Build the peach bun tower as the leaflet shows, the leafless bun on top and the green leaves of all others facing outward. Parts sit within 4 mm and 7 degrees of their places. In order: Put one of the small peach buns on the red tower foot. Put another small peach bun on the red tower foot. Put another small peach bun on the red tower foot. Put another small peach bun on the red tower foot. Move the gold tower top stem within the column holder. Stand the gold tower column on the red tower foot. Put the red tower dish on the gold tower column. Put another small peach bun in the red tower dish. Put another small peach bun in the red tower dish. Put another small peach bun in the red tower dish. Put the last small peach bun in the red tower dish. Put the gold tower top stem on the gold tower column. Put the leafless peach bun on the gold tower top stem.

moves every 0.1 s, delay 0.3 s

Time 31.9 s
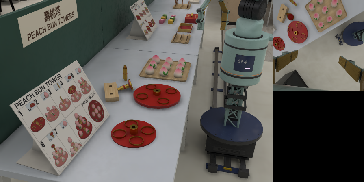C528 R595607616497597476579517559176e658445699

hold
B495500500
B483500500
B468499500
B460499500
B461500500
B471500500
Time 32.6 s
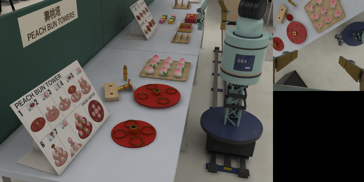C528 R596607620497597477579516559176e658445701

B486499500
hold
hold
hold
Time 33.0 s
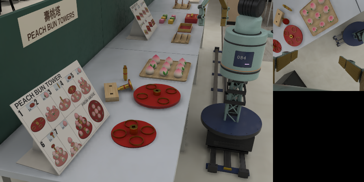C528 R600607636497597476579517559176e663445717

hold
hold
hold
R497502499499497502460
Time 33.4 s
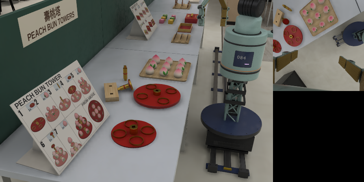C528 R600607635497597476579517559176e663445718

R493504498499494504460
R487506498498491506460
R483509498498488508460
R481510499498487509460
R480511499499486510460
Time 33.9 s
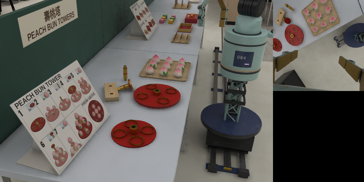C528 R598608634496597475575520563175e662445717

R479512501500486511460
R480513502500487511460
R481513504501487511463
R481514506502487511500
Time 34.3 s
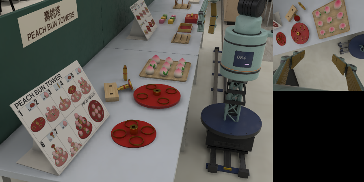C528 R590612634489595471558530576120e658446715

R480516507503487511500
R481517509504488511500
R482519511504488510500
R482521512505487510500
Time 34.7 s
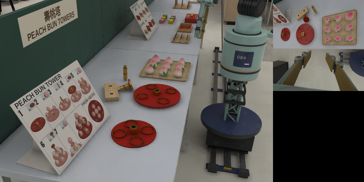C528 R581618635481593469536536586069e653448712

R482523515506488510500
R485525517507488510500
R487527520508488509500
R488530523509488508500
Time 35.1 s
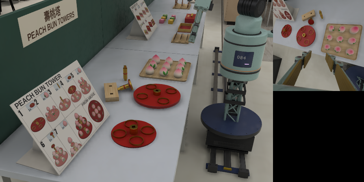C528 R573626639474592470512534593069e646451708

R489534526510488507500
R491538529511488506500
R495539530512489505500
R498538530511490504500
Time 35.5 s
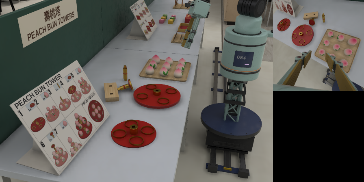C528 R567636646468591475490523597069e638455703

R500531525509492503500
R502522518507495501500
R503511509
hold
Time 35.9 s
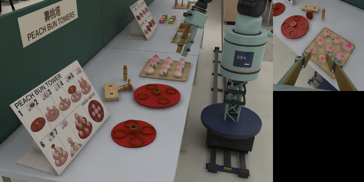C528 R564652658465592483471507595069e625462697

hold
R501500500501500500500
hold
hold
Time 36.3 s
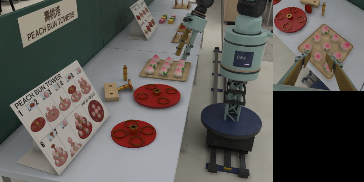C528 R565658663465593486466501594069e620466694

R499508500
R499517499
R499527499
R501533500
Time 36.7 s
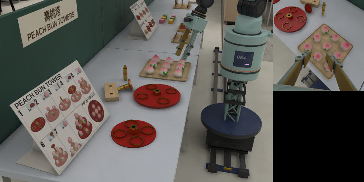C528 R565658663465593487466500594069e621466694

R500530500
R500521500
R501512500
R500509500500500501476
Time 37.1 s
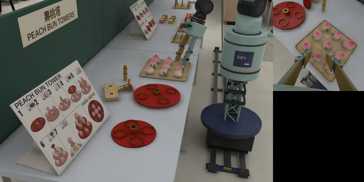C528 R565668663465593487466500594068e611474687

R500505500
R500502500
R500501500
hold
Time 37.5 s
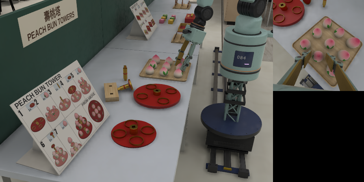C528 R565675663465593487466500594068e606480682

hold
hold
hold
hold
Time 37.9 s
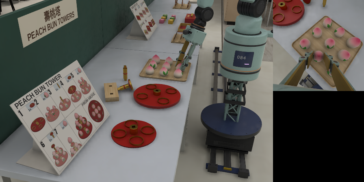C528 R565676663464593488466500594048e605480681

hold
R500490500
R499478498500499500500
R498466491500496502500
R494462480500492503500
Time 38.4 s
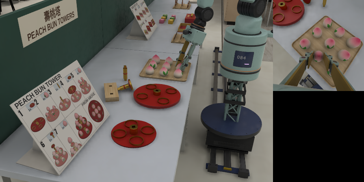C528 R565676663464593488466500594046e605480681

R491467468500488502500
R487477458501485501500
R485489453502484500500
R486495452502484500500
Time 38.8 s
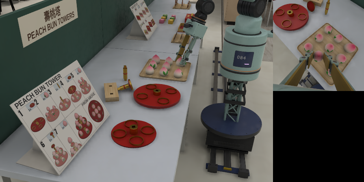C528 R563663658463592485460499592046e616471688

R486499453501484499500
R486501452501484499500
R485500452500484499500
R485499450500484498500
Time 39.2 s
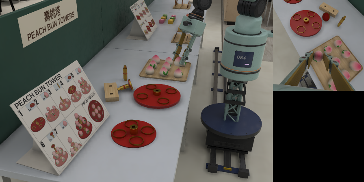C528 R559657642466592481443496582046e620470685

R485499447499484498500
R484500445498484499500
R484501445497484500500
R485503447496485500500
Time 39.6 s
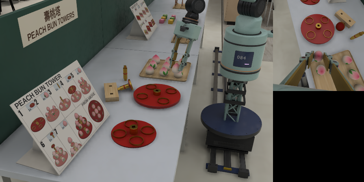C528 R552660621475594475423496563046e614476678

R487506453495488500500
R489509463495491500500
R493510478496494500500
R497509491
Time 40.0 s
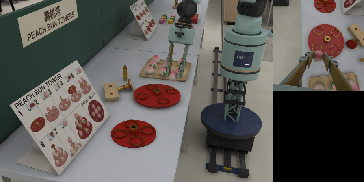C528 R546661598483594470410498543046e609485670

R499506498
hold
hold
hold
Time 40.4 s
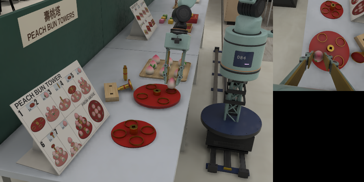C528 R543666588487593466406500534046e604492665

hold
R500506501500501500500
R500512501500502500500
R500512500
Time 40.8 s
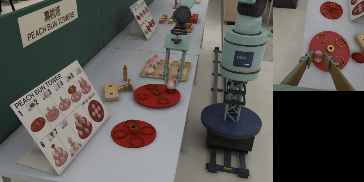C528 R542666588487592464406500535046e604492665

R500509500
R500507500
R500506500500500500515
R500503500
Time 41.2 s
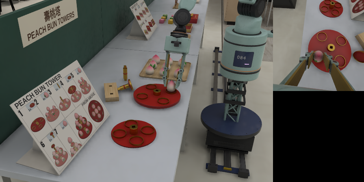C528 R542670588486593465407500536046e602494663

hold
hold
hold
hold
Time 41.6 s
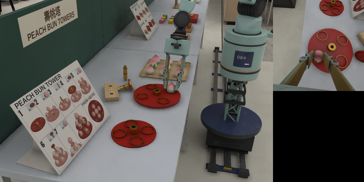C528 R542672588486592465407500536046e601496662

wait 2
R500495500
R500487500500501500500
R499474503499503501500
R497465508499504502508
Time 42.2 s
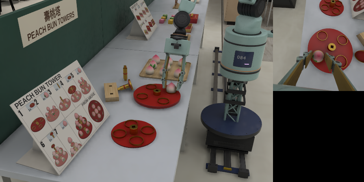C528 R542672588486592465407500536061e601496662

R493464521499508502500
R488471533499513502500
R483481541499516502500
R483490545499517501500
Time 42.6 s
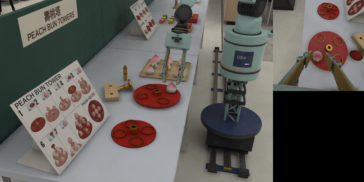C528 R542662589483592464408499540061e606488667

R483498547500517501500
R483503548500517501500
R483506547500518501500
R484509549500518501500
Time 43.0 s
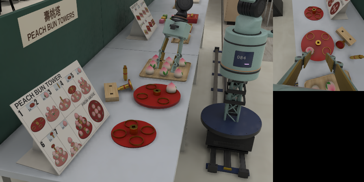C528 R535652606473590466419498559069e610479678

R484511551500518502500
R484513552499518502500
R484513551499517502500
R485514548499515501500
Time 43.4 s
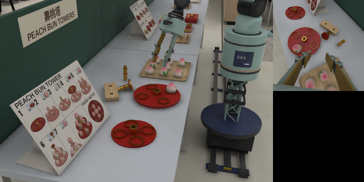C528 R527651625465589473437499578069e608476686

R488515540500512501500
R490516531501509500500
R495514517501506500500
R499511508
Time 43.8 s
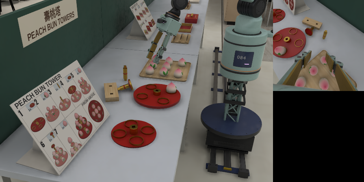C528 R520654643458588479456501590069e603476692

hold
R501503501
hold
hold
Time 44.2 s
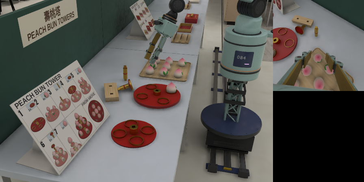C528 R517660653456588483466501594069e599479694

R500506501
R500513500
R499522500
R500527500
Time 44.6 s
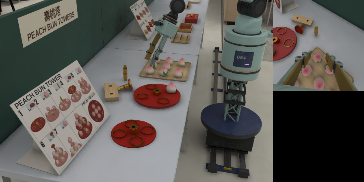C528 R517660654456588484467501594069e599479693

R500525500
R500518500
R501511500
R500508500501500500476
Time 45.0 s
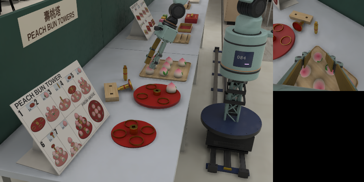C528 R517669654456588484467500594069e593485690

R500505500
R500503500500500500500
hold
hold
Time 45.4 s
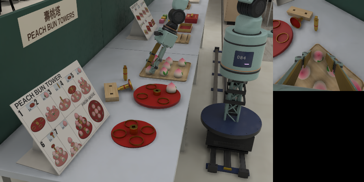C528 R517675654456588484467500594069e589490687

hold
hold
hold
hold
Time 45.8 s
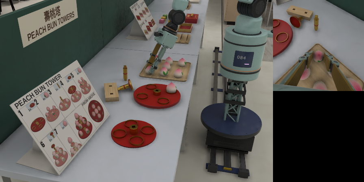C528 R517676654456588484466500594049e589490687

R500490500
R500480497500498500500
R500475487501494501500
R499478477503490501500
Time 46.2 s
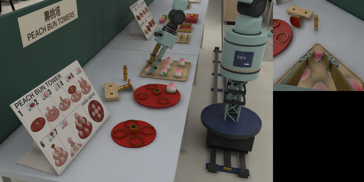C528 R517676654456588485466500594046e589490687

R500483472504488500500
R499487471503487499500
R499491472502487499500
R498492473501488499500
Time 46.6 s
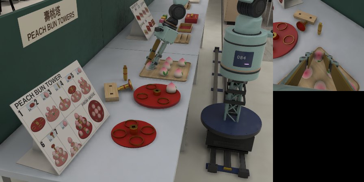C528 R517667648456588483459497591046e595484688

R499491473501488499500
R499492473501487498500
R498492472500487498500
R498492471499487499500
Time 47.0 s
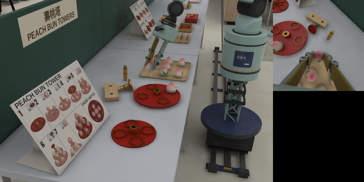C528 R517663637461590479442494581046e597484686

R498493471498487499500
R498493471497486499500
R498494471497486499500
R498495471496486500500
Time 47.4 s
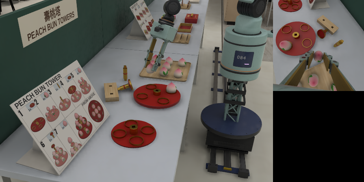C528 R517661626468591474428494569046e597485684

R498499470496486500500
R498502469495487500500
R498507472495488500500
R498513478496490499500
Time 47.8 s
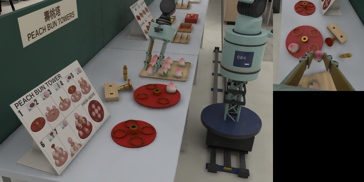C528 R517659615474591467416496555046e596487682

R498515487497494499500
R499512495
R500506500
hold
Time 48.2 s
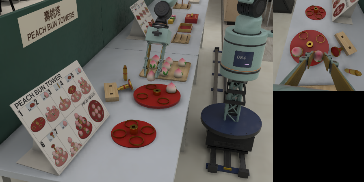C528 R516663602483589458407499536046e591494678

hold
hold
hold
R500506500
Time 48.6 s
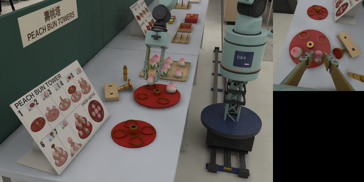C528 R516666601484588456406500535046e588497677

R500511501
R499513501
R500510500500501500500
R500508500
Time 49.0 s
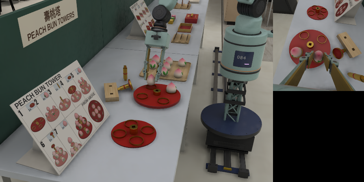C528 R516667601484588456406500535046e588497677

R500506500500500500515
hold
hold
hold
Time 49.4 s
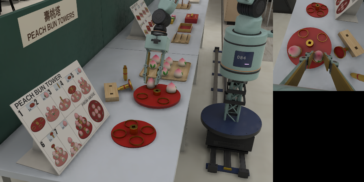C528 R516672601483588456407500536046e586500676

hold
hold
hold
hold
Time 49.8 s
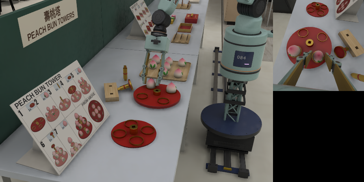C528 R516672601484588456406500535061e586501676

R500493500
R501483501500500501500
R505473509502500502500
R510468517504500503508
R516474524506499503500
R520484528508499503500
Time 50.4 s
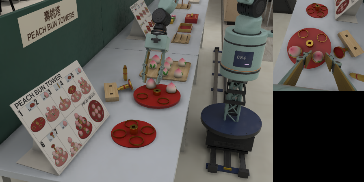C528 R516670601483588456406500535061e587498677

R520493529509499503500
R520496529509499503500
R519499528508499503500
R519501527507499502500
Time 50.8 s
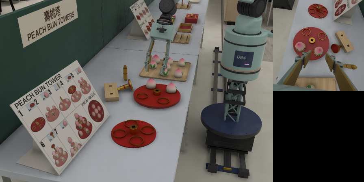C528 R521658609479590461406493534068e597486682

R518502527507499502500
R517503527506499502500
R517503526505498502500
R517503527505498502500
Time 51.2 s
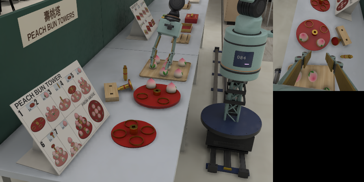C528 R530655622474592471406484532069e604479685

R516503527504499502500
R516503526503499502500
R515503527502498501500
R514503527
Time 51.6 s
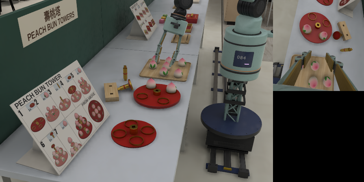C528 R537655633471593476407478528069e609475688

R514503527500499500500
R515502526499499499500
R515501525498499498500
R515501526498499497500
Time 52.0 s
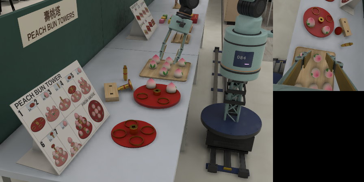C528 R543655643469592478407474526069e612471691

R519500527497499497500
R518500526497500497500
R518501524497501496500
R518503525497501495500
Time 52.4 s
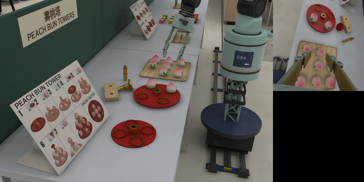C528 R549656654470592476406476525069e613468698

R519503527497502494500
R519502528496502493500
R520503529496503493500
R521505531497503492500
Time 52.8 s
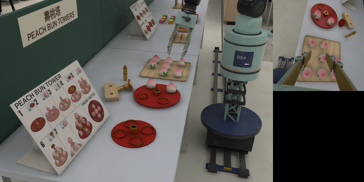C528 R557656665473592471406481527069e612466707

R519508527498503492500
R516511523498503492500
R509511513499502494500
R503509505
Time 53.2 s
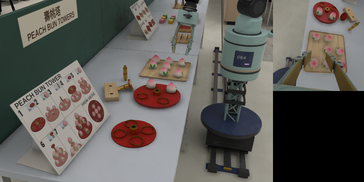C528 R566656678480592466406492532069e610464717

R501505500
hold
hold
hold
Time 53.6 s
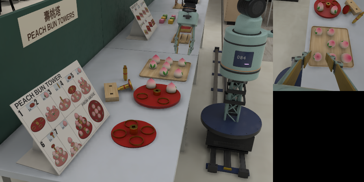C528 R570660684486592464406500535069e605466722

hold
hold
R500505500
R500512500
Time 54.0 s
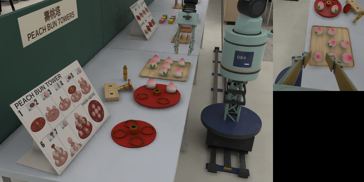C528 R570661684487593465406500535069e605467721

R500521500
R500525500
R499524500
R500518500
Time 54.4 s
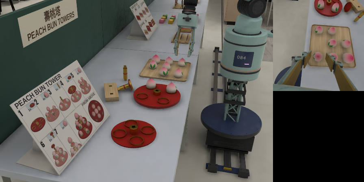C528 R570664684487593465406500535069e602469720

R500513500
R500509500500500500476
R500505500
R500502500
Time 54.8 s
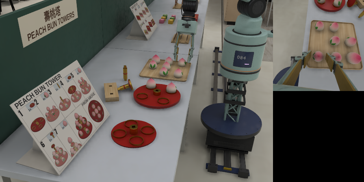C528 R570673684487593464406500535069e591477717

R500501500
hold
hold
hold
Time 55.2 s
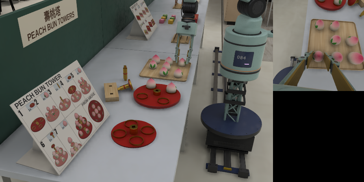C528 R570676684487593464406500535050e588480716

hold
hold
R500493500
R499484498
R496472489501501502500
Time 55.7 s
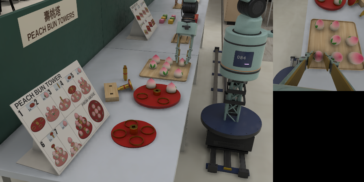C528 R570676684487593464406500535046e588480716

R492465476501502505500
R489470463502502505500
R485479455502502503500
R483487449502504502500
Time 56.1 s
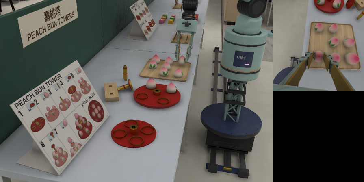C528 R569669682485592465406499535046e596474717

R484490449501505502500
R483493448501507502500
R482495448501508501500
R483494448500510501500
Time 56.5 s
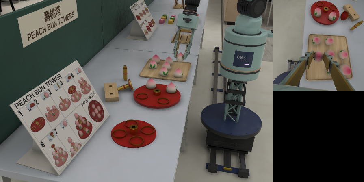C528 R563659664480593469408493539046e610467705

R481494448499511501500
R482493448499512501500
R480492448499513501500
R479491448498514501500
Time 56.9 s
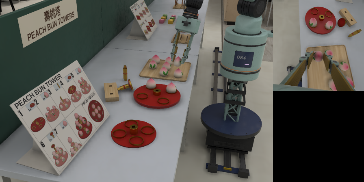C528 R556657641475594475414491550046e615470690

R479492447497515501500
R479492447497515501500
R479493448497515501500
R479494449496515502500
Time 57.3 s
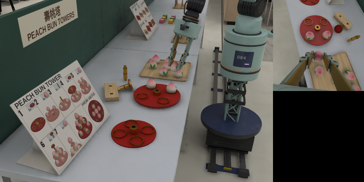C528 R551656621471594480424490564046e618475676

R481496448496514502500
R481498448495514502500
R481501449495514502500
R481506450495513502500
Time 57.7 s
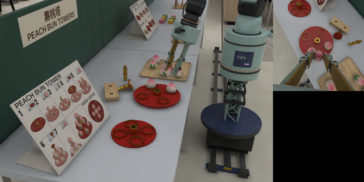C528 R542653595467593486444493582046e618483664

R483513452495511502500
R486523464496509502500
R490528477497507501500
R494523489498504501500
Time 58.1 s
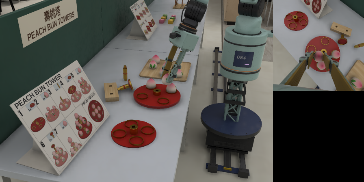C528 R534654572465593489463497593046e616495650

R497515498
R499507501
hold
hold
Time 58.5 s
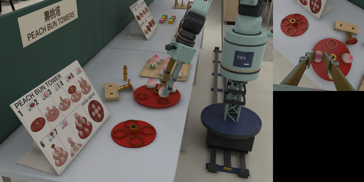C528 R530664561465593492474499597046e613508640

hold
hold
R500506501500501500500
R501511501500502501500
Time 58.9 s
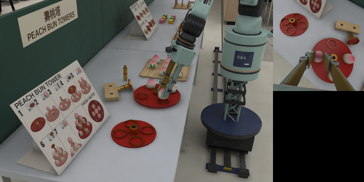C528 R530666561463593491474499596046e613508640

R500512500500502501500
R500510500
R500508500500501500500
R501507500500501500514
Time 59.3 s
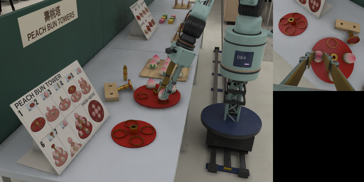C528 R530668561463592491475500597046e612509639

hold
hold
hold
hold
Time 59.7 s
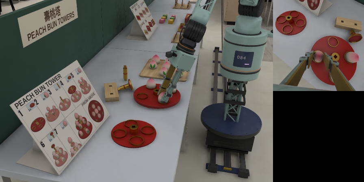C528 R530672561462592492477499597046e612512637

hold
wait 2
R500490500
R499479501500499500500
R499466508500498500500
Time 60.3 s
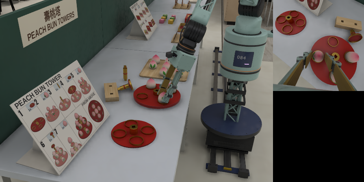C528 R530672561462592492477499597060e612512637

R499461517500497500508
R498465531500496500500
R497475542500496500500
R496487549500495500500
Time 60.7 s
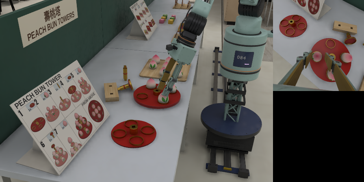C528 R530662563462592490475500597060e613506641

R496492552500494501500
R496498553501493500500
R497502552502493499500
R496503552502492499500
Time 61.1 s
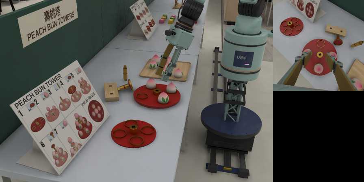C528 R529652582461591486467501594068e615492655

R496503552502491500500
R496503553501492500500
R497504552501492500500
R497503552501492500500
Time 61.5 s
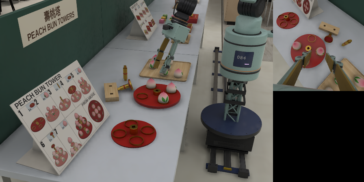C528 R527652605462591481455500589068e612483669

R498504552500493501500
R497504552500494501500
R498505552500495501500
R499506552500496501500
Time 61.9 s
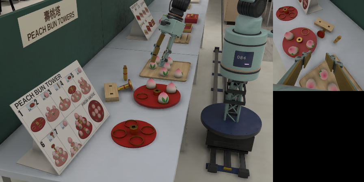C528 R526653625464590477445499584068e608477684

R498505552499497501500
R497506551499498500500
R497507550500499500500
R497509544
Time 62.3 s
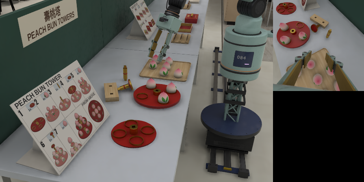C528 R524654651464589471437499578068e603474698

R497510534
R498511520
R499509509
R500505502
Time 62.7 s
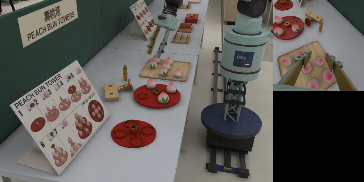C528 R523657669463588469436500577068e597474712

hold
hold
R500500500500500500500
hold
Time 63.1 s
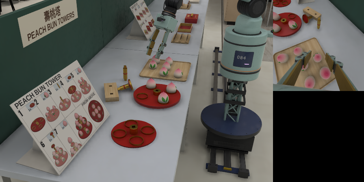C528 R523661675464588470436500577068e594476714

R500503500
R500510499
R499518499
R499525500
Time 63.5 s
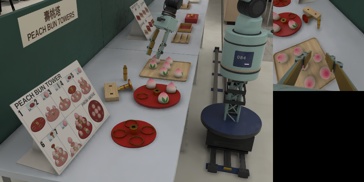C528 R523661675464588470436500577068e594476714

R500525500
R500521500
R501514500
R500510500
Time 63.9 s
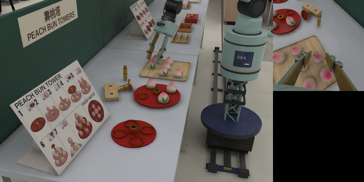C528 R522669675464588470436500577068e588481712

R500506500500500500476
R500504500
hold
hold
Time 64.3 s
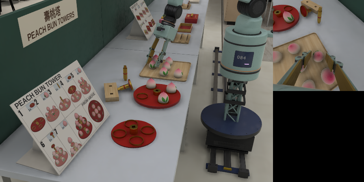C528 R522675675464588470436500577068e583486710

hold
hold
hold
hold
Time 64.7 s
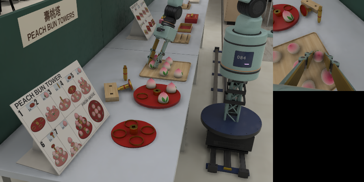C528 R522676675464588470436500577050e582487710

hold
R500489499
R500476496500501500500
R498467484500504499500
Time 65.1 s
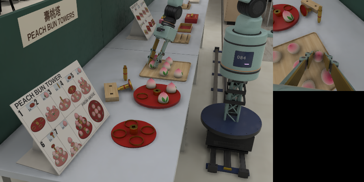C528 R522676675464588470436500577046e582487710

R494467468501506499500
R491474456501508498500
R491481450501510497500
R490488448502511496500
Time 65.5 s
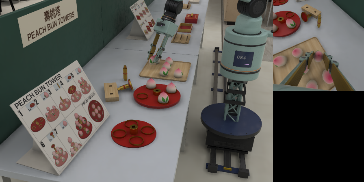C528 R522665670463588471439501579045e589481710

R491491448502512496500
R490493453502512497500
R490494459501512498500
R491494460501513500500
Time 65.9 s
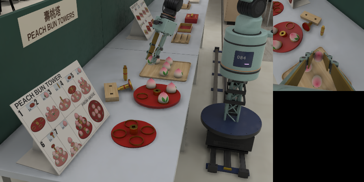C528 R518658648464591480452501588045e598478697

R490494457501515500500
R490495454501516501500
R489496453502517502500
R490496452501517503500
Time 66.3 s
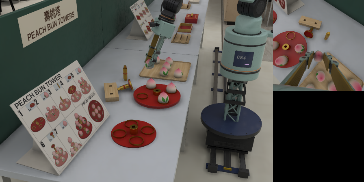C528 R515656629465593490471500596045e601483682

R490496451500518504500
R491497451500518505500
R491498450500518506500
R489503449499518507500
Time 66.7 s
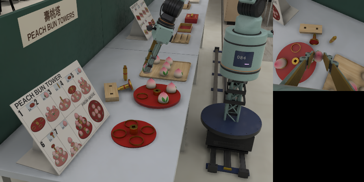C528 R510654608464593502498497600045e603491667

R489509448498517508500
R491517454499515507500
R493526466500512506500
R494527481499508505500
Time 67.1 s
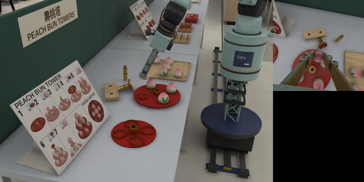C528 R506654586461591513527498596045e603506649

R497521492
R499511499499499502500
hold
R499502501
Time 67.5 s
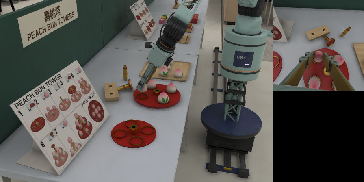C528 R504664573459589521544499590045e601526635

hold
hold
R500501500
hold
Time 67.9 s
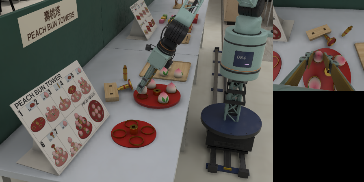C528 R504666573458588520543500590045e601527634

R500501500
R500507500
R500513500
R499514500
R500509500
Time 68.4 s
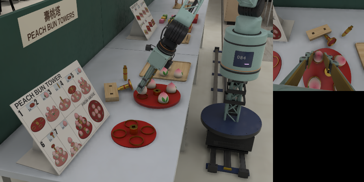C528 R504666573457588520543500590045e601527634

R500506500
R500505500499500500515
R500503500
R500501500500500500500
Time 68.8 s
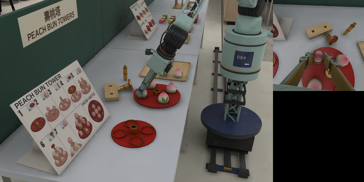C528 R504672573458588520543500590045e600530633

hold
hold
hold
hold
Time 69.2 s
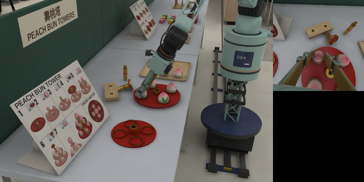C528 R504673573458588520543500590060e600531632

R500490500
R500480500499499499500
R500476502495496496500
R498480504492493493500
R497483506490491492500
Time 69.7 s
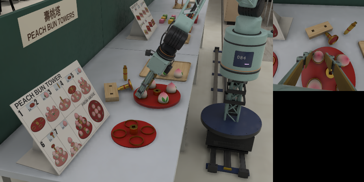C528 R504671573457588520543500590060e600530633

R497486507488491492500
R496490509488492494500
R494492510489492495520
R495495510489492496500
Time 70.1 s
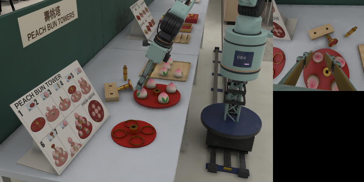C528 R503662574462592508534506594060e599518642

R495495511489492498500
R495497511490493500500
R494497510491494501500
R494499510492495502500
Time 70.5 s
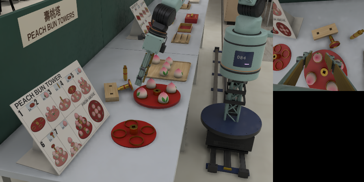C528 R501659578468594489523519595066e596508654

R495499510493495504500
R496499510494495505500
R495500511496496506500
R494500511497497508500
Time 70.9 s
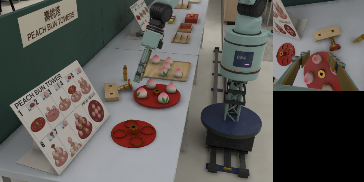C528 R499658583468591473514532594080e593503663

R495500510498498508500
R495501510500498509500
R494501510501498510500
R495502512503498511500
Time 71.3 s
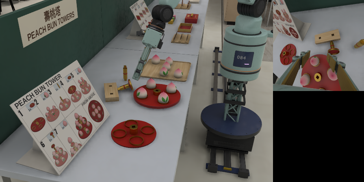C528 R496657587461585465504540592080e593499668

R494502514505499511500
R494504514506500512500
R495505514507500512500
R494504514509501512500
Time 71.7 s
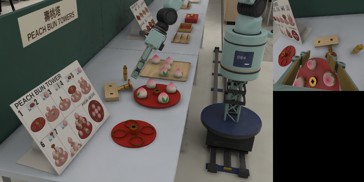C528 R494657591450579464495539592080e594498668

R494504514510502511500
R495507512511502510500
R495509511511502509500
R497510507508502506500
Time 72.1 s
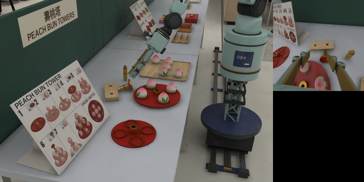C528 R491658597437572471488528595080e595500665

R499509503504501503500
R500505500502501502500
hold
hold
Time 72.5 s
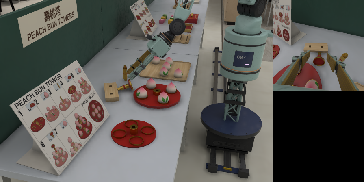C528 R489662602429568481487514598080e595504660

hold
R500513500
R500525499
R499527499
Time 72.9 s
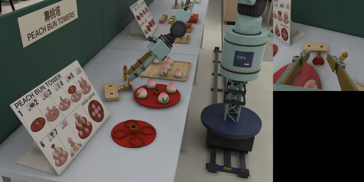C528 R489663602428567483488512598080e595505658

R500519500500500500500
R501514500
R500511500
hold
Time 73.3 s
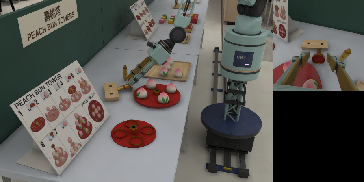C528 R489671602428567483488512599080e592511655

R500501500
hold
hold
R500500500500500500473
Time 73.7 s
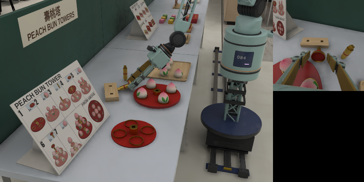C528 R489676602428567483488512599080e591514653

hold
hold
hold
R500498500
R500489500
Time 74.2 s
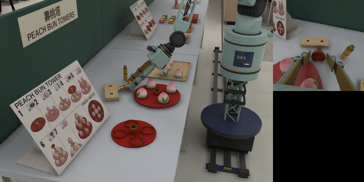C528 R489676601428567483488512599074e591514653

R500479500500499499500
R499476500501494496500
R498480500502489493500
R497485500502485491500
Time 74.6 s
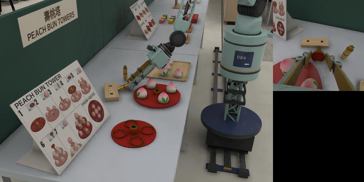C528 R489675601428567483488512599064e591513654

R497488499503483490500
R495491499504483490500
R495491499504483491500
R494491498504483491500
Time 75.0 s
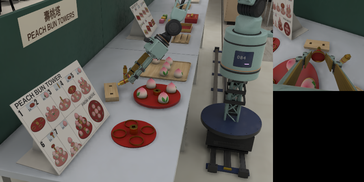C528 R489666601434572478478510597064e592504663

R493491497504483492500
R493492497504483492500
R493492496504482493500
R493494497504482494500
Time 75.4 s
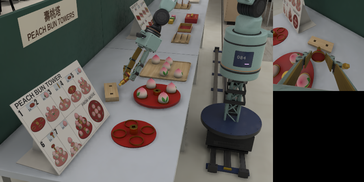C528 R487662602454582467453508588064e587501673

R493495497505483494500
R494496498506483494500
R493497500506483495500
R493497499506483496500
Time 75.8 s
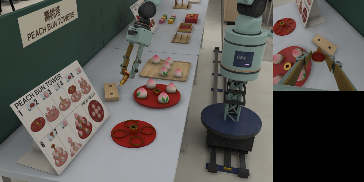C528 R484659601472589465432508573064e581504677

R494497499507484496500
R493498499508484496500
R493498500508484497500
R493498499508484498500
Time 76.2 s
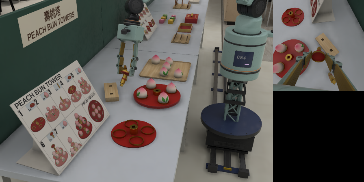C528 R481657600489594469416508554064e575512677

R494498499509484499500
R493499499509484499500
R493499498509484500500
R493499499509484500500
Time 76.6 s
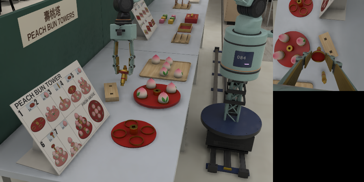C528 R478656600500598480406507532064e569523673

R493499499509483501500
R492499499509483502500
R493499498510484502500
R492499498510484503500
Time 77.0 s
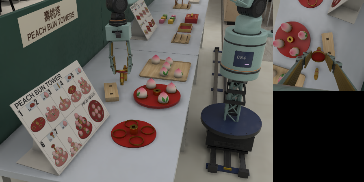C528 R476655600505600494401506508064e566536666

R492500499510484503500
R492499499509483504500
R492499499509483505500
R491499499509484506500
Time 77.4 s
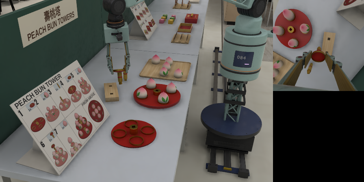C528 R472654600503600508401504483064e565547659

R490499498509483506500
R490498498508483506500
R490498498508483507500
R489499497507483508500
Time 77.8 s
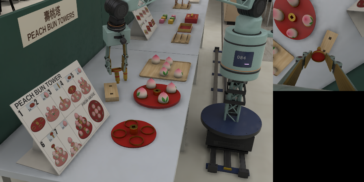C528 R468653600494598520409503460064e567553653

R490500497506485508500
R491503498504488506500
R494505498503491504500
R497506499501495503500
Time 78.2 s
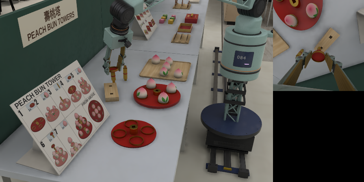C528 R464653599480594528422502438064e571552649

R500505499500498502500
hold
R500501499
hold
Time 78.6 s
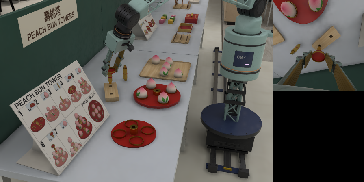C528 R461655599471591530430501428064e574548648

hold
hold
hold
R500502500500499500500
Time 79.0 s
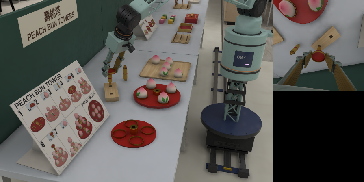C528 R461656599469591529431500428064e574547648

R501504500500498500500
R501506500500498500500
R501505500
R500505500
R500505500
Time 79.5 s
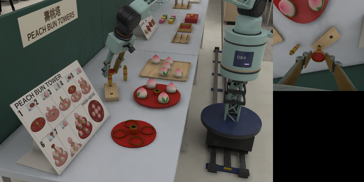C528 R461657599469591529432500427064e574547648

R500506500
R500506500
R500505500
R500505500
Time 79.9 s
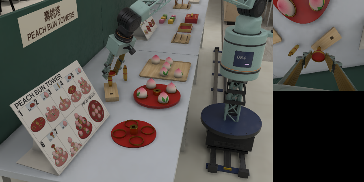C528 R462659599469591529433500426064e574548648

R500504500
R500503500
hold
hold
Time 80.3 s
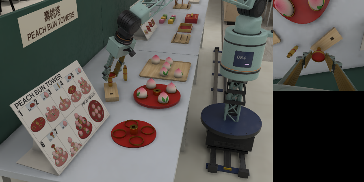C528 R462662599469591529433500426064e574549647

R500501500500500500513
hold
hold
hold
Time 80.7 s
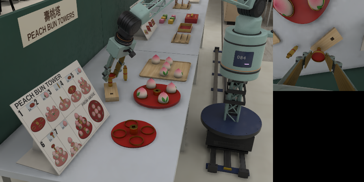C528 R461662599469591529433500426064e574549647

hold
hold
R500498500
R500488500
R501479502499501500500
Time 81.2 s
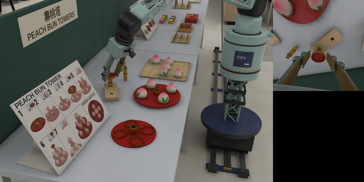C528 R462663599469590529433500426077e574549647

R504476507494506500500
R507481512489511501500
R507487515486513501500
R508491516485513500469
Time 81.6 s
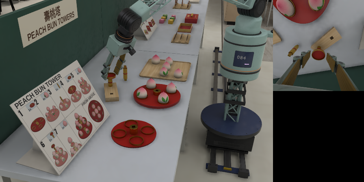C528 R462658599468591528432499426077e574546648

R508494516486513498500
R509494515486514498500
R507495514486514498500
R507496515486514497500
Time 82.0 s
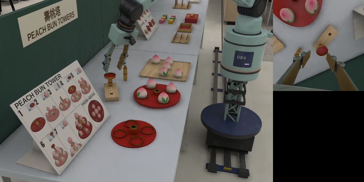C528 R465652605470594517421485441077e576528658

R507497514486514496500
R507498514486513496500
R507498514487513495500
R507497514487514495500
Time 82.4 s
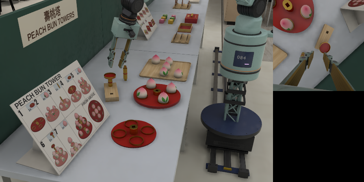C528 R468650610473596505411477460046e578515669

R507498514487514494500
R508498514487513494500
R507499515487513494500
R508499515487513493500
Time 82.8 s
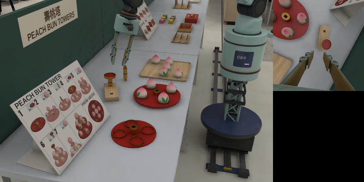C528 R471649617477597491404475485046e578507679

R508499516487513492500
R508501516488512492500
R508502516489511493500
R508505515490509493500
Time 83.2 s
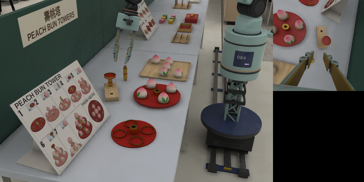C528 R475648624480595475402483513046e578500689

R505508510493506495500
R502510505497503497500
R501506501499501498500
hold
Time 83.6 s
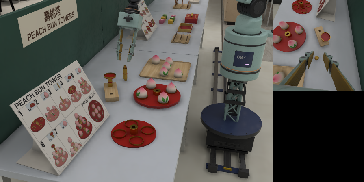C528 R479649631484591463405496532046e577497698

hold
hold
hold
hold
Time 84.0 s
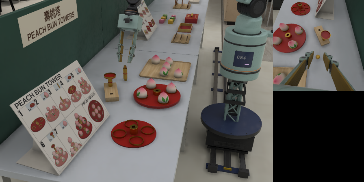C528 R479652632485591461406500535046e575498699

hold
R500500499
hold
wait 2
R500509500
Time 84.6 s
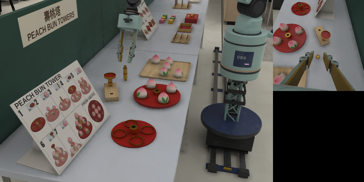C528 R479652632485591461406500535046e575498699

R500519500
R500527499
R500528500
R501523500
R500516500
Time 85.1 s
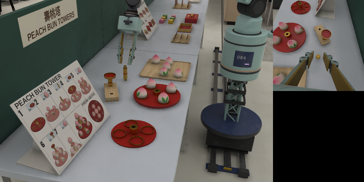C528 R479654632485591461406500535046e573501698

R501509500
R500508501
R500504501
R500501500
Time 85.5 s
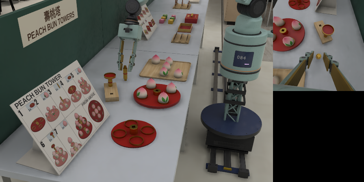C528 R479665631485591461406500535046e570506697

hold
hold
R500500500500500500466
hold
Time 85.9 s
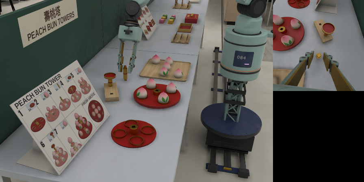C528 R479668632485591461406500535046e569507697

hold
hold
hold
hold
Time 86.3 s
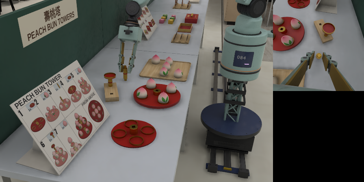C528 R479668631485591461406500535032e569507696

R500498500
R500489500
R502478498500501500500
R509470490500505500500
R517468481500509500500
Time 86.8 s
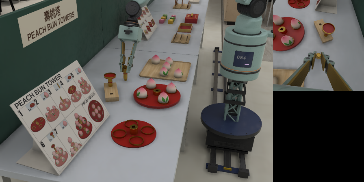C528 R479668631485591461406500535023e569507697

R521474476501511500500
R523482474501511500500
R521490475501511499500
R519492478500510499500
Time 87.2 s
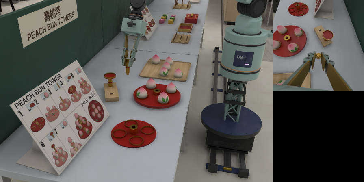C528 R484654626481590461410500544023e577498695

R516494480500509500500
R515496482500508500500
R515496484500507500500
R513498485500507499500
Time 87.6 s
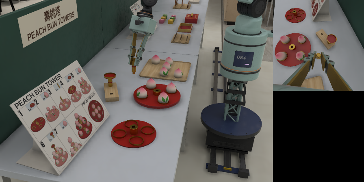C528 R493650615475591466419500558023e587492688

R512498486500507499500
R512498486500506500500
R512498487500506500500
R511498488500506500500
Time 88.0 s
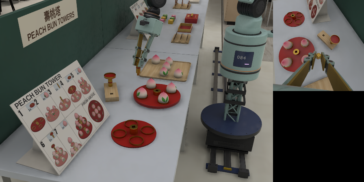C528 R499649609472591468425500566023e593489682

R510498489500506500500
R510498488500505500500
R510499488501505500500
R510499488501505500500
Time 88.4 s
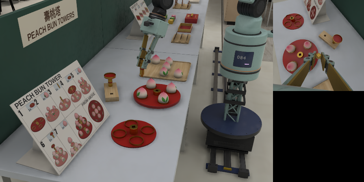C528 R504648603469591471433500574023e597488678

R510499488500506500500
R510499488500506500500
R511499487500505501500
R512499486500505501500
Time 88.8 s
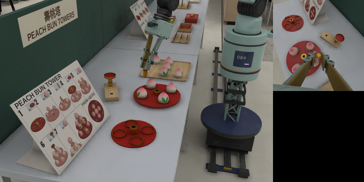C528 R509647597467591475439500579023e601488673

R513500486500506500500
R514501485500506500500
R514502484500506500500
R515503482500506500500
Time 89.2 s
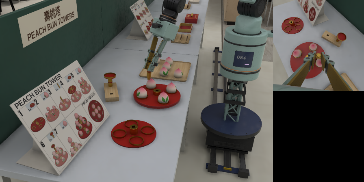C528 R514647592464591477446500584023e605488669

R515507483500506500500
R514511485500505500500
R509513490500504500500
R505512495
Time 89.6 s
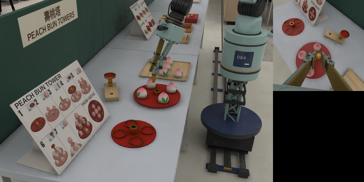C528 R520648584463591481454500589023e610489663

R502509499
R500506501
R500504501
hold
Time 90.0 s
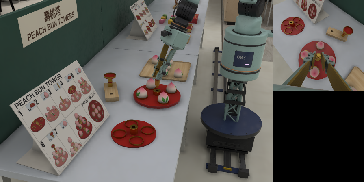C528 R523654580461591483459499591023e611493657

hold
hold
R500501500
R500503500499500499500
R499505500
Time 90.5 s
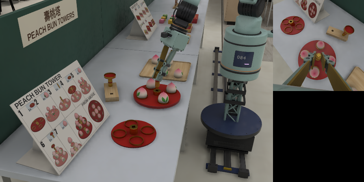C528 R524655581462591483459500591023e610493657

R500506501
R500506500
R500505500
R500505500
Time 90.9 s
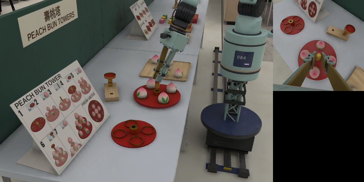C528 R523657581463591482459501591023e610494656

R501505500
R500505500
R500505500
R500505500
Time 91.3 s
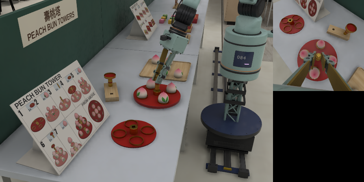C528 R523659581462591482458501591023e609495656

R500504500
hold
hold
R500502500500500500515
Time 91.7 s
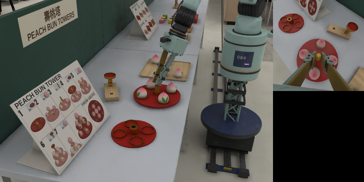C528 R523661581462591482459501591023e608497655

hold
hold
R500501500
hold
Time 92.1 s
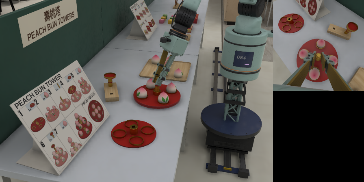C528 R523661581462591482459501591023e608497655

hold
R500497500
R500487500
R500476499500499500500
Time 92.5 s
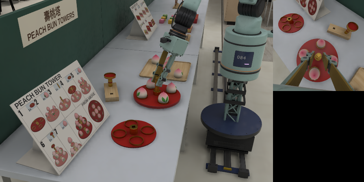C528 R523662581462591482459501591038e608497655

R499466497500497500500
R497464493500495500518
R495466486500494500500
R492472477500493500500
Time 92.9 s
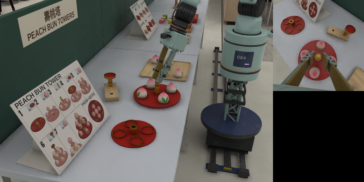C528 R523654580462591481457501590038e610494657

R489480469500491500500
R486488464499490501500
R484496460499490501500
R483501458498489501500
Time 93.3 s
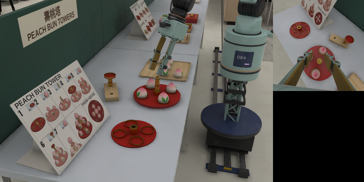C528 R521640573464591478449501586056e613489660

R483507458498488502500
R484510459498488502500
R484512457497488502500
R482513456497487502500
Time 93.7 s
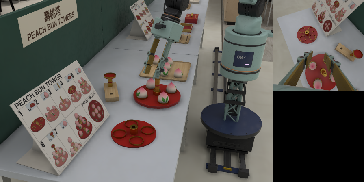C528 R514639555468591473435500576056e608498654

R482513454496486502500
R482514452496487502500
R481515452496487502500
R482517453496487502500
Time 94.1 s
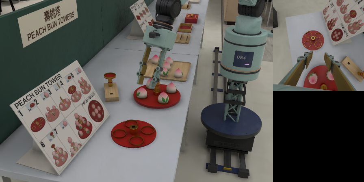C528 R508643539472591468424499565056e601513645

R483518460496490502500
R485517464496492501500
R487518468496493501500
R489521473496494502500
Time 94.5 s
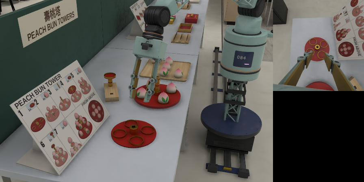C528 R499650516480590462412500547056e592537635

R491522478496495502500
R493520485497496501500
R495518492
R497510497
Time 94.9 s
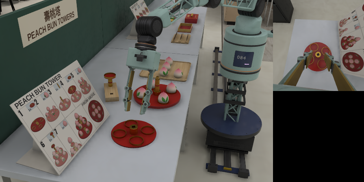C528 R495657504483590459407500537056e587564628

R498503499498500501500
hold
hold
hold
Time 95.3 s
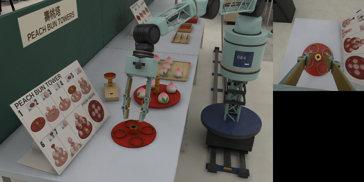C528 R494663501484589457406500535056e585578626

R500500500
R500505500
R500516500
R500525500
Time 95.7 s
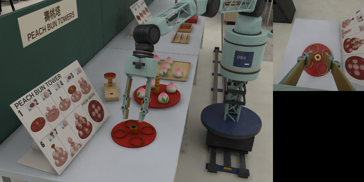C528 R493663501484588456406500535056e585576626

R500525500
R500518500
R500513500
R500509500
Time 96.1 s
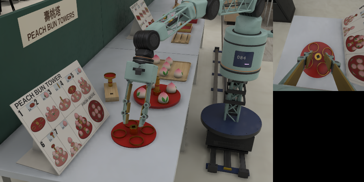C528 R493671501484588456406500535056e584579626

hold
hold
hold
hold
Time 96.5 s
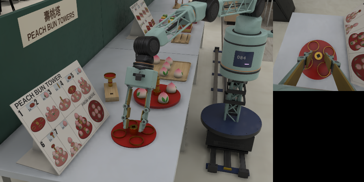C528 R493676501484588456406500535056e584581626

R500500500500500500469
hold
hold
hold
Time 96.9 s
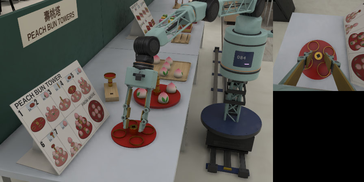C528 R493676501484588456406500535056e584581626

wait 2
R500499500
R500491500
R500480501500501500500
R502468506500503500500
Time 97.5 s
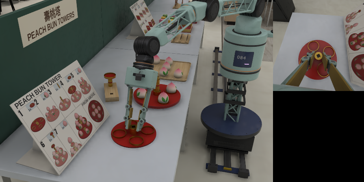C528 R493676501484588456406500535035e584581626

R505462511500504500500
R507461517501505500500
R509467524502506499500
R511474528502507499500
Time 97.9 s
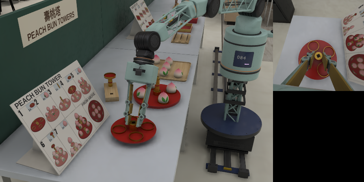C528 R493669502483588456407500537035e585573627

R513476533502508499500
R515477538503509499500
R516480542503509498500
R518483545503510498500
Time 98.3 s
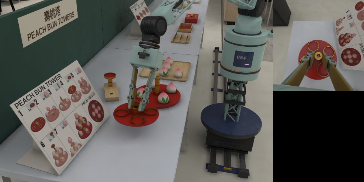C528 R497654511478587456411500545035e590545633

R518486547503511498500
R519487548503512498500
R518487547503512498500
R517487545503511498500
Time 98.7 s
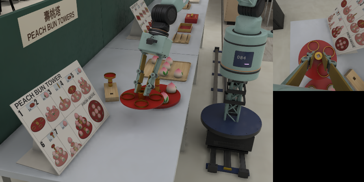C528 R503647527472587459417500556035e598519642

R516489544503510498500
R516490544503510498500
R516492545503510498500
R516493545503509499500
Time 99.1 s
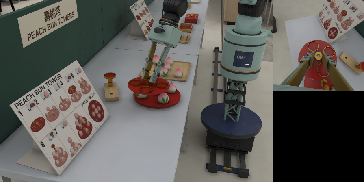C528 R512640550465587464430501571035e606500653

R515498541503507499500
R513504535503506499500
R508510524502505499500
R503511511502503499500
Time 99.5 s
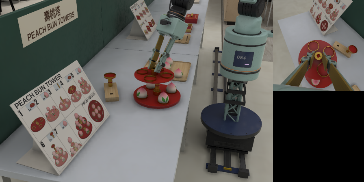C528 R519637567462587469439501579035e613487662

R500511503
R500509500
R500504500
R500500500
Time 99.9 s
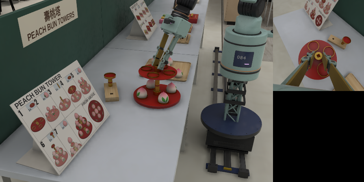C528 R524639581460588473445501584035e615483666

hold
hold
hold
R500501500
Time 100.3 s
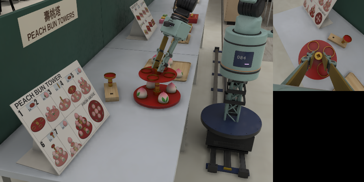C528 R524642581461588475446500584035e614485664

R500503500
R499504499
R500505500
R500505500
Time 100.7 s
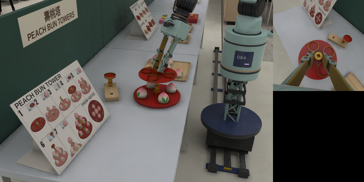C528 R524643581461588475446500584035e614485664

R500505500
R500505500
R500505500
R500505500
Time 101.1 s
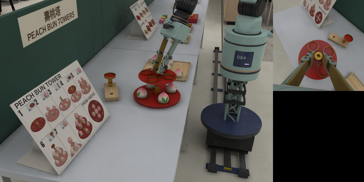C528 R524645581461588475446500584035e613486663

R500505500
R500504500
R501503500
R501502501
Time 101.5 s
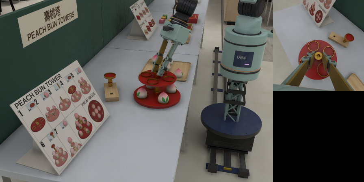C528 R524648581461588475446500584035e612488662

hold
hold
R500501500500500500513
hold
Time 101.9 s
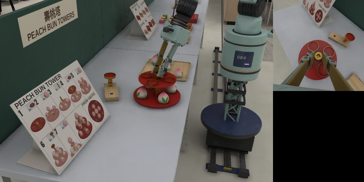C528 R524649581460588474446500584035e612488662

hold
hold
hold
R500495500
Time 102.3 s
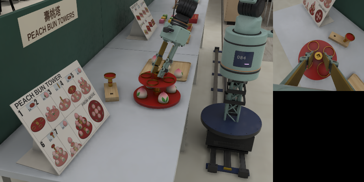C528 R524649581460588474446500584048e612488662

R500486500
R505477508
R512473520499498500521
R518481532499496500500
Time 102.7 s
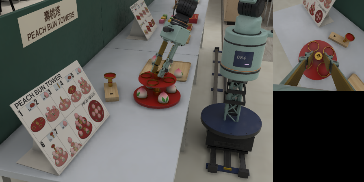C528 R524648581460588474446500584048e612488662

R522495541500495499500
R524508543500495498500
R526513544501495498500
R526516544502495498500
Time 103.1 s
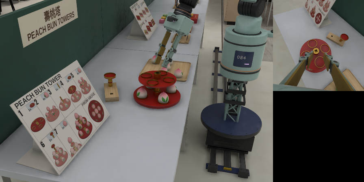C528 R529638591461587472442501582053e618479671

R526518543502495498500
R526519543501496499500
R529521543502496499500
R529522543503497499500
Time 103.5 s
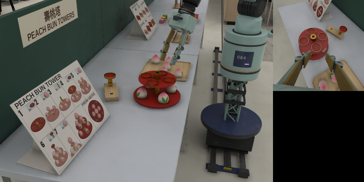C528 R540643610464588468436501577069e620472681

R527522541503497498500
R523521538503497498500
R519520532503498497500
R514518522504499497500
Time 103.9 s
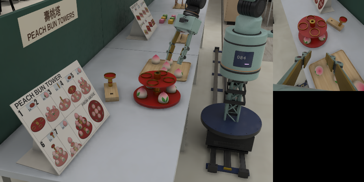C528 R550650627466588467432501573069e619469687

R507515512
R503510503
hold
R500500500
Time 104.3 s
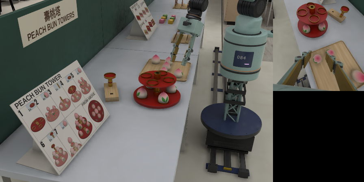C528 R558659642469590469430500571069e615470690

hold
hold
R501508500
R500521500
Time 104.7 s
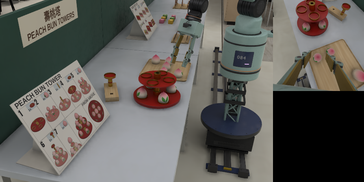C528 R559661642469590470430500571069e613472689

R499530500
R500530500
R501522500500500500500
R501514500500500500476
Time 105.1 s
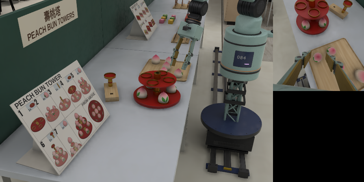C528 R559665642470591470430500571069e610475686

R500507501
R500504500
hold
hold
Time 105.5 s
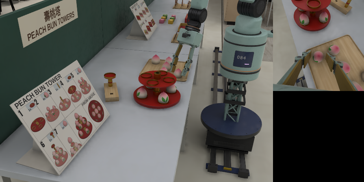C528 R559675642470591470430500571069e603483681

hold
hold
hold
R500501500500500500497
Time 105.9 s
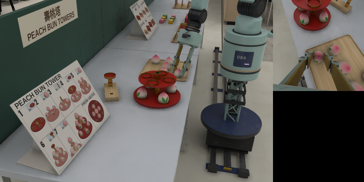C528 R559676642470591470430500571049e602483680

hold
hold
R500490500
R499478499500501500500
R498465493498503499500
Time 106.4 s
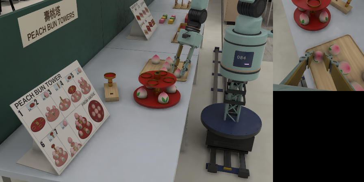C528 R559676642470590470430500571046e602483680

R495458484497506498500
R492459474498507498500
R489465465498507498500
R487475460499507497500
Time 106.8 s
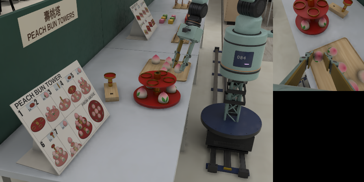C528 R558665640469590469432502573046e608477684

R487480460500508497500
R487485459500508498500
R487488460500508499500
R486489461501508500500
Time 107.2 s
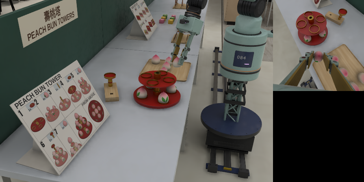C528 R553651624470591472441505581046e620469686

R486489460502509500500
R484488458501510501500
R485490456501510503500
R485490453501510505500
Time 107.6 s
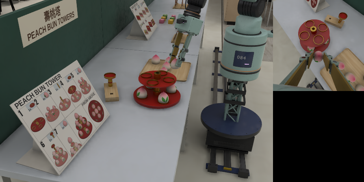C528 R548646607469593479452505588046e623472677

R484491452500510505500
R484494457499509505500
R487499464499506505500
R492504478499503505500
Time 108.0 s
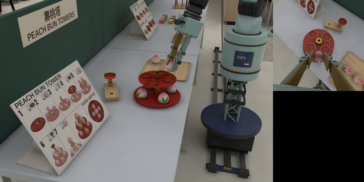C528 R543642590466593486465501594046e624479665

R497508491
R499507499
hold
hold
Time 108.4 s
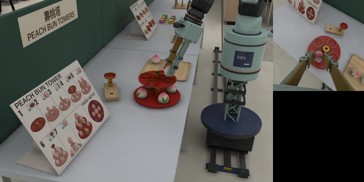C528 R537642574460591491476499597046e624487654

R500499501499500500500
hold
hold
R500507500
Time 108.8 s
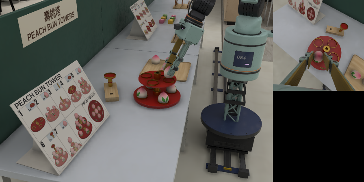C528 R537643574459590490475499597046e623487653

R500513500
R500513500
R500508500
R500507500
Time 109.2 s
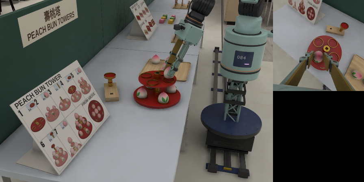C528 R537645574459591489475500597046e623488653

R500507500500499500515
hold
hold
hold
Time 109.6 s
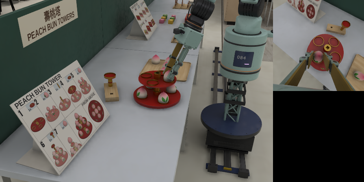C528 R537648574459591489475500597046e622490652

R500501500
hold
hold
hold
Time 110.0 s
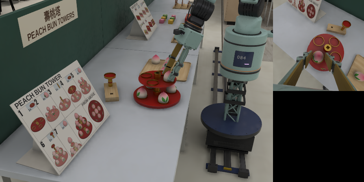C528 R537649574459590489474500597061e622490652

R500490500
R500479502
R501466509498499500500
R501462519495498499508
R502470534495497497500
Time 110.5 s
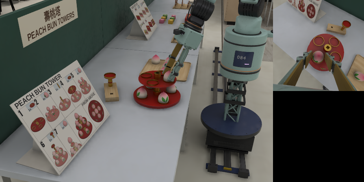C528 R537648574459590489474500597061e622489652

R503485546496497496500
R503498550497497496500
R504504551498497495500
R503509549499498496500
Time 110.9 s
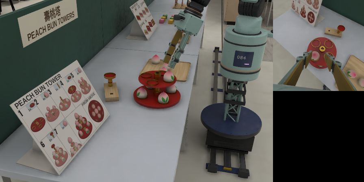C528 R538635580459590484472505596061e626478665

R502511547499498497500
R504512546499498498500
R503512546499499498500
R503512545500500499500
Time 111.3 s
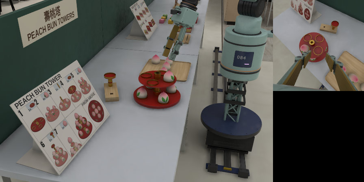C528 R539634604465591477468512594069e624470680

R503511543501500501500
R503510538
R501508533501500501500
R500507533502500501500
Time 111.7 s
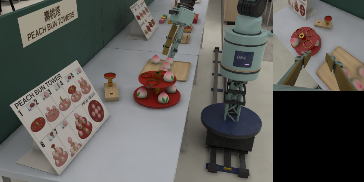C528 R541639624466590473466515593069e622467690

R501509539504500502500
R501513547505501503500
R501518552506502503500
R501523555507502503500
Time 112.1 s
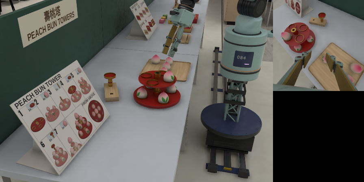C528 R542644640464589473465514593069e620465696

R501526545507502501500
R502527531507502500500
R501523518506501500500
R500517508
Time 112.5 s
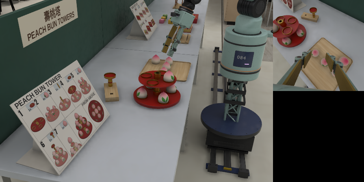C528 R543649657461589478465508594069e615466701

R501509502
hold
hold
hold
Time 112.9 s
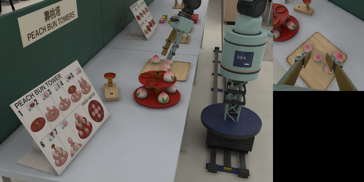C528 R544660669460590485466501594069e608471699

hold
hold
R499513500
R499526500500500499500
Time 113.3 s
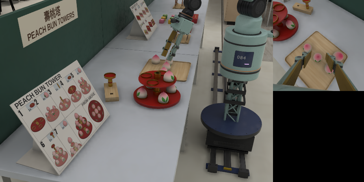C528 R544661669460590486467500594069e608471698

R499532500
R501527500
R501519500
R500512500500500500476
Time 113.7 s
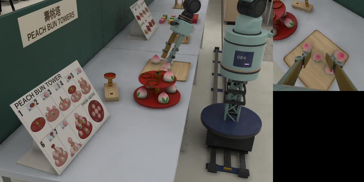C528 R543666669460591486467500594069e603475696

R500505500
R500503500
hold
hold
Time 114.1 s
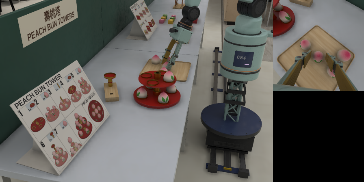C528 R543675669461591486467500594069e596482692

hold
hold
hold
hold
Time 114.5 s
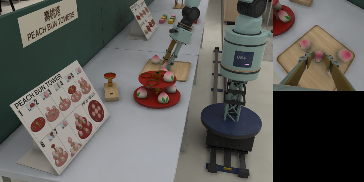C528 R543676669461591486467500594049e595483691

R500489500
R500477497500498501500
R498465486500495502500
R494462472501492502500
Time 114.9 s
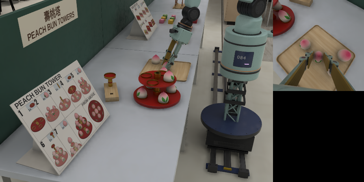C528 R543676669461591486467500594046e595483691

R492465460501489502500
R492471454501487501500
R490478451501486499500
R490479448501485499500
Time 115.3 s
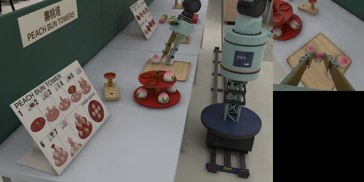C528 R542661660460590483458498591046e606474695

R490481446501485499500
R490481444500485499500
R489480442500485499500
R490480440499484499500
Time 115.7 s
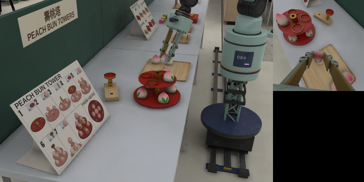C528 R538652639465591477440497580046e613471692

R491482441498485499500
R490484443496486499500
R491489448496488500500
R492494458496490500500
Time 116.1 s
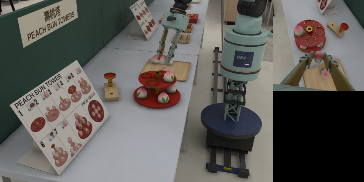C528 R533644616473592472423497564046e613473686

R496502473496494500500
R498507489
R500507497
hold
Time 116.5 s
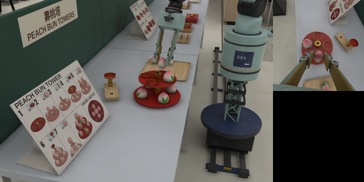C528 R530641596479592466414499551046e611478679

hold
hold
hold
hold
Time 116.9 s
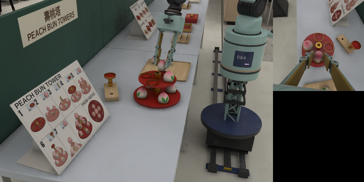C528 R530643595479591464414500550046e609480677

R500506500
R500513500
R499514500500501501500
R500509500
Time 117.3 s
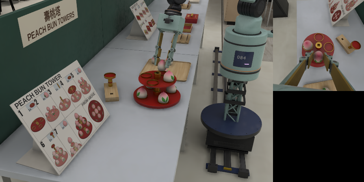C528 R529643595479591464414500550046e609480678

R500505500
R500506500500500500515
R500504500
hold
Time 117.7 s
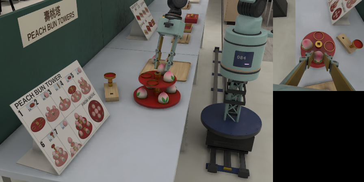C528 R529648595478591464414500551046e607482676

hold
hold
hold
R500491500
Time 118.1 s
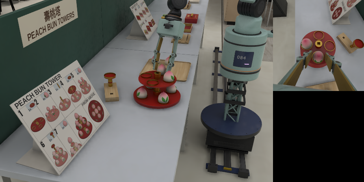C528 R529649595478591464414500551061e607483675

R501481503
R504473515499504501500
R506473529498508501508
R509483542499511500500
R509497549500512499500
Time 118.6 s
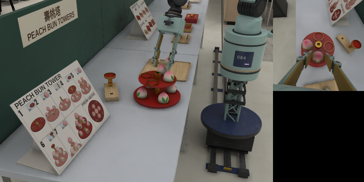C528 R530644596477590464414499552061e608481677

R510507551501514499500
R511510552501515499500
R512513553501515499500
R511516555502516499500
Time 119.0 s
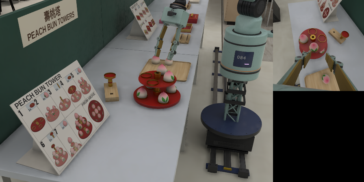C528 R533638614471589466424500565069e616471688

R512518555501516499500
R512521557501516499500
R512523559501516500500
R513521557501516500500
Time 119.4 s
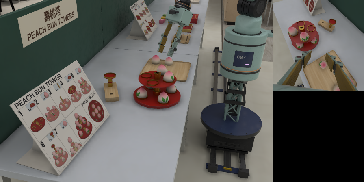C528 R538641635464590473442501581069e619466695

R512520556501516500500
R511519556502516500500
R511519555502515500500
R511519552503514499500
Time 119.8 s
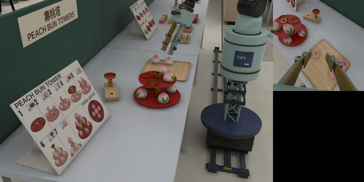C528 R542646655460589480460502592069e619464700

R509519547503513499500
R508519539503511498500
R505517526503507498500
R502514512503504499500
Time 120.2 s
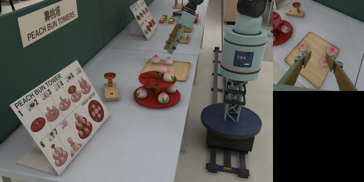C528 R548654680457590490483503598069e615465705

R501509504
R500504502
hold
hold
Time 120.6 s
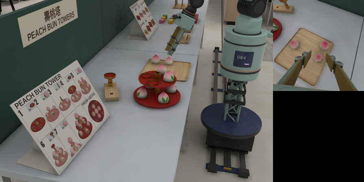C528 R550660689458590495491501600069e609468706

hold
hold
R500514500
R500527500
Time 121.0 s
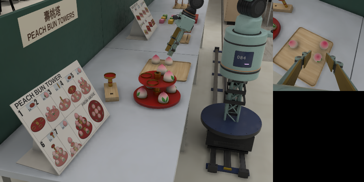C528 R549661690458590496491500600069e608469705

R499532499
R501526500
R501519500500500500500
R500512500500500500476
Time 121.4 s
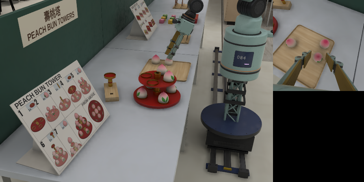C528 R549667690458591496492500600069e602473702

R501505500
R500503500
hold
hold
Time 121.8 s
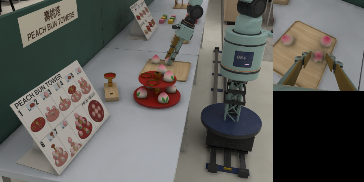C528 R549676690458591496492500600069e594481697

hold
hold
hold
hold
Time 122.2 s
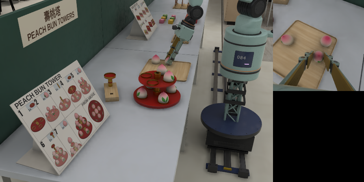C528 R549676690458591496492500600049e593482697

R500500500500500500497
hold
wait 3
R500489499
R498478496500498500500
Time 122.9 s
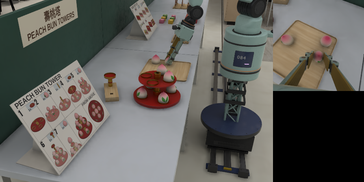C528 R549676690458591496492500600046e593482697

R494470484501492500500
R487470470503486500500
R485473461503483500500
R485478460502482499500
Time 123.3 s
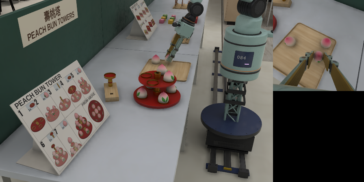C528 R549670688458590495489500599046e598478699

R484483462502482498500
R484484464502481498500
R485485465501481498500
R485485465500482498500
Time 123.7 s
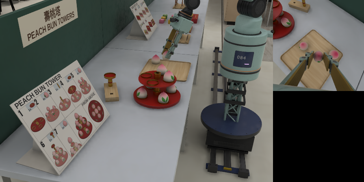C528 R542659672461591490464495593045e608470700

R485485464500482498500
R484484464500481498500
R485483464500481498500
R486483465498481498500
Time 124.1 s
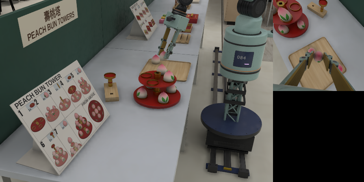C528 R537654658468593482440494580045e609470699

R486486467497481499500
R486488469497481499500
R488488469496482499500
R487489470495482499500
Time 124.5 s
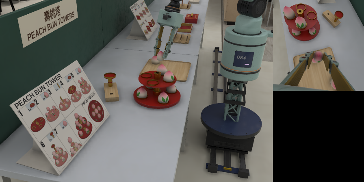C528 R531648643477594475419496559046e608471698

R487490471494481500500
R487490472494481500500
R488490472494482500500
R488491471494482501500
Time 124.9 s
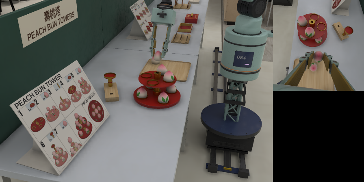C528 R526644632486594468407499538046e604474697

R487490469496482501500
R486489467497482500500
R485491464498482500500
R485493463498482500500
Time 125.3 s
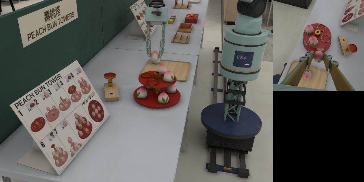C528 R520638617497591459400500507046e598479694

R484496460498482500500
R482502459498482500500
R485514465498485500500
R490523475498488500500
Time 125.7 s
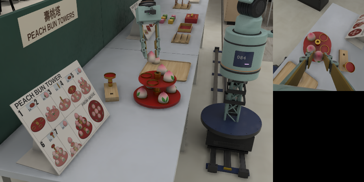C528 R514634601509591460402500478046e591489687

R494523487
R498517496497499501500
R500507501
hold
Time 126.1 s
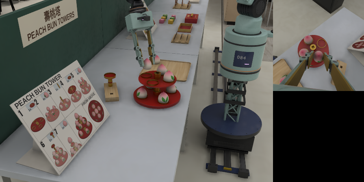C528 R509638589518591463409502458046e581506676

hold
R500500500500500500500
hold
hold
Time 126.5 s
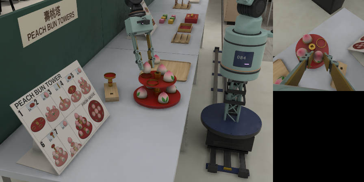C528 R508643588518590461410500457046e579508675

hold
R500507500
R500514500500501500500
R499514500
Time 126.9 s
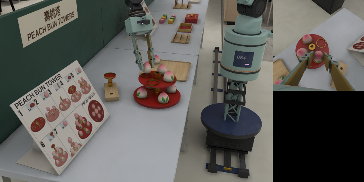C528 R508643587518590462410500457045e579508675

R500509500
R500507501
R500507500500500500515
hold
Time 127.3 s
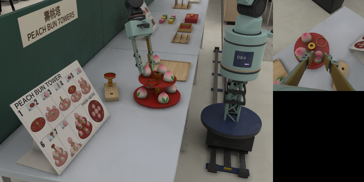C528 R508647587518590461409500458045e578510675

hold
hold
hold
hold
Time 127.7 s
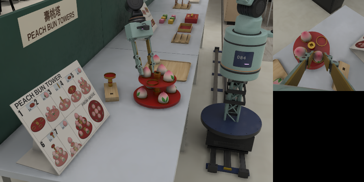C528 R508650587518590461409500458050e577511674

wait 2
R500490500
R501479502
R504468510500502500500
R508465519500503500508
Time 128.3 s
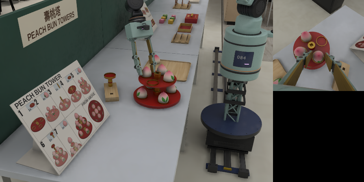C528 R508649587518590461409500458061e577511674

R515475532500504500500
R519493541501504500500
R521508545501505499500
R522513545501505499500
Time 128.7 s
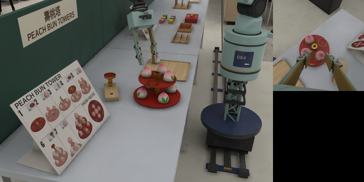C528 R510637592517590460408500460061e582501679

R521517545501505499500
R521520544502505499500
R520521543502505499500
R521521543502505499500
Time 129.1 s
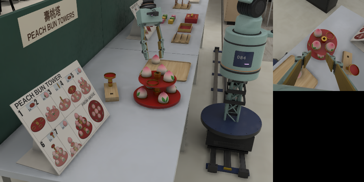C528 R520639613512590458405498469069e589488690

R520522543502505499500
R520523541502505499500
R517523536502503499500
R514521529503502499500
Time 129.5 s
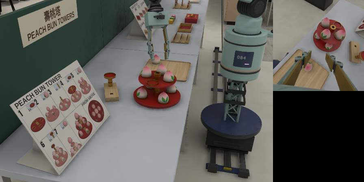C528 R529648632508590457403498478069e591482700

R509518518
R505513508502500499500
R501508503
hold
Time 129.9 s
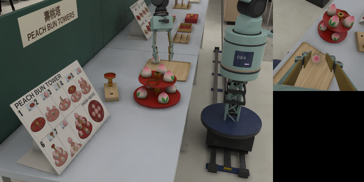C528 R536658647506590457401499483069e590481706

hold
hold
R500514500
R500527500
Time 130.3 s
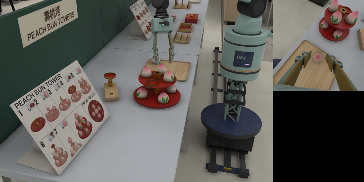C528 R537661648507591458401499483069e588483706

R500532499
R501526500500501500500
R500519501
R500513501500500500476
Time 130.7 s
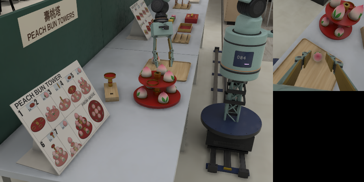C528 R537668648507591459402500483069e585487704

R500505500
hold
R500501500
hold
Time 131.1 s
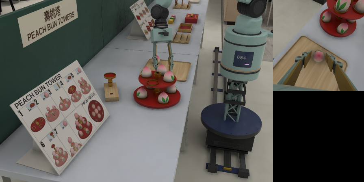C528 R537676648508591458401500483062e579493702

hold
hold
hold
hold
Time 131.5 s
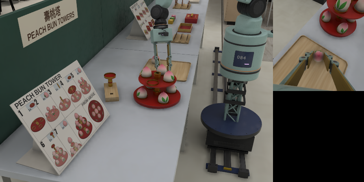C528 R537676648507591458401500483047e579493702

R500489500
R500475499500502500500
R500459498500505500500
R499451496500507500500
R498448493500509500500
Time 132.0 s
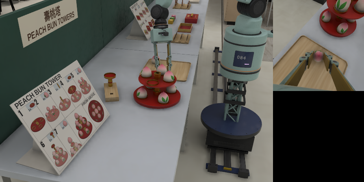C528 R537675648507591458401500483046e580492703

R497449489500510500500
R496454484500510500500
R495460480500509499500
R493467476500509499500
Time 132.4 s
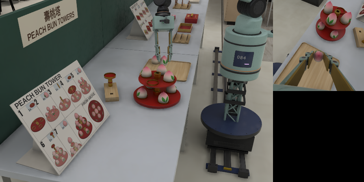C528 R536654647502591458400500494046e593478707

R492472472500510500500
R492478467500510500500
R491484464499510500500
R491492463499510500500
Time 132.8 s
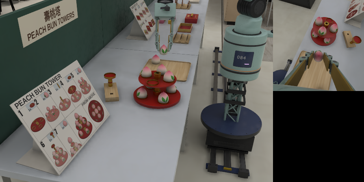C528 R534636638496591459400500509046e606469706

R491496462499510501500
R491500462499510501500
R491502463499509501500
R491503465498509501500
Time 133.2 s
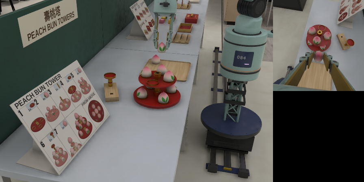C528 R530629623491591460403501525046e611469699

R491503466498509501500
R493503468499508501500
R493503468499508501500
R492503468499507501500
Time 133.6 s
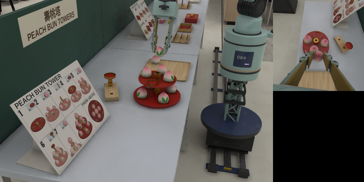C528 R526629607485591462408501538046e610473690

R492504469499507501500
R492505468499507502500
R493505468499507502500
R492508466499507501500
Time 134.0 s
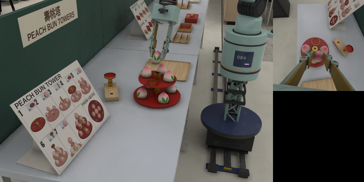C528 R523631593481591464413501549046e609478680

R491511465499507501500
R492516467499506501500
R494520473498505501500
R496518485498504502500
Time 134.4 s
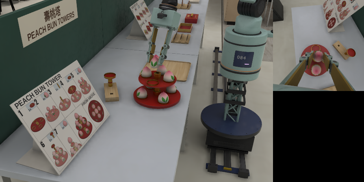C528 R519633578477591467419500558046e608485670

R499514496
R501507501
R500503501
hold
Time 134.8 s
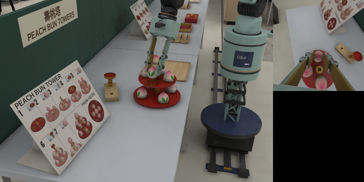C528 R516641567474591469424500565046e606494661

hold
hold
R500507500
R500513500500501500500
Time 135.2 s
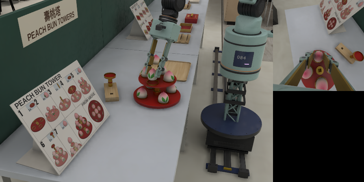C528 R516643567473591468424500565046e605494661

R500514500
R501509500
R500506500
R500506500500500500515
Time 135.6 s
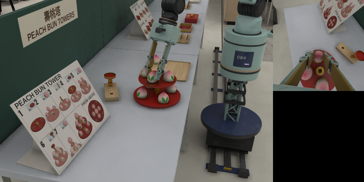C528 R516647567473591468424500566046e604495660

R500503500
hold
hold
hold
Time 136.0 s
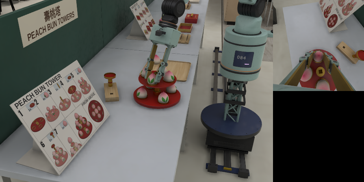C528 R516650567472591468424500566052e604497659

hold
R500490500
R500479500500501500500
R498468502500504500500
R494464503500507500524
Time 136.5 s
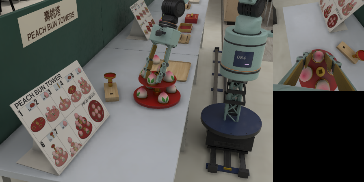C528 R516649567472591468424500566061e604497658

R488464507500510500500
R481468511500513500500
R473477516500514500500
R468486519500515501500
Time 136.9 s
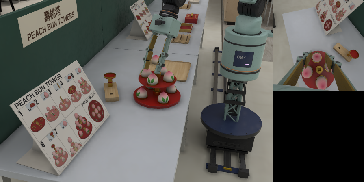C528 R515635568470590470430500571061e607491662

R466494520500516502500
R467500519500516502500
R467505519500516502500
R467508520501516502500
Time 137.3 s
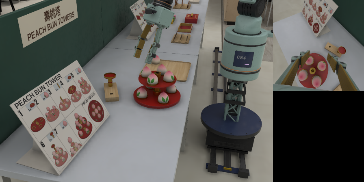C528 R502626576464590476447501585085e607489666

R466509520501516502500
R466512520501517502500
R464516521500518503500
R463518522500519503500
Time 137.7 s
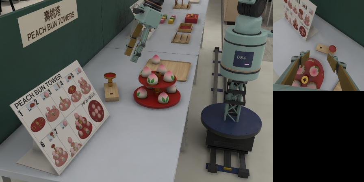C528 R488627584459590485469501595085e601494666

R462523523501519503500
R464529521501518503500
R471533517501515503500
R480533513501511502500
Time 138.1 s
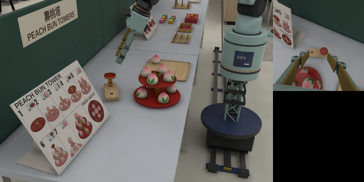C528 R472634594456590497496501600085e592503664

R490527506501507502500
R496518501
R501509500501501502500
R501503500
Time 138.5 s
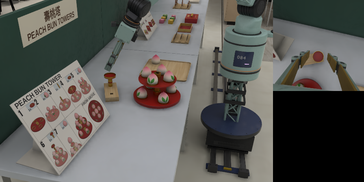C528 R461647600456589507516500599085e582518660

hold
hold
R500511500
R500521500
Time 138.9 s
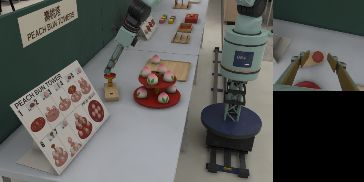C528 R461651600454588509518500598085e581521659

R500524500
R500519500
R500512500
R500509500
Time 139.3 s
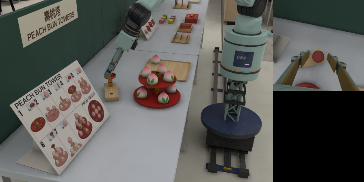C528 R461657600454589509518499598085e580523658

R501505500
R500502500
hold
hold
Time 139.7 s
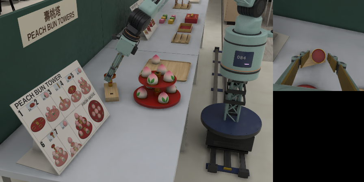C528 R461662600454588509518499598085e579526657

R500500500499500500469
hold
hold
hold
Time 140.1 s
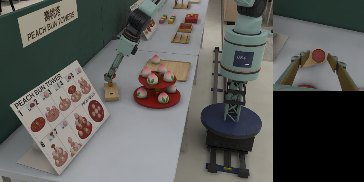C528 R461662600454588509518500598085e579527657

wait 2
R501499500
R501490500
R500479500500499500500
R503464499500496500500
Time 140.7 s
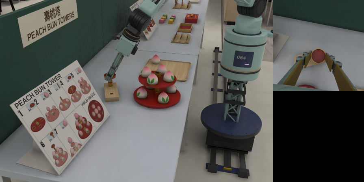C528 R461662600454588508518500598063e579526657

R507455498501491500500
R515451496501488499500
R523455493500486499500
R529461491500484499500
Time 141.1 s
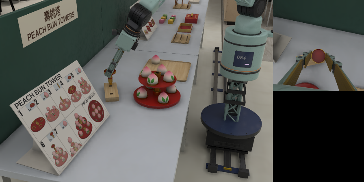C528 R461656600453588507516501599063e581520659

R534466489500483499500
R537473489500483498500
R538478489500483498500
R537482488500483498500
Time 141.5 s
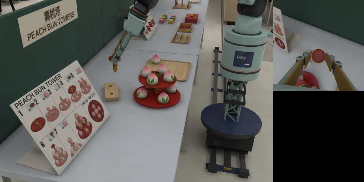C528 R469636598452588498497500600063e591503665

R537486488500484498500
R536489489501485498500
R535490490501485498500
R535491489500486497500
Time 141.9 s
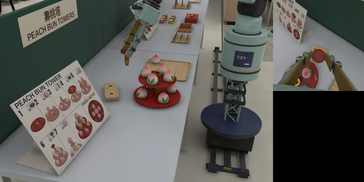C528 R487623592454587485468499595063e603488671

R537493489500486497500
R540495487500486498500
R541500487500486499500
R535510489500488499500
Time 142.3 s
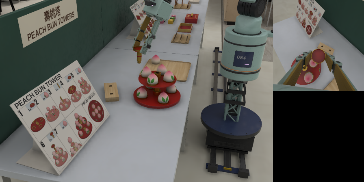C528 R503619588459588476448499585063e611480675

R527518492500490498500
R514519495500494498500
R505515498500497498500
R501511500
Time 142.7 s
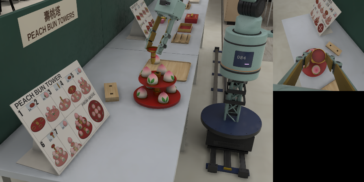C528 R518618583463588469433498575063e618475676

R500508500
R500503500
R500501500
hold
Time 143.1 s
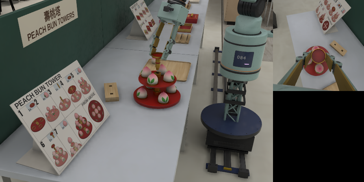C528 R523626581467588467428499569063e617477674

hold
hold
R500502500499501500500
R500504501499502499500
R500506501
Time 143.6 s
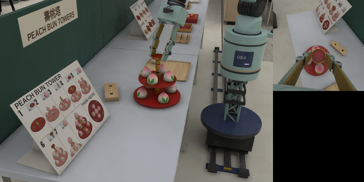C528 R523627581467588467428499569063e616477674

R500505500
R500505500
R500505500
R500506500
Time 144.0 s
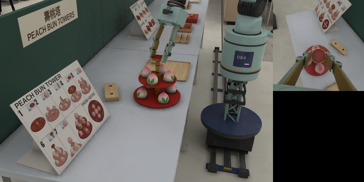C528 R523629581468588466429501570063e616478673

R500506500
R500506500
R501506500
R501505500
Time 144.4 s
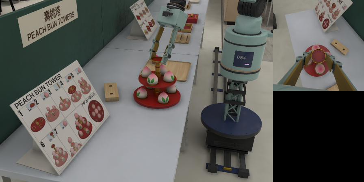C528 R523631581468588466429501570063e615479672

R500503500
hold
hold
R500500500500500500500
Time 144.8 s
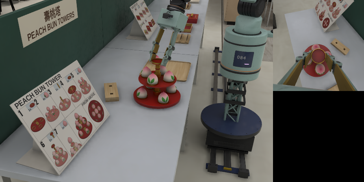C528 R524633581467588466429500570063e614480672

hold
hold
hold
R500500500500500500513
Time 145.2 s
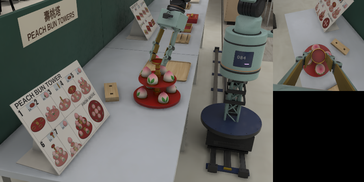C528 R524633581467588466429500570063e614480672

hold
hold
hold
R500499500
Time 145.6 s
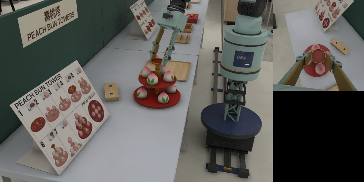C528 R524633581467588466429500570066e614480672

R500491500
R500481502
R501474516499502501500
R501475532499503501497
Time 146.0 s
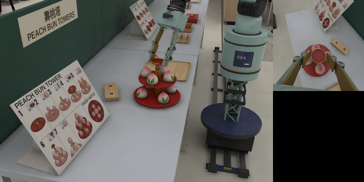C528 R524633581467588466429500570077e614480672

R502484544499503501500
R501497549500504500500
R501507552502505500500
R502510553502505499500
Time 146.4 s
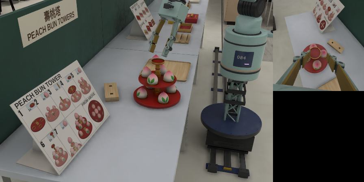C528 R524622591465587466431500572077e619473679

R502512553502505499500
R501513553502506499500
R502513552502506499500
R502513553502506499500
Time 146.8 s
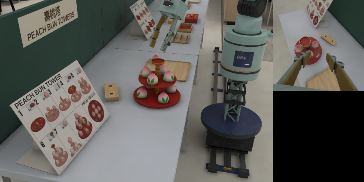C528 R525625613462587468436500577074e621467690

R501514554502506499500
R501513553502506499500
R500512551501505499500
R500511549501505499500
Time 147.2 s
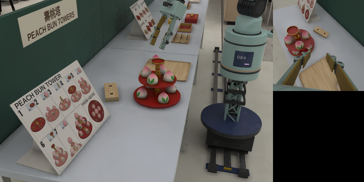C528 R526630636459587472443499582074e621464699

R499512550501505499500
R498512555501506499500
R498514556500507499500
R499516555501507498500
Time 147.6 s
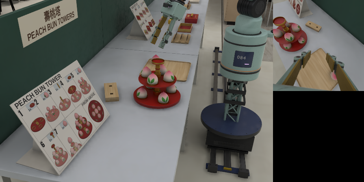C528 R527635656457587476450499586074e619462706

R499521553502508498500
R500525549502508498500
R499529541502506497500
R499532531503505496500
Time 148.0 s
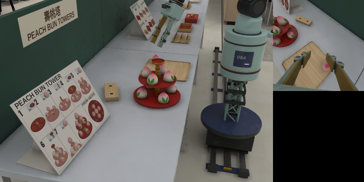C528 R528642679457588479458501591074e615462715

R499528517503504497500
R500520508502502498500
R499511503
hold
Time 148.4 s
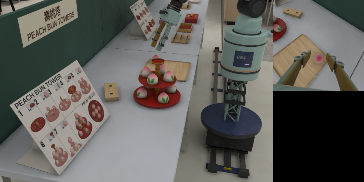C528 R528655694459590484465501594074e604468720

hold
hold
hold
hold
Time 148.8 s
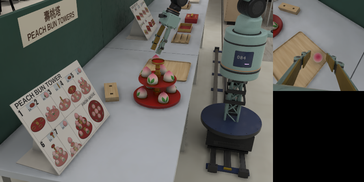C528 R528660696460591485466501594074e598471719

R500509500
R500519500
R499527500
R500528500
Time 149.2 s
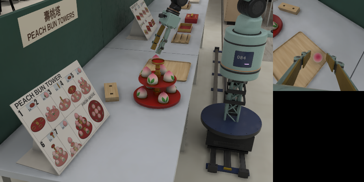C528 R528660696460590485466500594074e599471719

R500523500
R500516500
R501510500
R500508500501500500476
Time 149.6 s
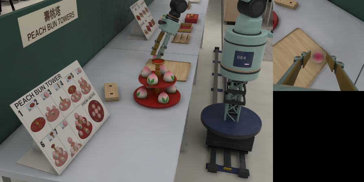C528 R528670696460591485466500594074e589479716

R501505500
R501502500500500500500
hold
hold
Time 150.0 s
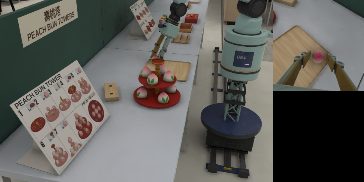C528 R528675696460591486466500594074e585483715

hold
hold
hold
hold
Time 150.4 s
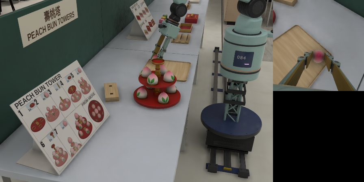C528 R528676696460591486466500594054e584484715

hold
hold
hold
R499500501
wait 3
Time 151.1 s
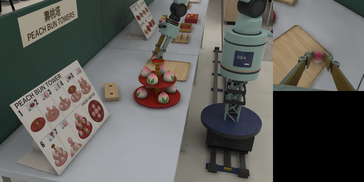C528 R528676696460591486466500594051e584484715

R500490499
R500478495500499501500
R501468483499498501500
R499466468499496502500
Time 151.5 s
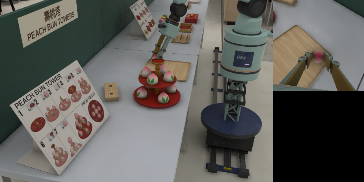C528 R528676696460591486466500594051e584484715

R498468458500495501500
R498471454500494501500
R497474452499494500500
R498475451499494500500
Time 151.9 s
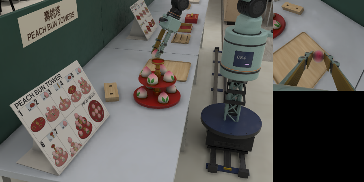C528 R528664688459590484463500593051e595475714

R498476450499494500500
R498478450499494500500
R498478450499495500500
R499478448499495500500
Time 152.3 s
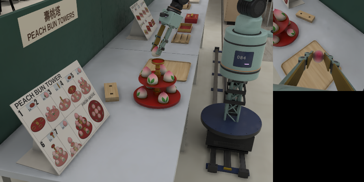C528 R527650665461590480455500589051e607469706

R501479447499495500500
R500479447499496500500
R500478447499496500500
R500477448499496500500
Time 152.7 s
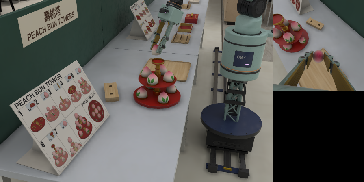C528 R525640644463590478448500586051e613467700

R499478450499496500500
R499478450499496500500
R498478450498496500500
R497478450498496500500
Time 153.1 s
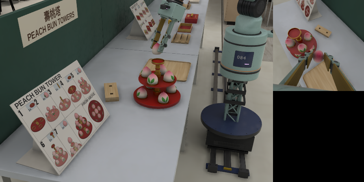C528 R525631624465591477444499583051e618468692

R498481449498496501500
R498485449498496501500
R498494456498497501500
R498504465498498501500
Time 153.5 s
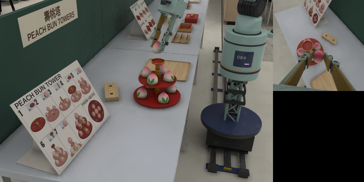C528 R524620599467591476439499580051e620470684

R499511480498498501500
R499511493
R500507501
hold
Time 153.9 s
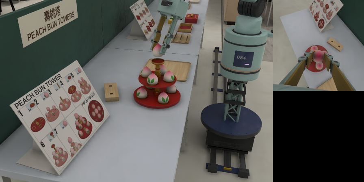C528 R523619581468591475437499577051e619476674

hold
hold
hold
R500506500
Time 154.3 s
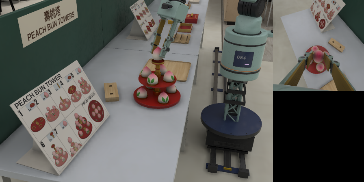C528 R523622581467591473436500577051e618477673

R501511500499500501500
R500512500
R501508501500500500517
R500504500500500500500
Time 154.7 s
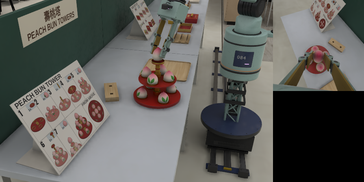C528 R523623581467590473436500577051e618477672

hold
hold
hold
hold
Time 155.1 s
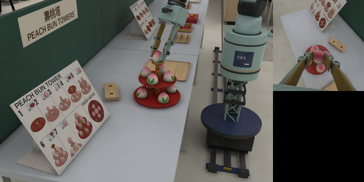C528 R523627581467590472436500577060e617478672

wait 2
R500488500
R501474501500500500532
R506460506
R512457510
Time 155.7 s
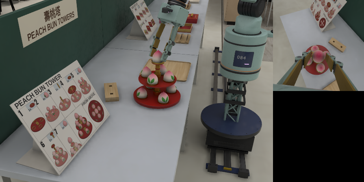C528 R523626581467590472436500577068e617478671

R518466514
R520479516
R515491513
R509496508
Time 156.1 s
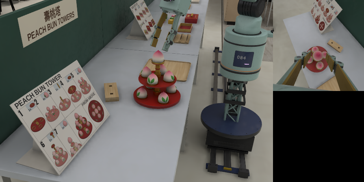C528 R526611583466590472436500577077e624471678

R504500503
hold
R500500500
hold
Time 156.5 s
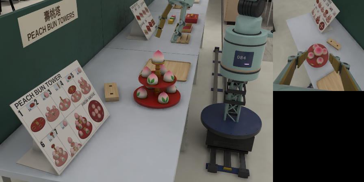C528 R532605589466590471436500577100e630465684

hold
hold
hold
hold
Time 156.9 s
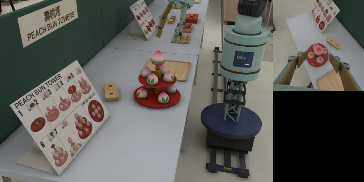C528 R533605589467590472436500577100e630465684

hold
hold
hold
hold
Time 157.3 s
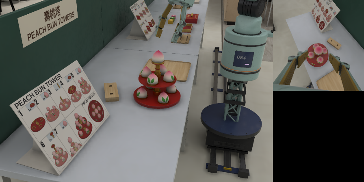C528 R533605589467590472436500577100e630465684

hold
hold
hold
hold
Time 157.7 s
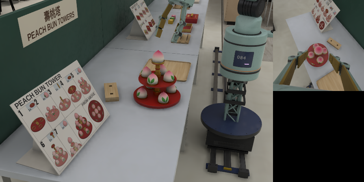C528 R533605589467590472436500577100e630465684

done
